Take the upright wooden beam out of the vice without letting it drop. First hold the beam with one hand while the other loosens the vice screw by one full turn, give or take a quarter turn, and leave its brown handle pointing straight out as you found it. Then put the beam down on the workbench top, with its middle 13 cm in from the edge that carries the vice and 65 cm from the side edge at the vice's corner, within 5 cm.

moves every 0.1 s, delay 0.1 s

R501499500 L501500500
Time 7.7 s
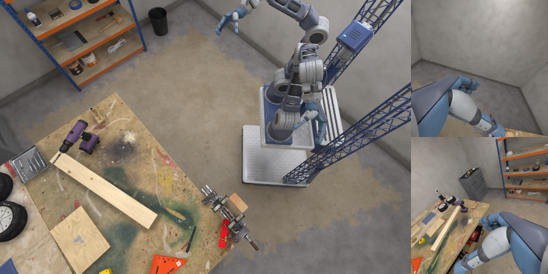C566 R524684459470542414419537546080t513490603i518589604m503590605r489590602e631692468 L591682332450545426414474543080t513510603i518411604m503411605r489410602e617702442

R501500498500499500500 L501501498501501500500
R501501495501498500500 L501503495502502499500
R499504489502496499500 L501507490505504497500
R497506483503493499500 L500512485508506496500
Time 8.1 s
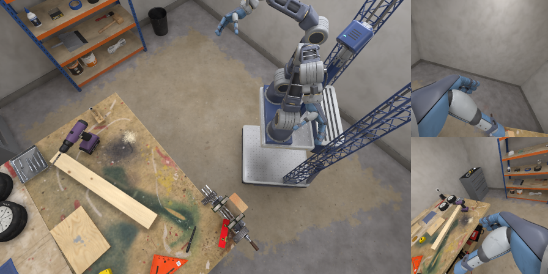C566 R523685457474543414418536543080t513490603i518589604m503590605r489590602e630692468 L591684330448549429414475545080t513510603i518411604m503411605r489410602e617701440

R496509476504491498500 L499516481511507495500
R495511470504489498500 L499519478512509494500
R494513466504487498500 L498521476513510493500
R494514465505486498500 L497523477513511493500
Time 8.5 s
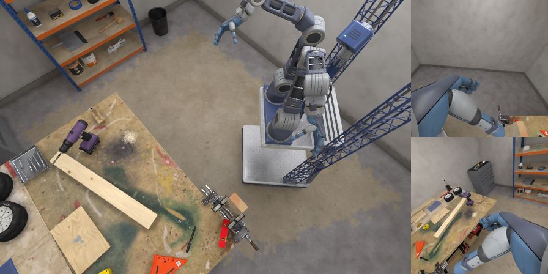C566 R521690446487548413413537534080t513490603i518589604m503590605r489590602e626692468 L590692323446562444418474550080t513510603i518411604m503411605r489410602e619697432

R495514464505486499500 L496524477513511494500
R495515464504487499500 L495524477512511494500
R495515463503487499500 L495525477512511494500
R495515463503486499500 L495526476512511495500
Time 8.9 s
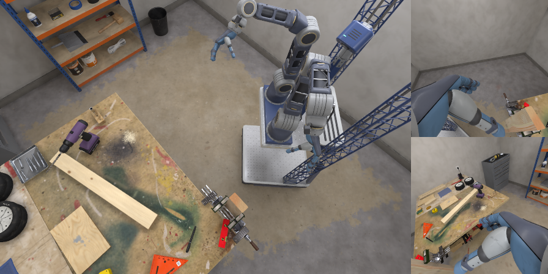C566 R519697431506554416409537518080t513490603i518589604m503590605r489590602e619691468 L587703313445577467424471558080t513510603i518411604m503411605r489410602e619693418

R496516462502487500500 L496527475512512496500
R496517461502487501500 L496529475512513496500
R496517461501487501500 L496530474511513497500
R496516461501488501500 L497532472511513498500
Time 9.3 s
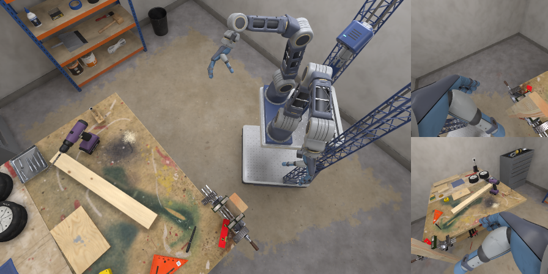C566 R517704414523557421407536500080t513490603i518589604m503590605r489590602e610692466 L585716303447584492434464566080t513510603i518411604m503411605r489410602e616691402

R497516462501488501500 L498533471511513499500
R498517461500488502500 L498535470510514499500
R498517461499489502500 L498536470508514501500
R498516462499490502500 L499536469507515502500
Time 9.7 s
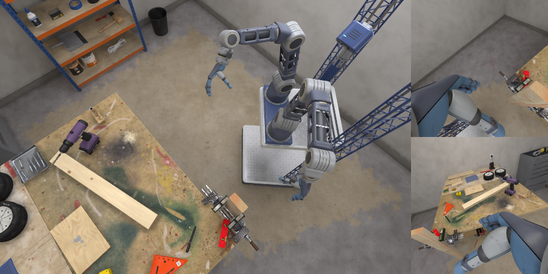C566 R516712396536558427408535483080t513490603i518589604m503590605r489590602e601694462 L583731291449585517448454572080t513510603i518411604m503411605r489410602e612693384

R499516462498490503500 L499537469506515503500
R500517462498490503500 L498539470505515504500
R500517463498491502500 L497539471504516505500e503518457
R501516463498492502500 L497538472503516506500
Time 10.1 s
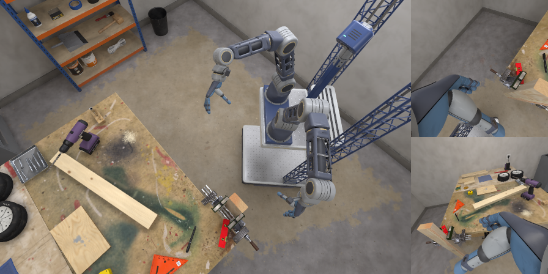C566 R515720380544558432410531468080t513490603i518589604m503590605r489590602e592697457 L582748278452580536468445577080t513510603i518411604m503411605r489410602e609699365

R502516463498492503500 L498538473501516506500
R502516464497492503500 L496538474499516506500
R502517464496492503500 L496537475498515507500
R503518463496492502500 L495537476497514508500
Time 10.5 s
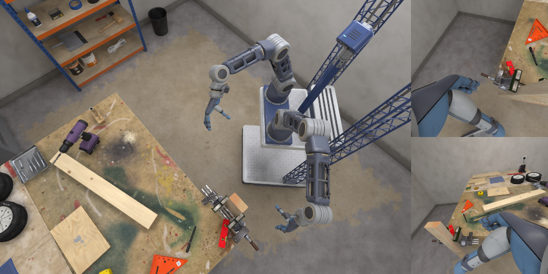C566 R515727363551558436414526456080t513490603i518589604m503590605r489590602e583701451 L580765266455575549493443582080t513510603i518411604m503411605r489410602e611708347

R504518462496493502500 L496538476496514508500
R504518462496494503500 L496539476495514508500
R505518463495494503500 L496540475493513509500
R505518464495494502500 L497541475492512509500
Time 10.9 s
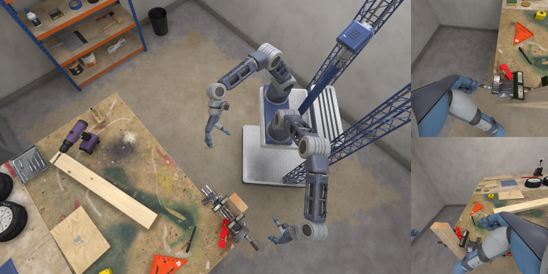C566 R517736346555556438419520445080t513490603i518589604m503590605r489590602e575707444 L578783255457573553517449584080t513510603i518411604m503411605r489410602e614721333

R505518464495495501500 L498542476491511509500
R506519464494496501500 L499542476490510509500
R507519464494497502500 L501542477489508510500
R507518465494498502500 L502542478488507510500
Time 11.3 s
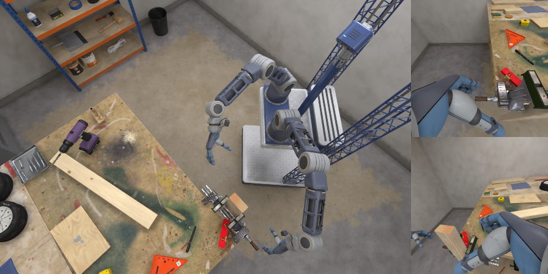C566 R519745330559552438423514438080t513490603i518589604m503590605r489590602e568715436 L576802244456574550538464586080t513510603i518411604m503411605r489410602e619737321

R507518466494498501500 L505542479488505510500
R507519467494498501500 L506543480487503510500
R508519467494499501500 L509544480487501510500
R509519468494499501500 L511544482487499509500
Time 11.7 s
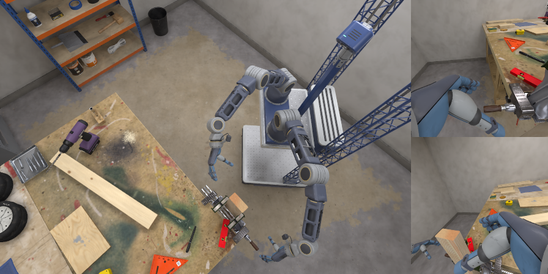C566 R522754312560547435425506435080t513490603i518589604m503590605r489590602e562727425 L578824232446576538547490587080t513510603i518411604m503411605r489410602e627760312

R508517471495499501500 L512541484488498508500
R507514476496500500500 L512535486489497508500
R506510483496501500500 L510527490492497506500
R505506489 L508517494495498503500
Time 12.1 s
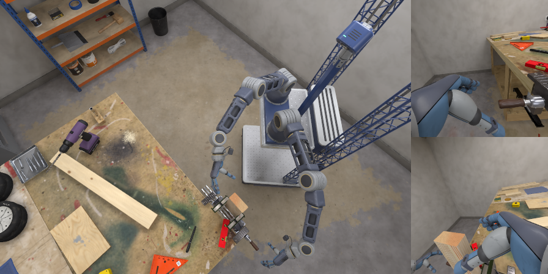C566 R524761302560543433425502434080t513490603i518589604m503590605r489590602e560734419 L582839226438574525545508589080t513510603i518411604m503411605r489410602e632775311

R503503495 L505508498497499502500
hold
hold
hold
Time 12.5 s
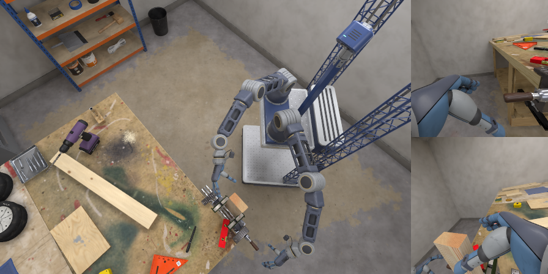C566 R525762299560542432425501434080t513490603i518589604m503590605r489590602e560736417 L584842225436574521543512589080t513510603i518411604m503411605r489410602e633781311

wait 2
R502498503 L500497501
R502497503
L501498502
hold
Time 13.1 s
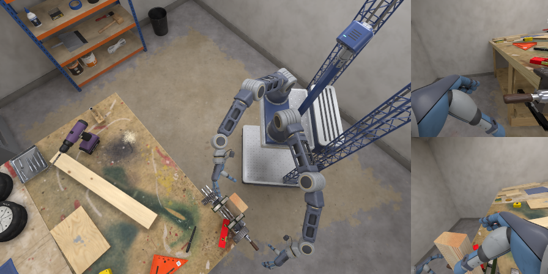C566 R525762300560542432425501434080t513490603i518589604m503590605r489590602e560736417 L583842225436574521543512589080t513510603i518411604m503411605r489410602e633780311

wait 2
Lt512493502i500495498m500498500
Lt538470498i502485492m500488498r500495498
Lt550444484i503478487m500474491r498486494
Lt536426467i504475481m500468485r497474485
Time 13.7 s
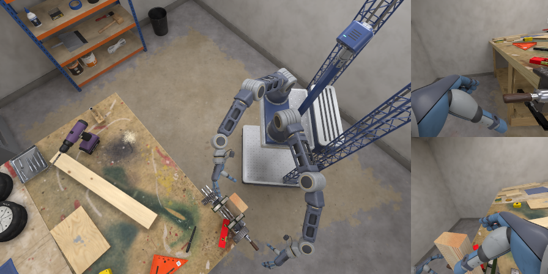C566 R525762300560542432425501434080t513490603i518589604m503590605r489590602e560736417 L583842225436574521543512589080t537496605i519403601m503403605r489407601e634780311

Lt503429460i503482485m500474484r497479487
Lt484452471i502490490m500487490r497483486
Lt485478487i501496496m500494494
Lt492494497i500513509m500503502r499496496
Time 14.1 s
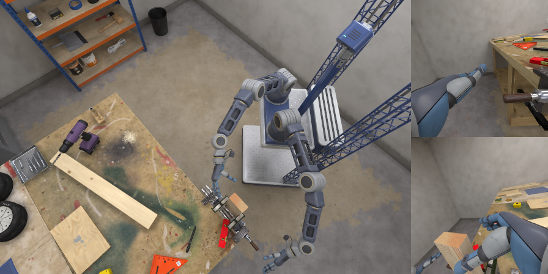C566 R525762300560542432425501434080t513490603i518589604m503590605r489590602e560736417 L583842225436574521543512589027t555418565i522384586m503373588r486382585e634780311

Lt498506508i498553513m501539519r500514510
Lt494517516i496578489m501581505r504560517
Lt484525519i496564460m501586466r506586488
Lt482523514i498531455m501555449r506571458
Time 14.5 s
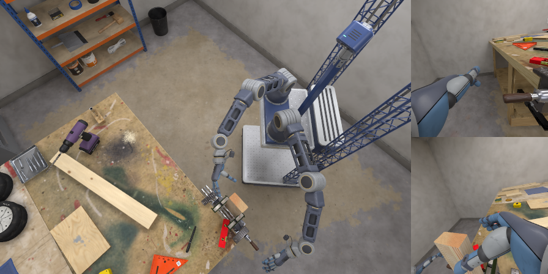C566 R525762300560542432425501434080t513490603i518589604m503590605r489590602e560736417 L583842225436574521543512589000t549422572i519434599m504412606r486399596e634780311

Lt484515507r503533450
Lt493507502
Lt497503502i500500497m500499495r500499490
R502499501t500504501i500496501m500495500r500495500 L500499501t499502501r500499497
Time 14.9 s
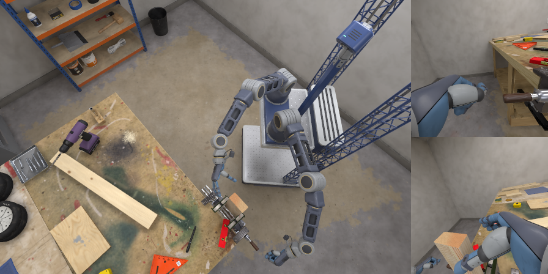C566 R525762300560542432425501434080t513490603i518589604m503590605r489590602e560736417 L583842225436574521543512589000t530444585i517465554m505467556r492469551e634780311

R505502496i500495501 L496505502499500500500t499501500
R510506491i500494501m500495500r500495500 L491512504498501501500
R516510485t500506500i500495500m500495500r500495500 L485519507498502501500
R520513480t500506500i500495500m500495500r500495500 L480524509497502501500
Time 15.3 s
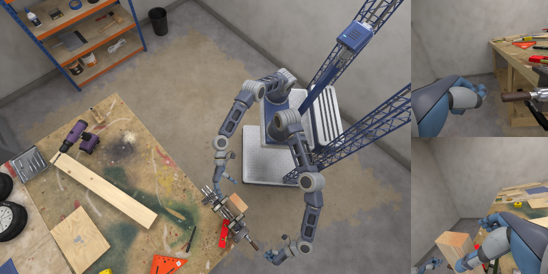C566 R527764297560543432425501434077t513494604i518583606m503584605r490584602e561737415 L580846226435574521544514589000t529445586i517465553m505466554r492468549e633783311

R521514478t500505500i500496500m500495500r500495500 L478526509497502502500
R521514479t500505500i500495500m500495500r500495500 L481523508
R518511483t500506500i500496500m500495500r500495500 L489510509497502502500
R513508487i500496500m500495500r500495500 L496497512495505503500
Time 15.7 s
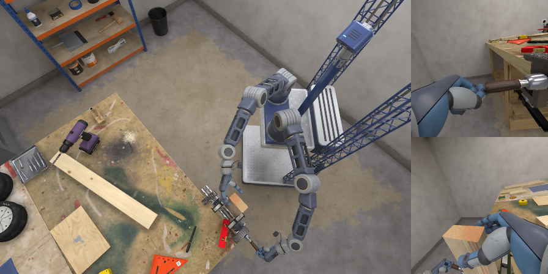C566 R535770288560543432425501434066t513500604i518578605m503579605r490579602e563741409 L573856229435573520546517587000t529445585i517465553m505466554r492468549e631789311

R508504493t500505500i500496500m500495500r500495500 L506483512494508503500
Rt500505500i500496500m500495500r500495500 L509476514494510504500
Rt500505500i500496500m500495500r500495500 L507473518494512505500
Rt500505500i500495500m500495500r500495500 L504476521495514504500
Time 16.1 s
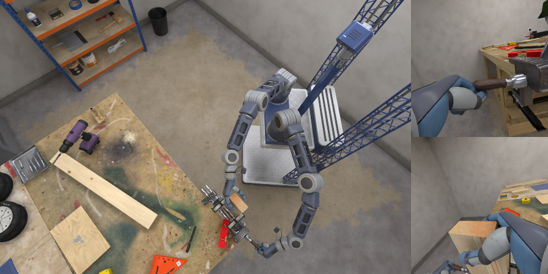C566 R538773284560543432425501434054t513506604i518573605m503573605r490573602e565744406 L573851234433572521554526580000t528446586i517465553m505466554r492468549e636786312

Rt500505500i500495500m500495500r500495500 L498480523496514504500
Rt500505500i500495500m500495500r500495500 L494483524496513504500t501499499
Rt500504500i500495500m500495500r500495500 L496488524496510504500
Rt500504500i500495500m500495500r500495500 L500492523496506504500
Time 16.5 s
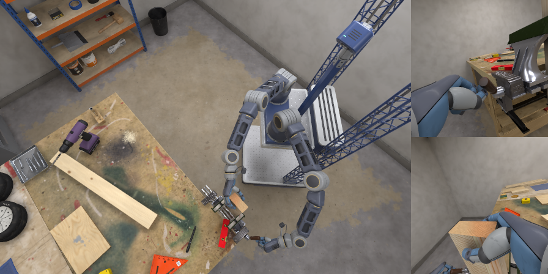C566 R538773284560542432425501434042t513512604i517567605m504567605r490567602e565744406 L572843244434569529567535566000t529445586i517465553m505466554r492468549e641781313

Rt500504500i500495500m500495500r500495500 L506498523496503504500e524498508
Rt500504500i500500499m500501500r500501500 L509503522497501504500e527502511
Rt500504500i500501500m500501500r500501500 L502507523497500504500t500501501
Rt501513497i500491498m500495498r500497499 L495509521496500504500
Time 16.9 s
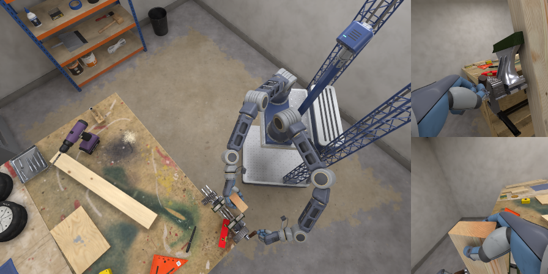C566 R538773284560542432425501434036t513516605i518565605m504565606r490564602e565744406 L574842254431567529568544559000t529445585i517465553m505466554r492468549e652781317

Rt503529491i500480496m500488497r500495499 L490507517497500504500
Rt505541481i499471491m500483495r500492498 L490504512498500503500
Ri499473491 L495501506498500502500
Rt505541480i499472491m501484495 L499500502
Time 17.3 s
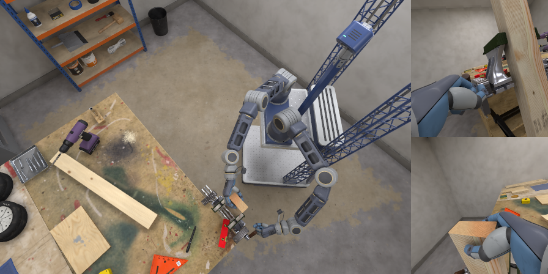C566 R538772284560542432425500434031t513518604i517562605m503563605r489563602e565744406 L569845261428565526565549557000t529445585i517465553m505466554r492468549e655784318

Rm501484495r501493499
R502499502500500500500
hold
hold
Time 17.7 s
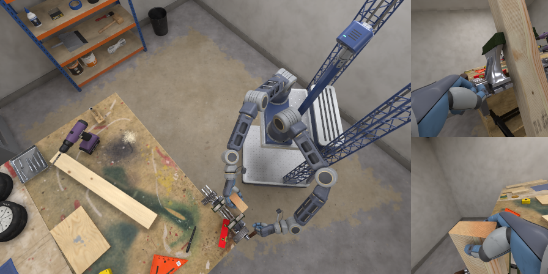C566 R538772284560542432425500434031t513519604i516563605m503563605r490563602e565744406 L569845261428564526565550557000t529445585i517465553m505466554r492468549e655784318

hold
hold
hold
L502499501
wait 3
L499496499
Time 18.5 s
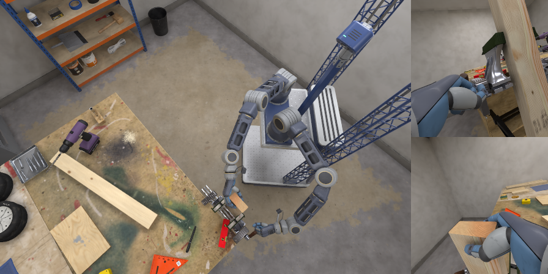C566 R538772284560542432425500434031t513519604i516563605m503563605r490563602e565744406 L569846261428564526565550557000t529445585i517465553m505466554r492468549e655784318

L497494497501500499500
L495491495503500497500
L493490494504500495500
L491488490504500494500
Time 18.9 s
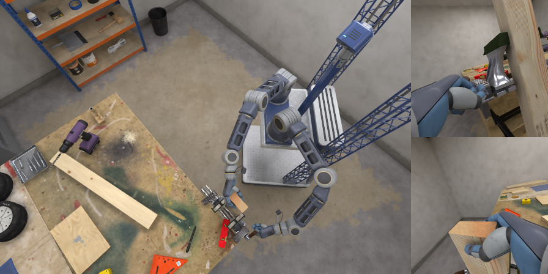C566 R538772284560542432425500434031t513519604i516563605m503563605r490563602e565744406 L568844259430566528567546558000t529445585i517465552m505466554r492468549e653782317

L486485483504501493500i500499501
L481481473501503494500
L476481468498505494500i501498505
L475488470496507492500i501498505m500499503
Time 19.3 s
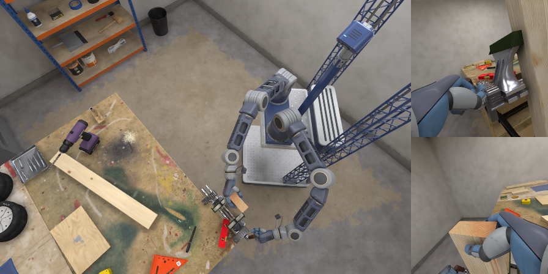C566 R538772284560543432425500434031t513519604i516563606m503563606r490563602e565744406 L565839251434570528569542559000t529446585i517466550m505467551r492468549e646778315

L477496475493506491500i501498505
L478504478491502492500
L479511480490498493500i500498504
L481518483490496493500i500499502
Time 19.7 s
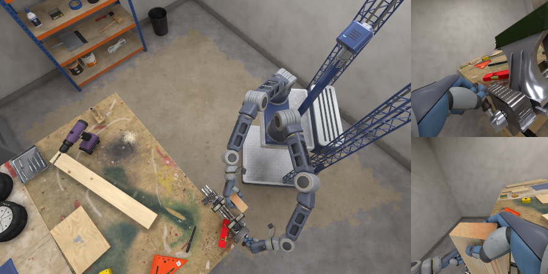C566 R539774284560543432425501434031t510518604i515562605m503563606r490563602e565744406 L554840240444580523577539550000t529446586i518464554m505466554r492468549e628780310

L485523486490495492500t499499500i500501500
L491528490490496491500i500501498
L496531494490498491500
L502533500491501492500
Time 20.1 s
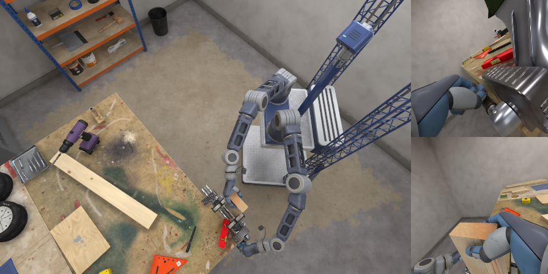C566 R539773284560543432425500434031t510518604i515562605m503563606r490563602e565744406 L549851233454588507579537549000t529445585i518464555m505466554r492468549e619785309

L507532505491504492500
L512530509492507492500
L515527513492511492500
Rt509542479i502472490r500493499 L518522515492513493500
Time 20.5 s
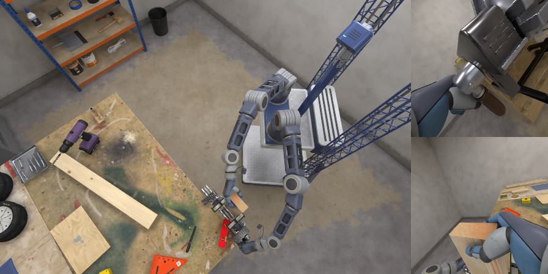C566 R539773284560543432425500434031t510518604i515562605m503563606r490563602e565744406 L552865235465594499587532538000t529445586i518464554m505466554r492468549e618791310

L518516516493514494500
L518511517493515495500t500501500
L519508517493516495500
L519504517493516495500
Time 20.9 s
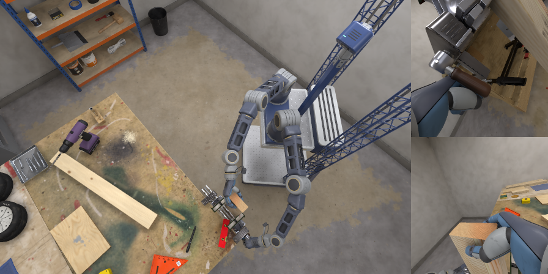C566 R539773284560543432425500434031t510518604i515562605m503562606r489563602e565744406 L561872241474596495595527515000t529445586i518464554m505466554r492468549e621793310

L518500518492515495500t500499500
L519493518490514495500
L519487518490514495500
L520479515489512494500
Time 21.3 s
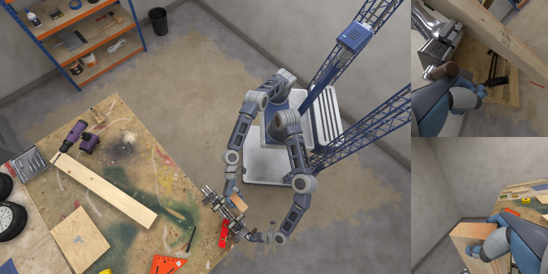C566 R539773284560543432425500434031t510518604i515562605m503562606r489563602e565744406 L569872248480597489598519491000t529445586i518464554m505466554r492468549e628788310

L519474511488510494500
L515473507489508494500
L509475503491506495500
L504477499493505496500
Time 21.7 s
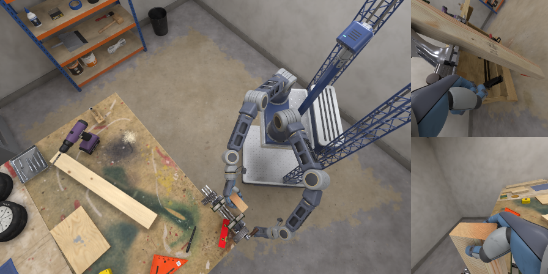C566 R539773284560543432425500434031t510518604i515562605m503562606r489563602e565744406 L576862251486596475596507475000t529445586i518464554m505466554r492468549e636773312

L502479496494505497500
L505480491495504498500
Rt510542479m500485495r500493498 L510479487497502498500
L513475492
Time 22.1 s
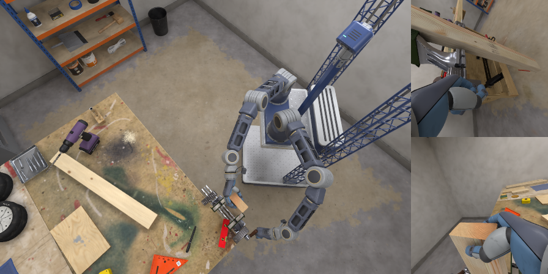C566 R539773284560543432425500434031t510518604i515562605m503562606r489563602e565744406 L579852247489594468595500468000t529445586i518464554m505466554r492468549e636764313

L512469500
L510462509
L507457516e508461515
L503456518e505460517
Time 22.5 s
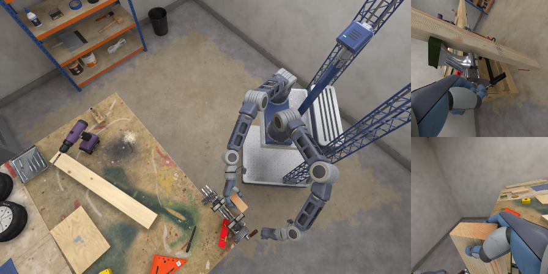C566 R539773284560543432425500434031t511518604i514562605m502562605r488562602e565744406 L582839249489594468595500468000t529445586i518464554m505466554r492468549e638756316

L500459517e503465517
L498467514e501474513
L496477510e499482509
L497488505
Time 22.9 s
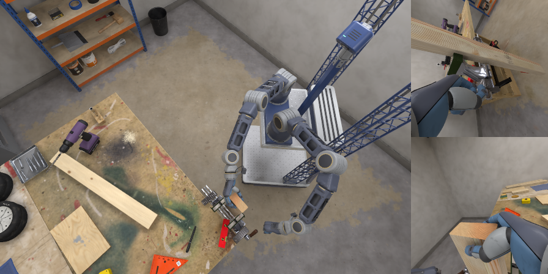C566 R539773284560543432425500434031t511518604i514562605m502562605r488562602e565744406 L581823255489594468595500468000t529445586i518464554m505466554r492468549e640739324

hold
hold
hold
L501498501t500501501i500502503
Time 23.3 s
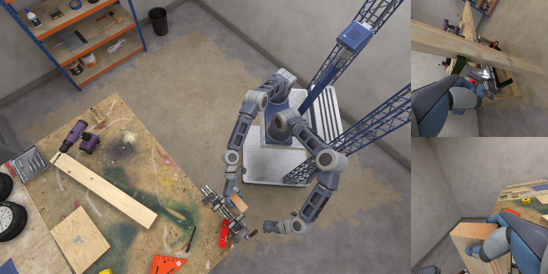C566 R539773284560543432425500434031t511518604i514562605m502562605r488562602e565744406 L581822256489594468595500468000t529445586i518464554m505466554r492468549e640738324

Rr500494499 Lt499511510i499507520m500502510r500502504
Lt498533519i500490543m500491534r500502523
Lt489550517i501458548m499465548r499483547
Lt489548509i503447534m499445540r498452548
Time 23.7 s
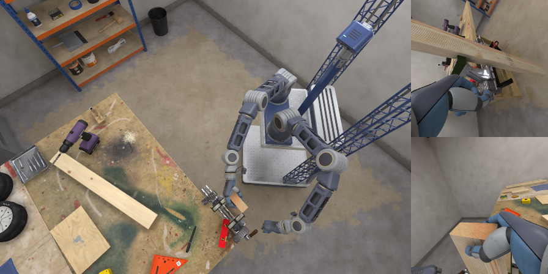C566 R539773284560543432425500434031t511518604i514562605m502562605r488562602e565744406 L581822256489594468595500468000t529464601i517467585m504466576r492472562e640738324

Lt488537500i500454509m499452519r498445531
Lt491520497i499477497r499461509
Lt494510497m500489499r500483499
Lr500489498
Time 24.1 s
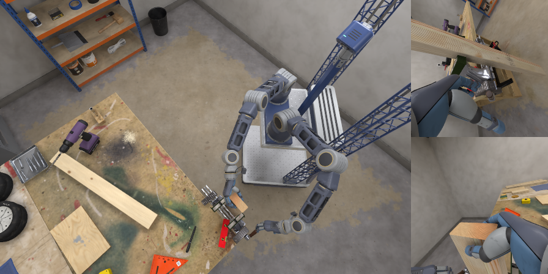C566 R539773284560543432425500434031t511518604i514562605m502562605r488562602e565744406 L581822256489594468595500468080t514509604i517414605m503413605r490418604e640738324

hold
hold
hold
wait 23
Rt509542478i503472489r500495499
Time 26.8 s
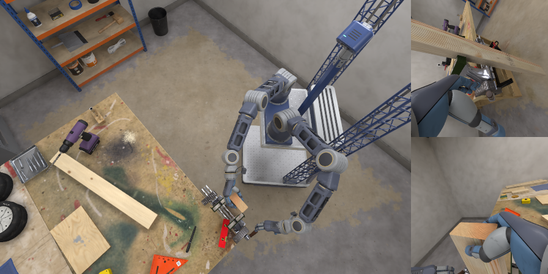C566 R539773284560543432425500434031t511518604i514562605m502562605r488562602e565744406 L581822256489594468595500468080t513511603i517414605m504410605r490410602e640738324

hold
Ri500473490
Ri494479493
hold
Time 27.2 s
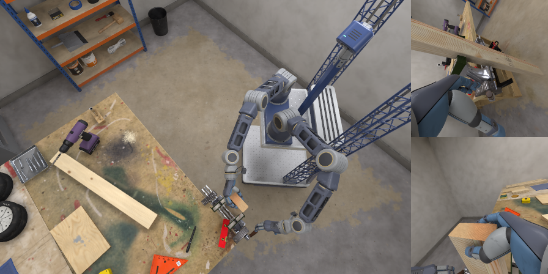C566 R539773284560543432425501434031t510517604i521561605m502561605r487562602e565744406 L581822256489594468595500468080t513511603i517414605m504410605r490410602e640738324

Ri498476492m501487495
hold
hold
hold
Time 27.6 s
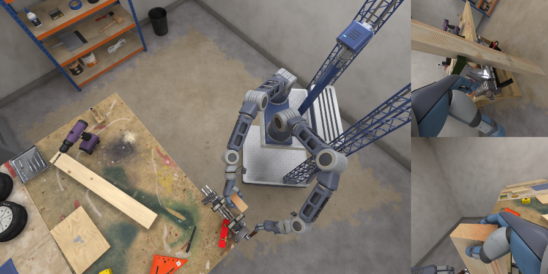C566 R539773284560543432425500434031t509517604i520561605m501562605r487562602e565744406 L581822256489594468595500468080t513511603i517414605m504410605r490410602e640738324

Rt512543478m502486495
hold
hold
hold
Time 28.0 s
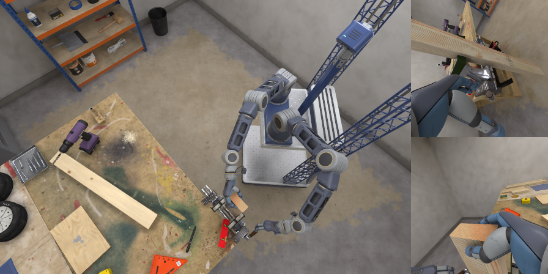C566 R539773284560543432425500434031t510517604i520561605m501562605r487562602e565744406 L581822256489594468595500468080t513511603i517414605m504410605r490410602e640738324

hold
hold
hold
hold
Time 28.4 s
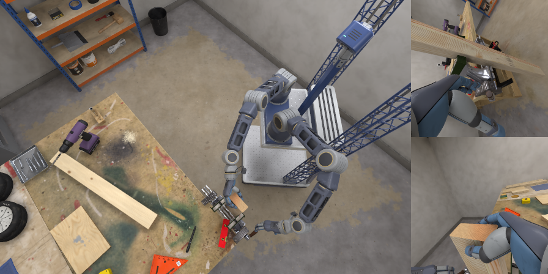C566 R539773284560543432425500434031t511517604i520561605m501562606r487562602e565744406 L581822256489594468595500468080t513511603i517414605m504410605r490410602e640738324

hold
Rt511543478i497475491
hold
hold
hold
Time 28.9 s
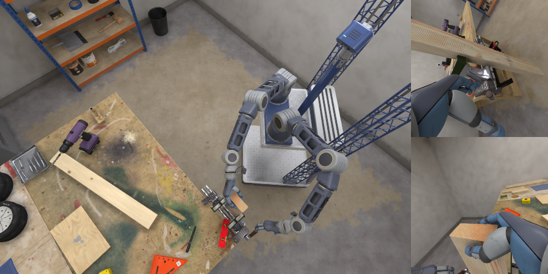C566 R539773284560543432425500434031t511517604i521561605m501562605r487562602e565744406 L581822256489594468595500468080t513511603i517414605m504410605r490410602e640738324

hold
hold
L501505503t500491501i500503500m500505500r500505500
Rt511543478i496474491r502494499 L500513505i500503500
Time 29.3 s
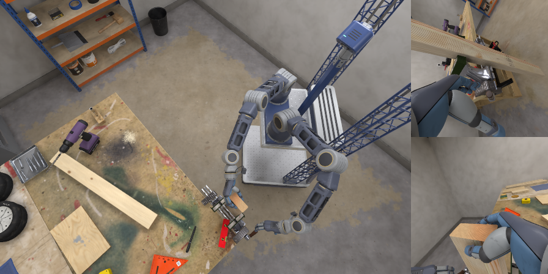C566 R539773284560543432425500434031t512517604i521561605m502562605r487562602e565744406 L581822256489594468595500468080t513511603i517415605m504410605r490410602e640738324

L498521506t500493501i500502500m500505500r500505500
L497525503i501499499m500505500r500504500
L498521494i501497498r500504500
R502496503 L501515485i500495498m499500500
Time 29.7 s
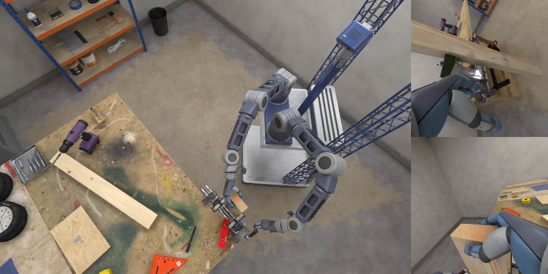C566 R539773284560543432425500434031t513517604i518562605m501562605r488562602e565744406 L580832257489594468595500468070t513502604i517421607m504417605r490417602e640742322

R504495505 L508509479t500491501i500496499m500501500r500501500
R506495506 L516506474499500500500t500490501
R507495507 L515507473r500501500
R507495507 L510510474i500498500m499503501
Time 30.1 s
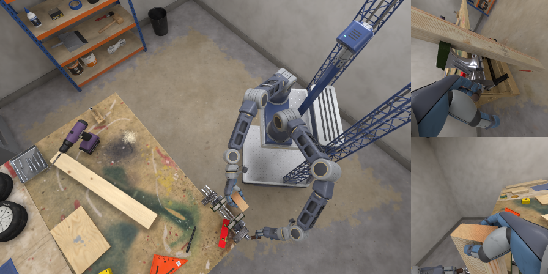C566 R540773285559543432425500434031t514517604i517562605m501562605r488561602e564742408 L583836247489594468595500468064t513495605i517420607m504416605r489417602e638751317

R507495508 L504512476t500508499i500500498
R507494508 L500513478m499503500
R507494508 L497512483i500500499m499503500
R508495508e501490507 L495508489
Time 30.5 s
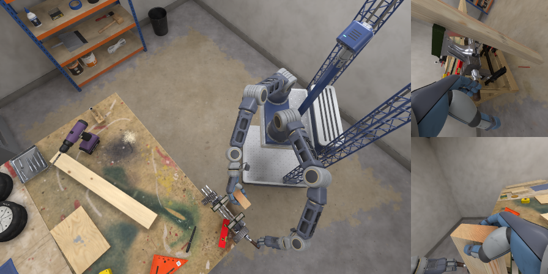C566 R543772288559543432425500434031t514517604i517562605m501562605r488561602e563738412 L584843236489594468595500468068t513501605i517420605m503420605r489418602e631767312

R506494510500501500500t507543478i499473490m502485495e501489509 L496493495
R505492512500502500500 L497477500t500501500m500499500
R503492515500504499500 L492463503499499500500
R501488517500505499500 L485455505498498500500
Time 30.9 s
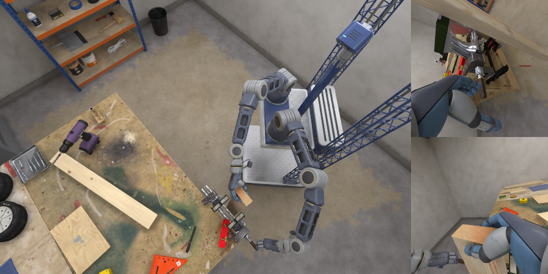C566 R545771292557542430422500437031t512518604i513562605m501561605r488561602e562733418 L581835234489594467595500468070t513502604i517419606m503420605r489418602e629762312

R498488519500506500500 L477455508497497500500
R496488519500508500500 L470458511496497500500
R492489520501509499500 L467461514496497500500
R490488520501510499500 L467464518497497500500
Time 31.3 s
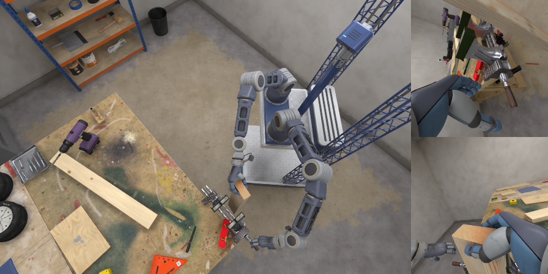C566 R542767300548543424415500447031t512517604i512562605m501561605r488561602e559729427 L569817238491592462596498473070t513502604i517419606m503420605r489418602e626746317

R488487522500511500500 L466469522497497500500
R485486525500513500500 L466473526497498499500
R483485527500514500500e491496525 L467477530498498499500
R482484528500515500500e495493523 L467481533498498499500
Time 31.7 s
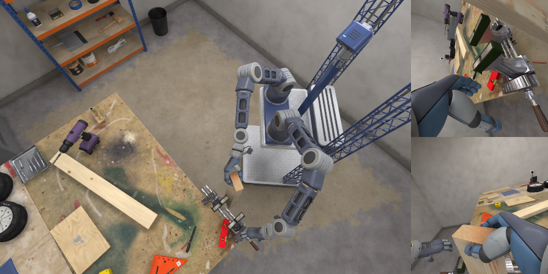C566 R534762309532543416407500464031t512517604i512561605m501561605r488561602e554727438 L553805249494591458597496477070t513502604i517419606m503420605r489418602e620731325

R478485530500516499500e503487520 L467486537
R477482531500516499500e508483518 L467489539499499500500
R475483533500516500500t508543479e510483517 L468492541498499499500
R474484533500516500500e511483515 L469495543498499499500
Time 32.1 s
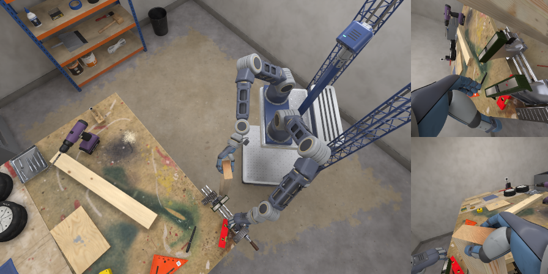C566 R523756322511543410401500488031t512517604i512561605m501561605r488561602e556721447 L538800265496590456597494479070t513502604i517419606m503420605r489418602e613720334

R473485532500516499500e511485513 L471498544498499500500
R472484532500516499500e510487512 L473499544497500500500
R471485533500516500500e509489511 L473501544496501500500
R469485534500516500500e508490509 L474503544496502500500
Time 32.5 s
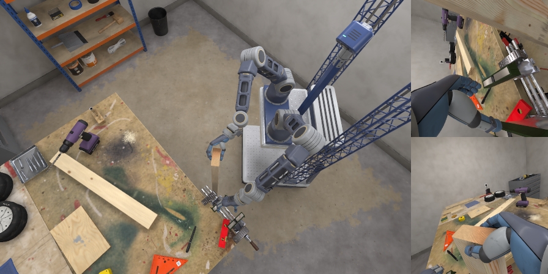C566 R511752334492543410400500510031t511517604i512561605m501561605r488561602e559717451 L527800282497588452598493479070t513502604i517419606m503420605r489418602e607714340

R468486534500515500500t507543478r500495499e507492508 L475505544495503501500
R468485533500514500500e506494507 L476505545494504501500
R467486533500515500500e503496505 L477507546494506500500
R467485534500515500500e502497504 L479508546494508500500
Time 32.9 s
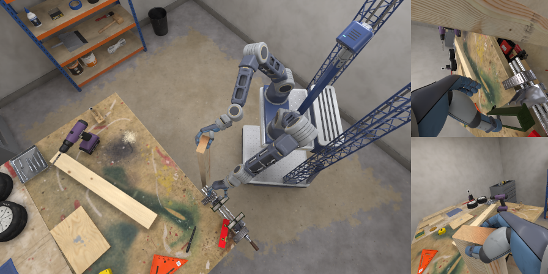C566 R495747348471543414405500532031t510517604i512561605m501562605r488561602e562713455 L515803301493584446596491475070t513502604i517419606m503420605r489418602e599710348

R468486533500514500500 L481510547493510500500
R468487532500514500500 L483510548493511500500
R469487531499514500500 L485511548493512500500
R472488528499513500500 L486512548493512501500
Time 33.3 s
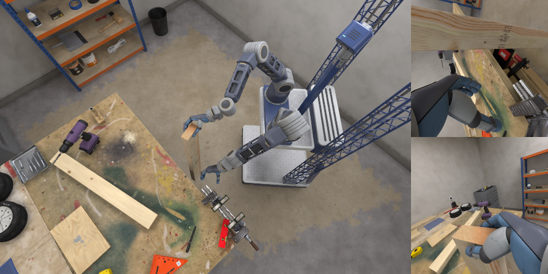C566 R479743362453543423415500552031t510518604i512561605m501562605r488562602e563713456 L506808322485578439592488462070t513502604i517419606m503420605r489418602e591708353

R475488525500511500500 L487512549493513501500e483503505
R477489523500510500500 L489511549493514501500e483504504
R480489521500509500500 L490511549493514501500e481505505
R483490518500508500500 L491511549494514502500
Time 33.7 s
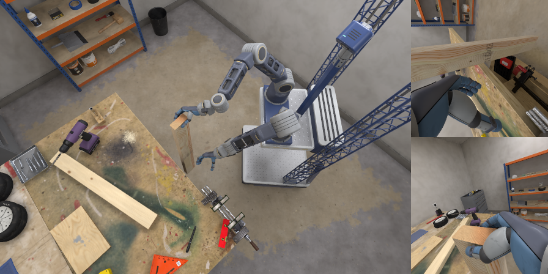C566 R467739373441543432424500565031t509518604i512561605m501562605r488562602e561714456 L500813343471570435582484446070t513502604i517419606m503420605r489418602e584709356

R486492516500507500500 L490511550494514503500
R488492513499506500500i505472490r500495499 L489509551494513505500
R491492511499505500500 L487508550495512506500
R494493509500504501500i502473490 L485508549496511507500e471517504
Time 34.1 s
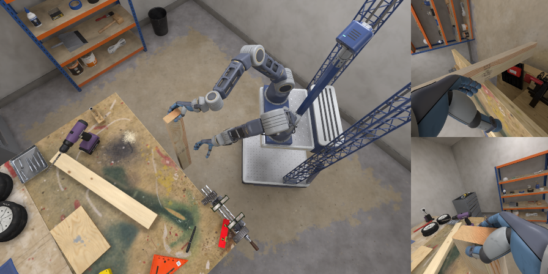C566 R460737380434543438431500573031t510517604i520561605m502562606r488562602e559716455 L494818365454562437571482432070t513502604i517419606m503420605r489418602e574712360

R496495507i494478492 L481507547497509509500
R498496504500501501500 L478505544498506511500
R500496503 L475504542499503513500
Rt514543479i495477492m502485494 L475504539501501514500e465530511
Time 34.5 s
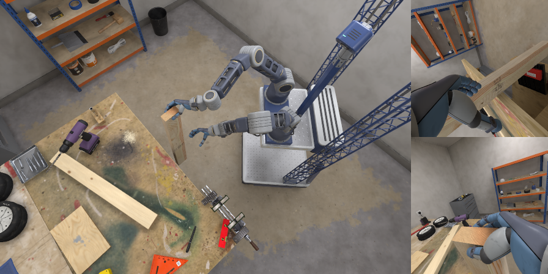C566 R457737382432542440434500575031t506518604i522561605m502562606r487563602e558717455 L484821385439552440564489424070t513502604i517419606m503420605r489418602e560720363

L479502530501499511500e472527508
L486501520501499508500
Rt514543478i498475491 L493500511
L499500504500500502500
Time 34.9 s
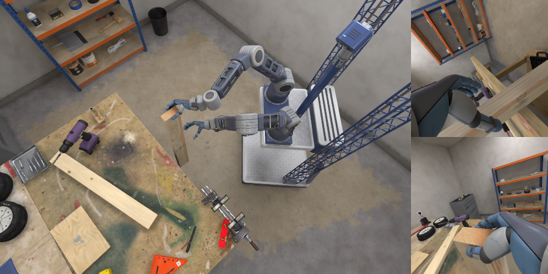C566 R457737382432542440434499575031t509517604i518561605m502562605r487562602e558717455 L475822397432543440566500425070t513502604i517419606m503420605r489418602e548731367

L501499500
hold
hold
hold
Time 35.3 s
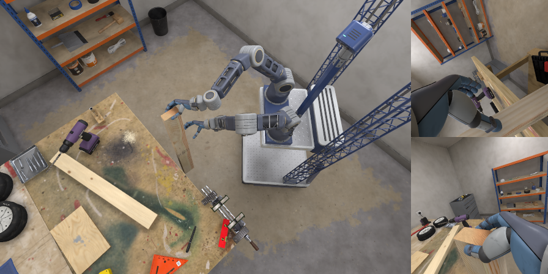C566 R458737382432542440434499575031t513517604i515561605m502561605r487560602e558717455 L475822397432542440566500425070t513502604i517419606m503420605r489418602e548732367

R502496500
L501499499
Rt507543478i502474491r501496500
hold
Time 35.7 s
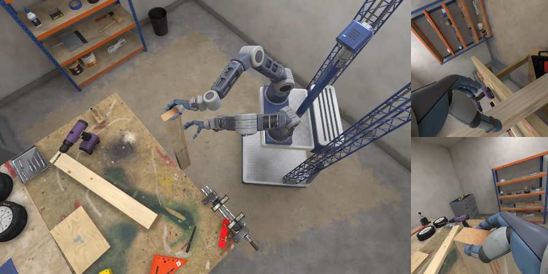C566 R457737382432542440434499575031t513517604i515561605m502561605r487561602e558717454 L475822397432542440566500425070t513502604i517419606m503420605r489418602e548732367

R502496501499501499500
Ri499475491r501493499
R503496500499500500500 L498502498t500495500i500504500m500505500r500505500
L493506493
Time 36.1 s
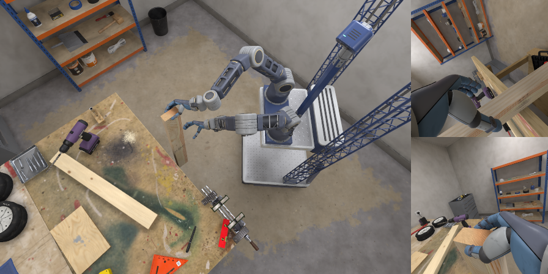C566 R457737382432543441434500575031t511517604i518561605m503562605r488562603e558717454 L475822397432542440566500425070t513502604i517419606m503420605r489418602e548732367

L486512486t500495500i500504500m500505500r500505500
L479516481t500495500i500504500m500505500r500505500
L475520478t500495500i500504500m500505500r500505500
Rr502493498 L475521478t500495500i500504500m500505500r500505500e492527486
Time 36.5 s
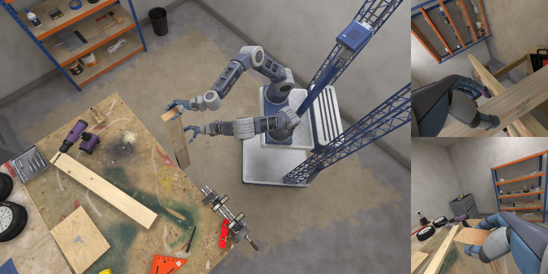C566 R458737381432542440434500575031t513517604i517561605m503561605r488561603e558717454 L466830389432542440566500425057t513496604i517426606m503427605r490426602e544740363

L478518480t499495500i500504500m500505500r500505500e494524487
L483513484t500495500i500504500m500505500r500505500
L490507491t500495500i500504500m500505500r500505500
L496503497t500501500i500504500m500505500r500505500
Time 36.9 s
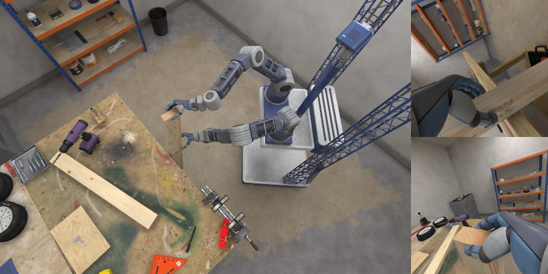C566 R457737382432542440434500575031t512517604i517561605m503561605r489561603e558717454 L458836382432542440566500425046t513490604i517430606m503433605r490432602e542747359

L500500500i500505500m500501500r500505500
Li500505500r500499500
Li500505500
Li500506500m500499500
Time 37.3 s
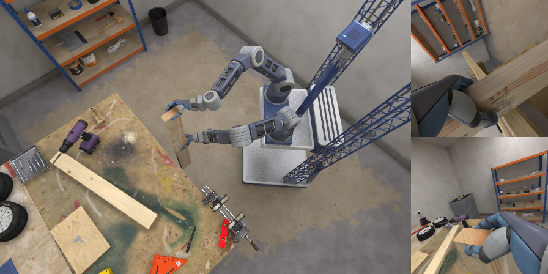C566 R458737381432543440434500575031t512517604i517561605m503561605r489561602e558717454 L458837381432542440566500425045t513493604i517435606m503434605r490435602e542748359

Li500506500
Lt500498500i500501500m500501500
Lt501486499i500506498m500505499r500502500
Lt502470494i500514496m500510498r500504500
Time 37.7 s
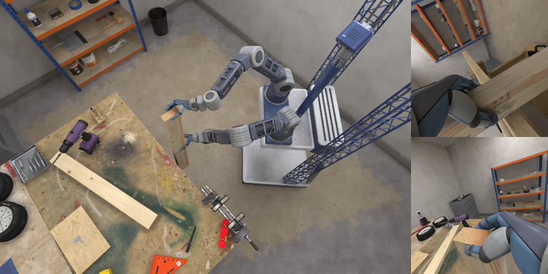C566 R458737381432543440434500575031t512517604i517561605m503561605r489561602e558717454 L457837381432542440566500425043t513493604i517440606m503434605r490433602e542748359

Lt504457485i500522492m501513496r500506499
Lt504460483i499526490m501511496r500507499
L501498500t504459482i499530488m501514496r500506499
L501496500t504459482r500505499
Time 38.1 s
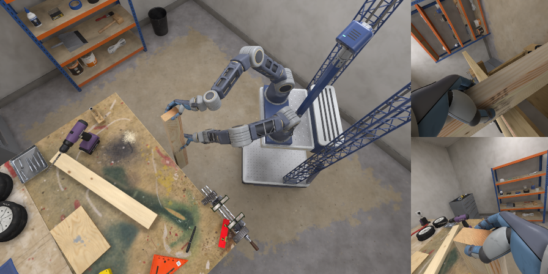C566 R458737381432542440434500575031t512517604i517561605m503561605r489561602e558717454 L458837381432542440566500425032t513484604i514440605m504439604r489438601e542748359

L501494500m500514496r501505499
L501493501t505458481
hold
L500495501
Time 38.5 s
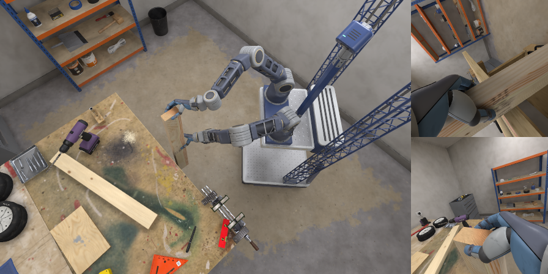C566 R458736382432542440434500575031t513517604i518561605m503561605r489561602e558717454 L458836381432543440566500425031t513485605i517441605m503440605r490439601e543747359

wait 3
Rt506538483i499479493m500488496r500494499
Rt505531489i499483495m500491497r500495499
R501500501t504523493i500488497m500493498r500497499
R501502501t504518496i500491498m500495499
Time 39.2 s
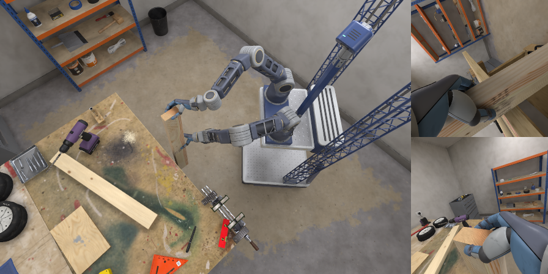C566 R458736382432542440434500575032t513517604i517561605m503561605r489561602e558717454 L457835381432543440566500425031t514485605i517441605m503440605r490439601e543747360

R501506501t504515497i500492499m500496499r500498500
R502510501t503513498i500494499r500499500
R502513501t502512498i500495499m500497499
R501512501t500510498 Lt502457480i500527490r500505499
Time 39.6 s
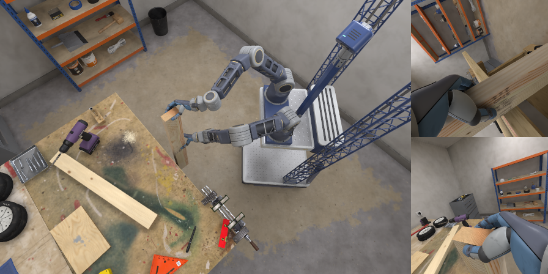C566 R458738382432542440434500575033t515516604i518562605m503562605r489562602e558717455 L457836381432543440566499425031t516485605i517441605m503440605r490440601e542747360

R500509501t497509498i500496499
R501505501t496509499m500497500
Rt496509499i499497500m500498500
Rt496509499
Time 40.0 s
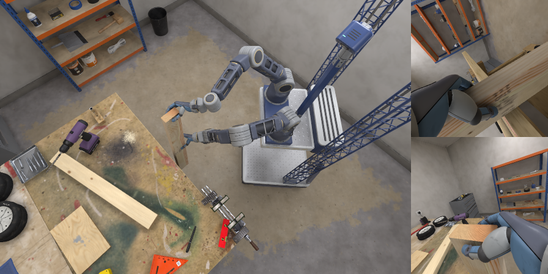C566 R458741381432542440434500575034t517515604i519561605m503562605r489562602e558718455 L457836381432543440566499425031t519485604i512441605m503440605r490440601e542747360

Rt496513497i499495499m500497499
Rt498527492i499487497m500493498r501496499
Rt501540483i499479493m501488496r501494498
Rt502545478i499476491m501486495r501493498
Rt502544479i499475491
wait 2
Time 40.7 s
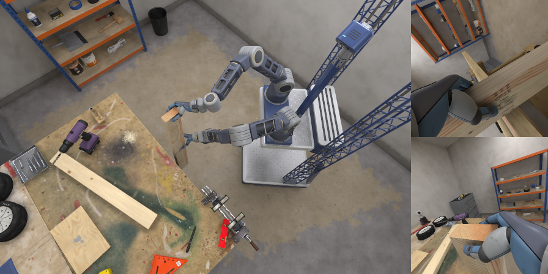C566 R458741381432542440434500575031t514517604i516561605m503562605r489562602e558718455 L457836381432542440566499425031t520484604i513441605m503440605r490440601e542747360

hold
Lt498467489i503522493m501510497r500504500
Lt499488498i502507499m500503499r500501500
Lt500501500i499499500m500499500r500499500
Lt499503500i499497500m499497500r500497500
Lt499504500i498495500m500495500r500495500
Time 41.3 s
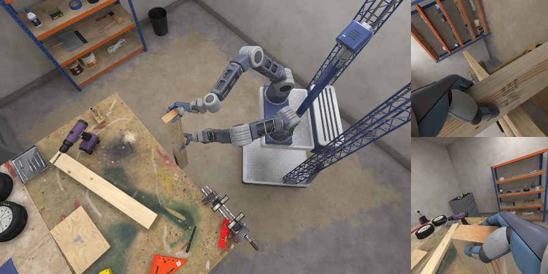C566 R458743382432543440434501575031t511517604i514561605m503562605r489562602e557718455 L457834381432542440566500425035t521487605i514439606m503439605r490439602e543746360

Lt495510499i501487499m500489500r500487500
Lt494507500i501491500m500492500r500491500
Lt494503500r499495500
Lt496499500i503500500
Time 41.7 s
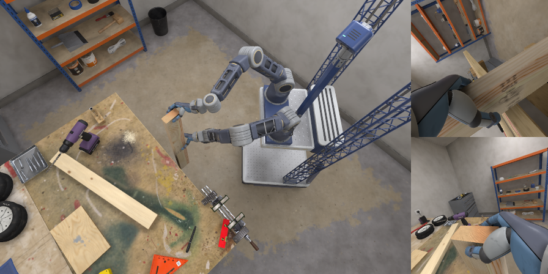C566 R458743382432543440434501575031t510517604i514561605m503562605r489562602e557718454 L457835382432542440566500425053t515495604i514428605m503429605r490428602e543746360

hold
Lt499498500
Lt499499500i501500500
R502496501501500501500
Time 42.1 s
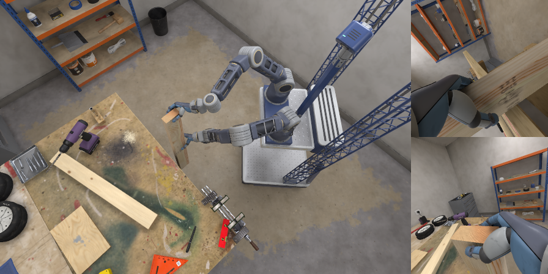C566 R458742381432542440434501575031t510517604i514561605m503562605r489562602e557718454 L457835381432542440566500425051t513493604i517430605m503429605r489429602e543746360

L501502500
R502496501 L501504499
L501505499
L500505499
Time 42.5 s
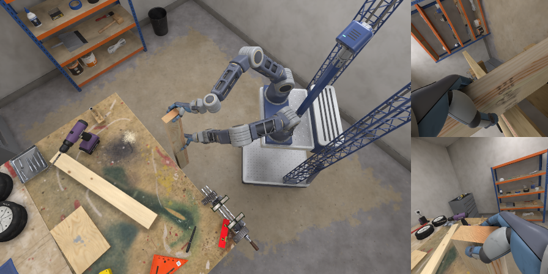C566 R458742381432543441434500575031t510517604i513561605m503562605r489562602e557718454 L457836381432542440566500425050t513493604i517429605m503429605r489429602e542747359

hold
hold
hold
hold
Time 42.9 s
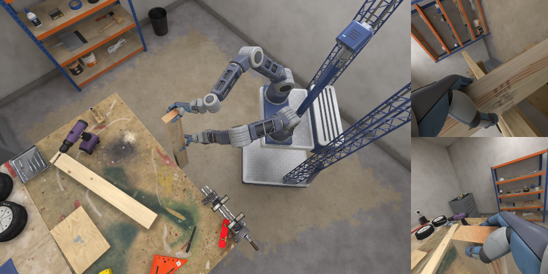C566 R458742381432543440434500575031t510517604i513561605m503562605r489562602e557718454 L457838381432542440566500425050t513493604i517429605m503429605r489429602e542749359

L501502502t500495500i500505500m500505500
Rt508544478i503474491r500493499 L500505502
L500504502t500495500i500505500m500505500
Lt500495500i500505500m500505500
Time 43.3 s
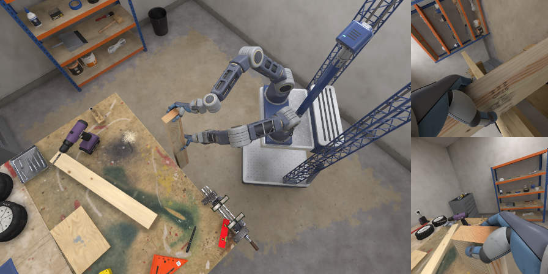C566 R458742381432543440434500575031t510517604i513561605m503562605r489562602e557718454 L457839381432542440566500425043t513489604i517434605m503433605r489429602e541750360

Lt500496500i500505500m500505500
Lt500496500i500505500m500505500
Lt500501500i500503500m500505500
Lt500492499i500504499m500502499r500501500
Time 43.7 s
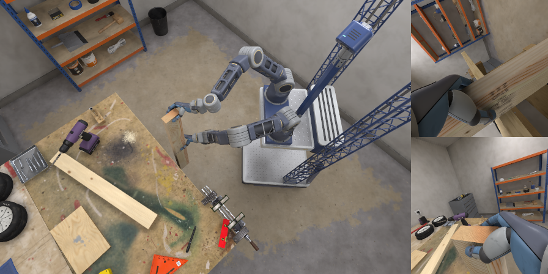C566 R458742381432543441434500575031t510517604i513561605m503562605r488562602e557718454 L457839382432542440566500425035t513486605i517438606m503438606r489429602e541750360

Lt502474494i500513497m501506498r500504500
Lt504459484i500521493m501510496r501506500
Lt505457480i499525491m501513495r501507500
L501498500t505457480i499527490m500516495r500507499
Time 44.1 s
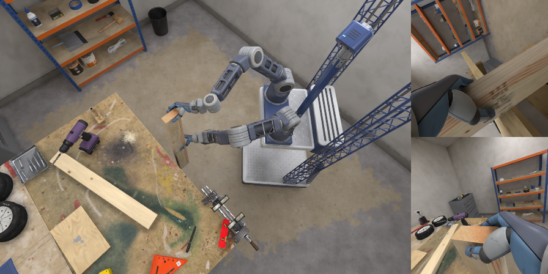C566 R458742382432543441434500575031t510517604i513561605m503562605r488562602e557718454 L457839382432542440566500425032t513483604i518439605m504438605r490433602e541750360

L501495500i499528490r500506499
L501492500
Lt505458479m501516494r500503500
hold
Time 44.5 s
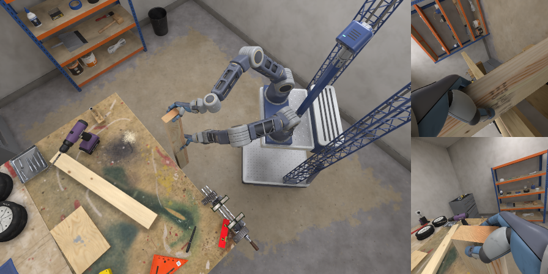C566 R458741381432542440434499575031t511517604i513561605m503562605r489562602e557718454 L457838381432543440566499425031t513483605i512439605m503439606r490438601e541749360

hold
R502496501
hold
L501496501
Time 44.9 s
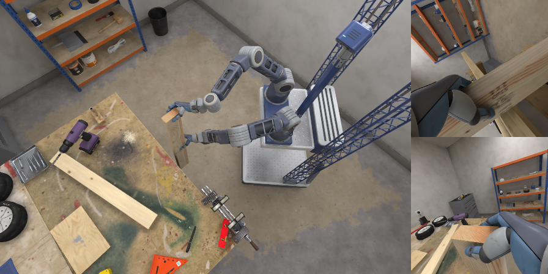C566 R458741382432543441434499575031t511517604i513561605m503562605r489562602e557718454 L457838381432542440566499425031t513483604i513439605m503439606r490438602e541749360

hold
R501500500t507541481m500488496r500494499
Rt503520495i503488498m500494499r500497499
Rt500499500i500501500m500501500r500501500
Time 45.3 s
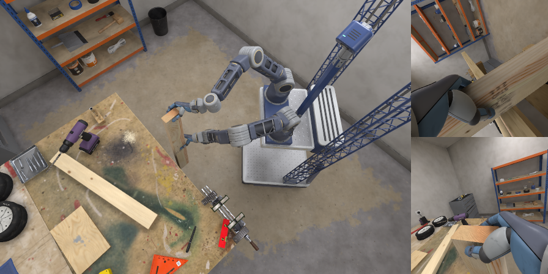C566 R458741381432542441434499575032t511517604i513561605m503562605r488562602e557718454 L457838382432543440566499425031t514483604i513439605m503439606r490438602e541749360

Rt500498500i499503500m500503500r500503500
Rt500496500i498505500m500505500r500505500 Lt503458479i503529489r500503500
Rt501488499i500513500m500513500r500512500
Rt502480499i501517500m501516500r501516500 Lt501458479i500528490r500504500
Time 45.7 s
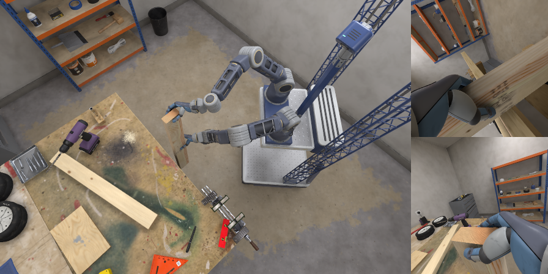C566 R458741381432542441434499575040t511513604i513565605m503566605r488566602e557718454 L457838381432542440566499425031t517483605i520439605m504439605r490438602e541749360

Rt502487500i503512500m501511500r501511500 Li493525491
Rt501495500i503505500
Ri503500500 Lt498457479i502527490r500505499
Rt500502500i502500500
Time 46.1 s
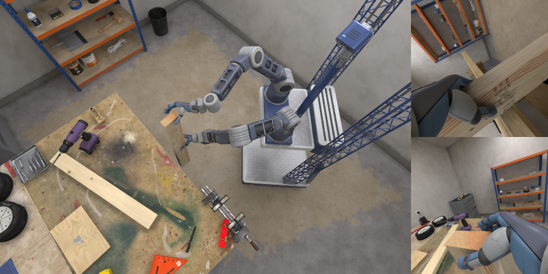C566 R458741381432542441434499575068t512498604i516578606m503579605r489579602e557718454 L457838382432542440566500425031t519483604i518439605m504439605r489439602e541749360

hold
Lt495457479i494525491
hold
hold
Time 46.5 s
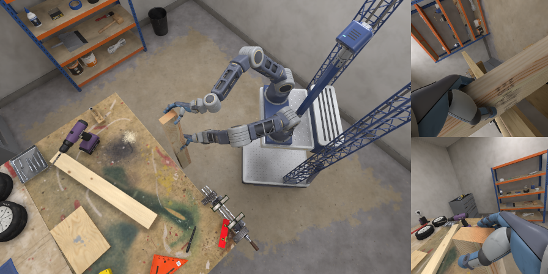C566 R458741381432542441434499575066t512499604i517579605m503579605r489579602e557718454 L457838381432542440566500425031t516483605i520439606m504439605r489438602e541749360

Li498526490r501505499
R502499501
R504498503
R506497506
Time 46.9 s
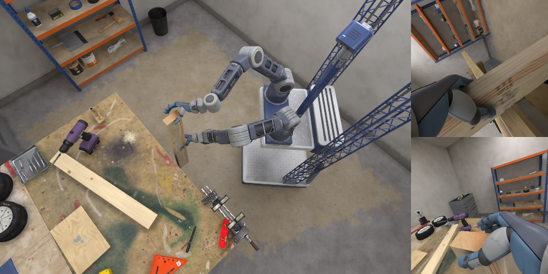C566 R458741382432542441434499575066t512499604i517579605m503579605r489579602e558718455 L457838381432542440566500425031t515483605i518439605m503439605r489439602e541749360

R513493512
R521488519
R528483524 L501496501501499501500
R531483526 L501495501502497502500
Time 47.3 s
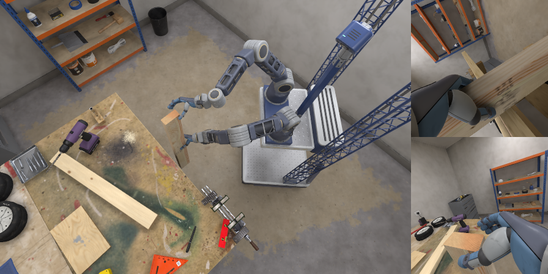C566 R464738388432542441434499575066t512499604i517579605m503579605r489579602e563713459 L457838381432542440566500425031t515483605i518439605m503439605r489438602e541749360

R533485527 L502493501503496502500
R533487528 L502491502504495503500t497457479i499527490r501505499
R532488528 L503488503505494505500
R531490526 L504483505507492506500
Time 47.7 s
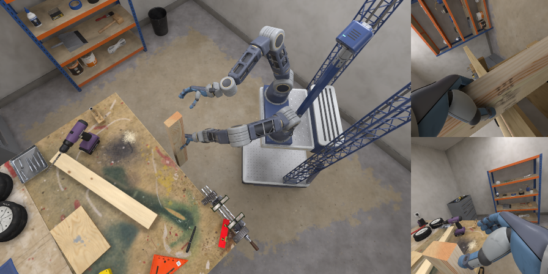C566 R478732400432542440434499575066t512499604i517579605m503579605r489579602e580701467 L457836382434543438571507430031t515483605i522439606m504439605r490438602e541749360

R525493521 L505479505509491506500t497457479i494525491
R517495514 L505477506510492506500
R509497507 L506476506511492507500e504497496
R504498503 L506473506512491508500t504456479i495522491r500506498
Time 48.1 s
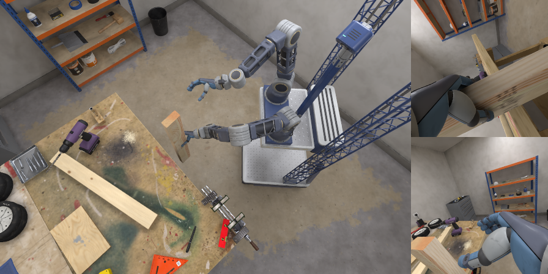C566 R487730408432542441434499575066t512499604i517579605m503579605r489579602e598694467 L459828384439546436578525443031t508485604i521443605m504439605r491436603e542747359

L506473506514491509500
L506472506515492509500t507456480m500515495
L506473506515492509500
L506473506515492509500t507455479m500514495r500504499e504499494
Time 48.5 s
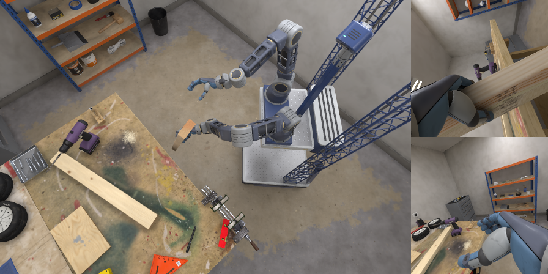C566 R487730408432542441434499575066t512499604i517579605m503579605r489579602e598694467 L461819386441552438580543459032t509485604i518442605m504440605r490438602e544745358

L506473505516493508500e506499492
L505473503516493507500
L503473504516493507500
L503473503517494507500
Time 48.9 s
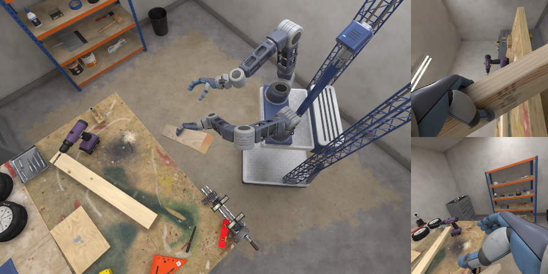C566 R487730408432543441434499575066t512499604i517579605m503579605r489579602e598694467 L462809388441559445578560481032t511485604i517442605m503440605r490438601e546744355

L502474502517494506500
L501475500517494506500t507455479r500503500e506501491
L501478501518495507500e506503489
L502481499518495506500e505504491
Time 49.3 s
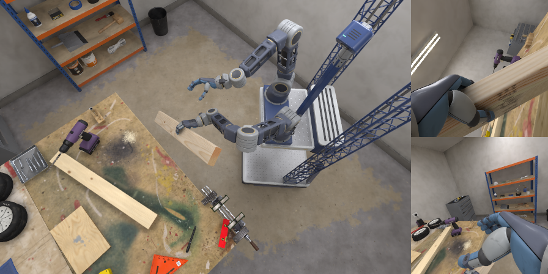C566 R487730408432542441434499575066t512499604i517579605m503579605r489579602e598694467 L462800388440566456572569505032t510486604i517442605m503440605r490438602e549743352

L502484501518496506500e504505491
L502487500518496506500
L501490499517497505500
L501493499517497504500
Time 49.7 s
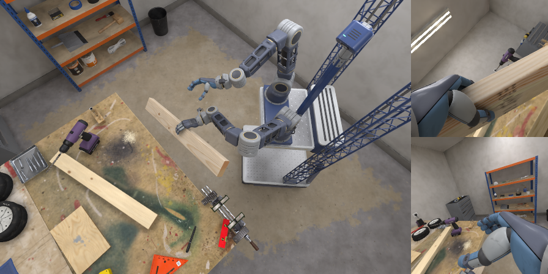C566 R487730408432542441434499575066t512499604i517579605m503579605r489579602e598694467 L462795388436571471565570529032t510486604i517442605m503440605r490439602e551745348

L498495496516498503500
L494495493514498502500t508455478
L489495488513498501500e504514488
L484495484513499500500e504514489
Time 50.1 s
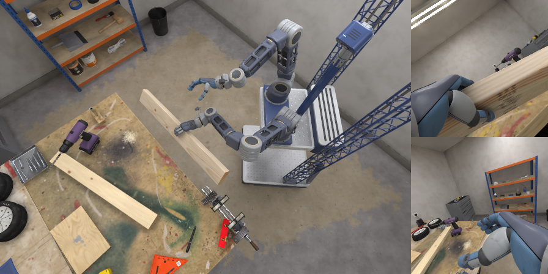C566 R487730408432543441434499575066t512499604i517579605m503579605r489579602e598694467 L460795386434574485561564547032t510486604i517442605m503440605r490438602e553748343

L478496478511499499500t509454478r500503499
L474495475510499498500
L470499472508500497500
L468502470506500497500e495515498
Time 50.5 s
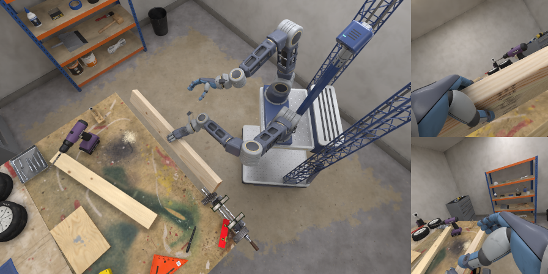C566 R487730408432542441434499575066t512499604i517579605m503579605r489579602e598694467 L449796376437577496562553557032t510486604i516442605m503440605r490439602e555753339

L468507468505500498500t510454477e492519500
L470512468503500498500
L474517469
L479520470501500500500
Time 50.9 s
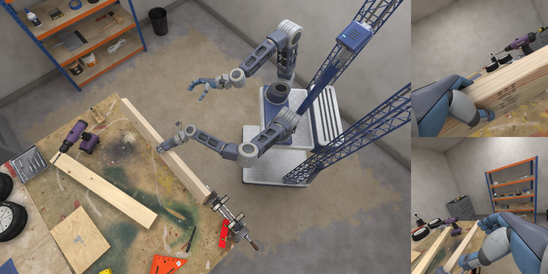C566 R487730408432543441434499575066t512499604i517579605m503579605r489579602e598694467 L433803360440580501564547560032t511485604i516442605m503440605r490439602e551762340

L485525474e493526500
L490528479
L494528486
L497525492
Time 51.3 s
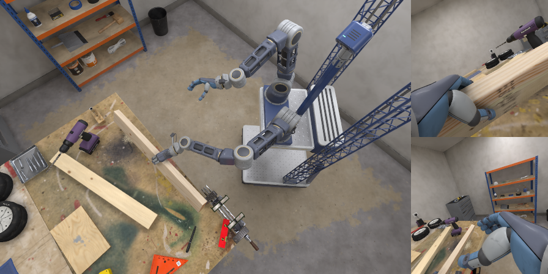C566 R487730408432543441434499575066t512499604i517579605m503579605r489579602e598694467 L427815351441580501564546561031t513485604i516441605m503440605r490439601e549771340

L498520496502500499500i501525490r499502500
L499516497504500497500
L499510497505500495500
L498507497507500493500t506455478i497524491
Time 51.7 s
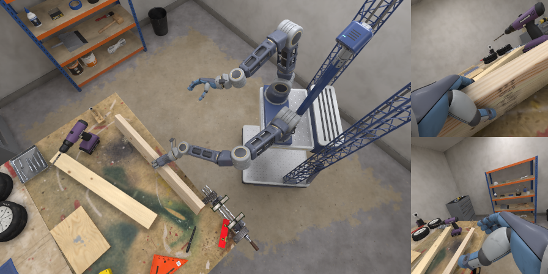C566 R487730408432543441434499575066t512499604i517579605m503579605r489579602e598694467 L426827349445583505566540563031t514485604i521441605m503441605r489439602e546778342

L497501496508500492500
L497497496508500492500e494496508
L498495496507500492500
L498496496507500492500
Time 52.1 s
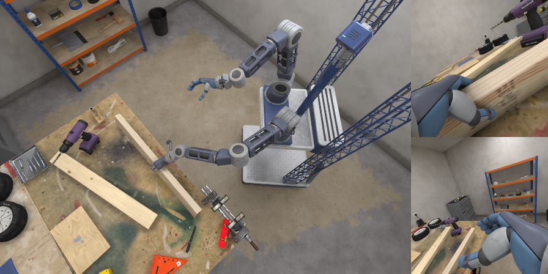C566 R487730408432543441434499575066t512499604i517579605m503579605r489579602e598694467 L424829347454588514570526567031t514485604i520441605m503440605r489439602e544777344

L497495496508500493500
L497495496508500493500
L497495496507500492500
L497495496507500493500
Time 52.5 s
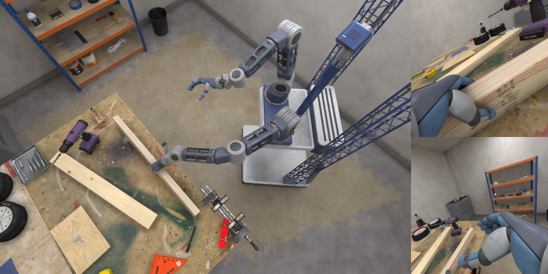C566 R487730408432543441434499575066t512499604i517579605m503579605r489579602e598694467 L422829346464590524572510569031t514485604i520441605m503440605r489439602e541778349

L499496498505500495500i497525490r501503499
L501496499503500497500
hold
hold
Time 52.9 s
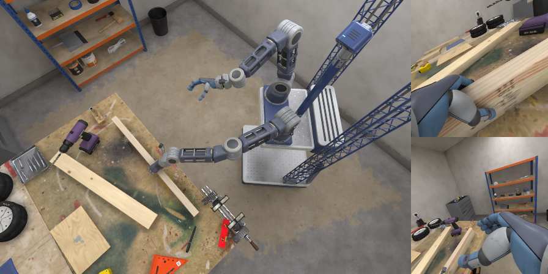C566 R487730408432543441434499575066t512499604i517579605m503579605r489579602e599694467 L422830345471591531573500569031t514485604i519441605m503440605r489439602e537781355

L501495500500500500500
hold
hold
L502494500
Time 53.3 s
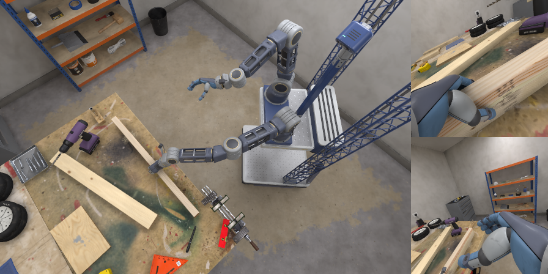C566 R487730408432543441434499575066t512499604i517579605m503579605r489579602e599694467 L421830345471591531573500569031t514485604i519441605m503440605r489439602e537781355

hold
L501498500t503468490i498517495m500509497r500502500
Lt501492499i499504499m500502499r500501500
L502497501t500501500i500498500m500498500r500498500
Lt501503499i501496500m500496500r500496500
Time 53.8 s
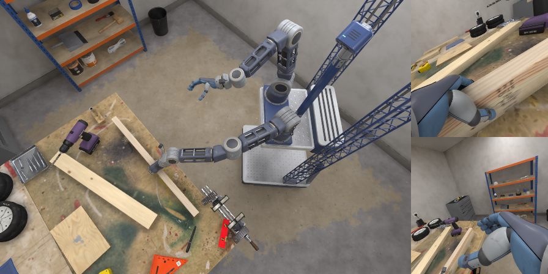C566 R487729408432542441434499575066t512499604i517579605m503579605r489579602e598694467 L421830345471590531573500569033t513486605i518441605m503440605r489439602e536781356

Lt501506499i501493500m500493500r500493500
Lt500516499i500482500m500483500r500483501
Lt499519500i499480500m500480500r500481500
Lt499513500m501485499r500486500
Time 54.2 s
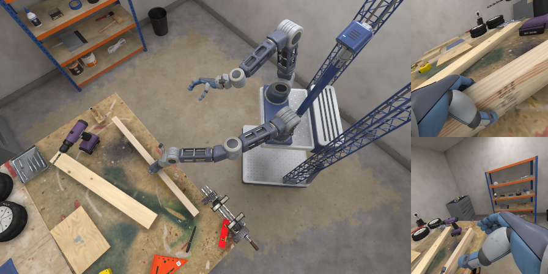C566 R487730408432542441434499575066t512499604i517579605m503579605r489579602e598694467 L421829345470590531573500569048t514493604i519432606m503432606r489431602e537781355

Lt499505500
Lt500499500
Lt500499500
hold
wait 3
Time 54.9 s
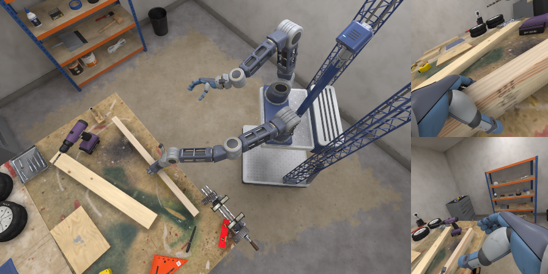C566 R487730408432542441434499575066t512499604i517579605m503579605r489579602e598694467 L422830345471591531573500569075t513505604i518417606m504417605r489417602e537781355

hold
L501497500
L502495499
L504490497
L506483494
L508476492
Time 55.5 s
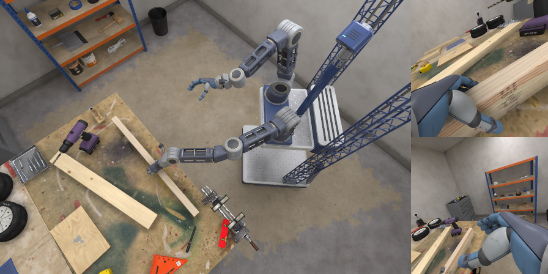C566 R487730408432542441434499575066t512499604i517579605m503579605r489579602e598694467 L422827344471591531573500569075t513505604i518417606m504417605r489417602e537780354

L510471492
L513468491
L517466494
L521464497
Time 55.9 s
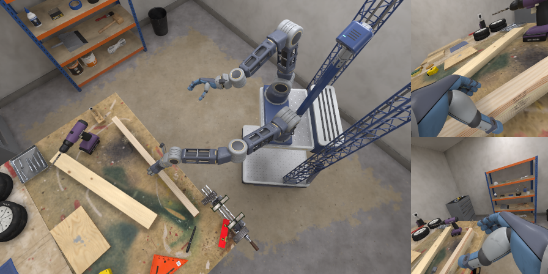C566 R487730408432542441434499575066t512499604i517579605m503579605r489579602e598694467 L427814340471591531573500569075t513505604i518417606m504417605r489417602e541773349

L526462500
L529461502
L529462503
L526465503
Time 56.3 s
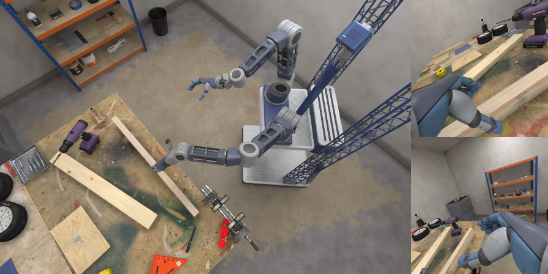C566 R487730408432542441434499575066t512499604i517579605m503579605r489579602e598694467 L439796341470590531572500569075t513505604i518417606m504417605r489417602e555756338

L519474502e515484492
L513484501e509493494
L506492501
hold
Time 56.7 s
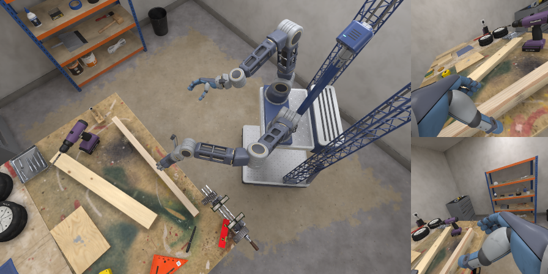C566 R487730408432542441434499575066t512499604i517579605m503579605r489579602e598694467 L445789341471591531573500569075t513505604i518417606m504417605r489417602e560751335

hold
L501499501
hold
hold
L501499502
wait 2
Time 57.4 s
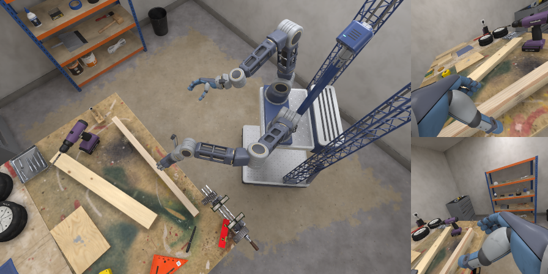C566 R487730408432543441434499575066t512499604i517579605m503579605r489579602e598694467 L445789341471590531573500569075t513505604i518417606m504417605r489417602e560751335

hold
hold
hold
hold
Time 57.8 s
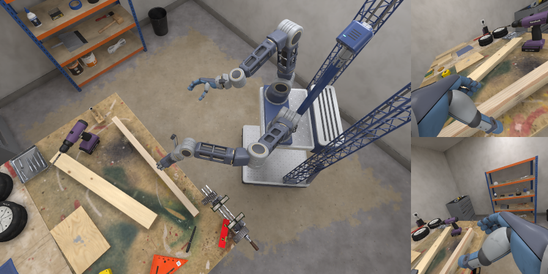C566 R487730408432542441434499575066t512499604i517579605m503579605r489579602e598694467 L445789342471590531573500569075t513505604i518417606m504417605r489417602e560751335

hold
hold
hold
hold
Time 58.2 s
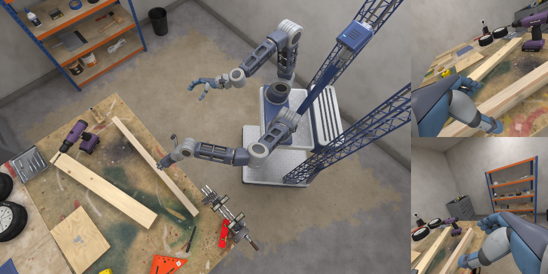C566 R487730408432542441434499575066t512499604i517579605m503579605r489579602e598694467 L445789341471590531573500569075t513505604i518417606m504417605r489417602e560751335

done
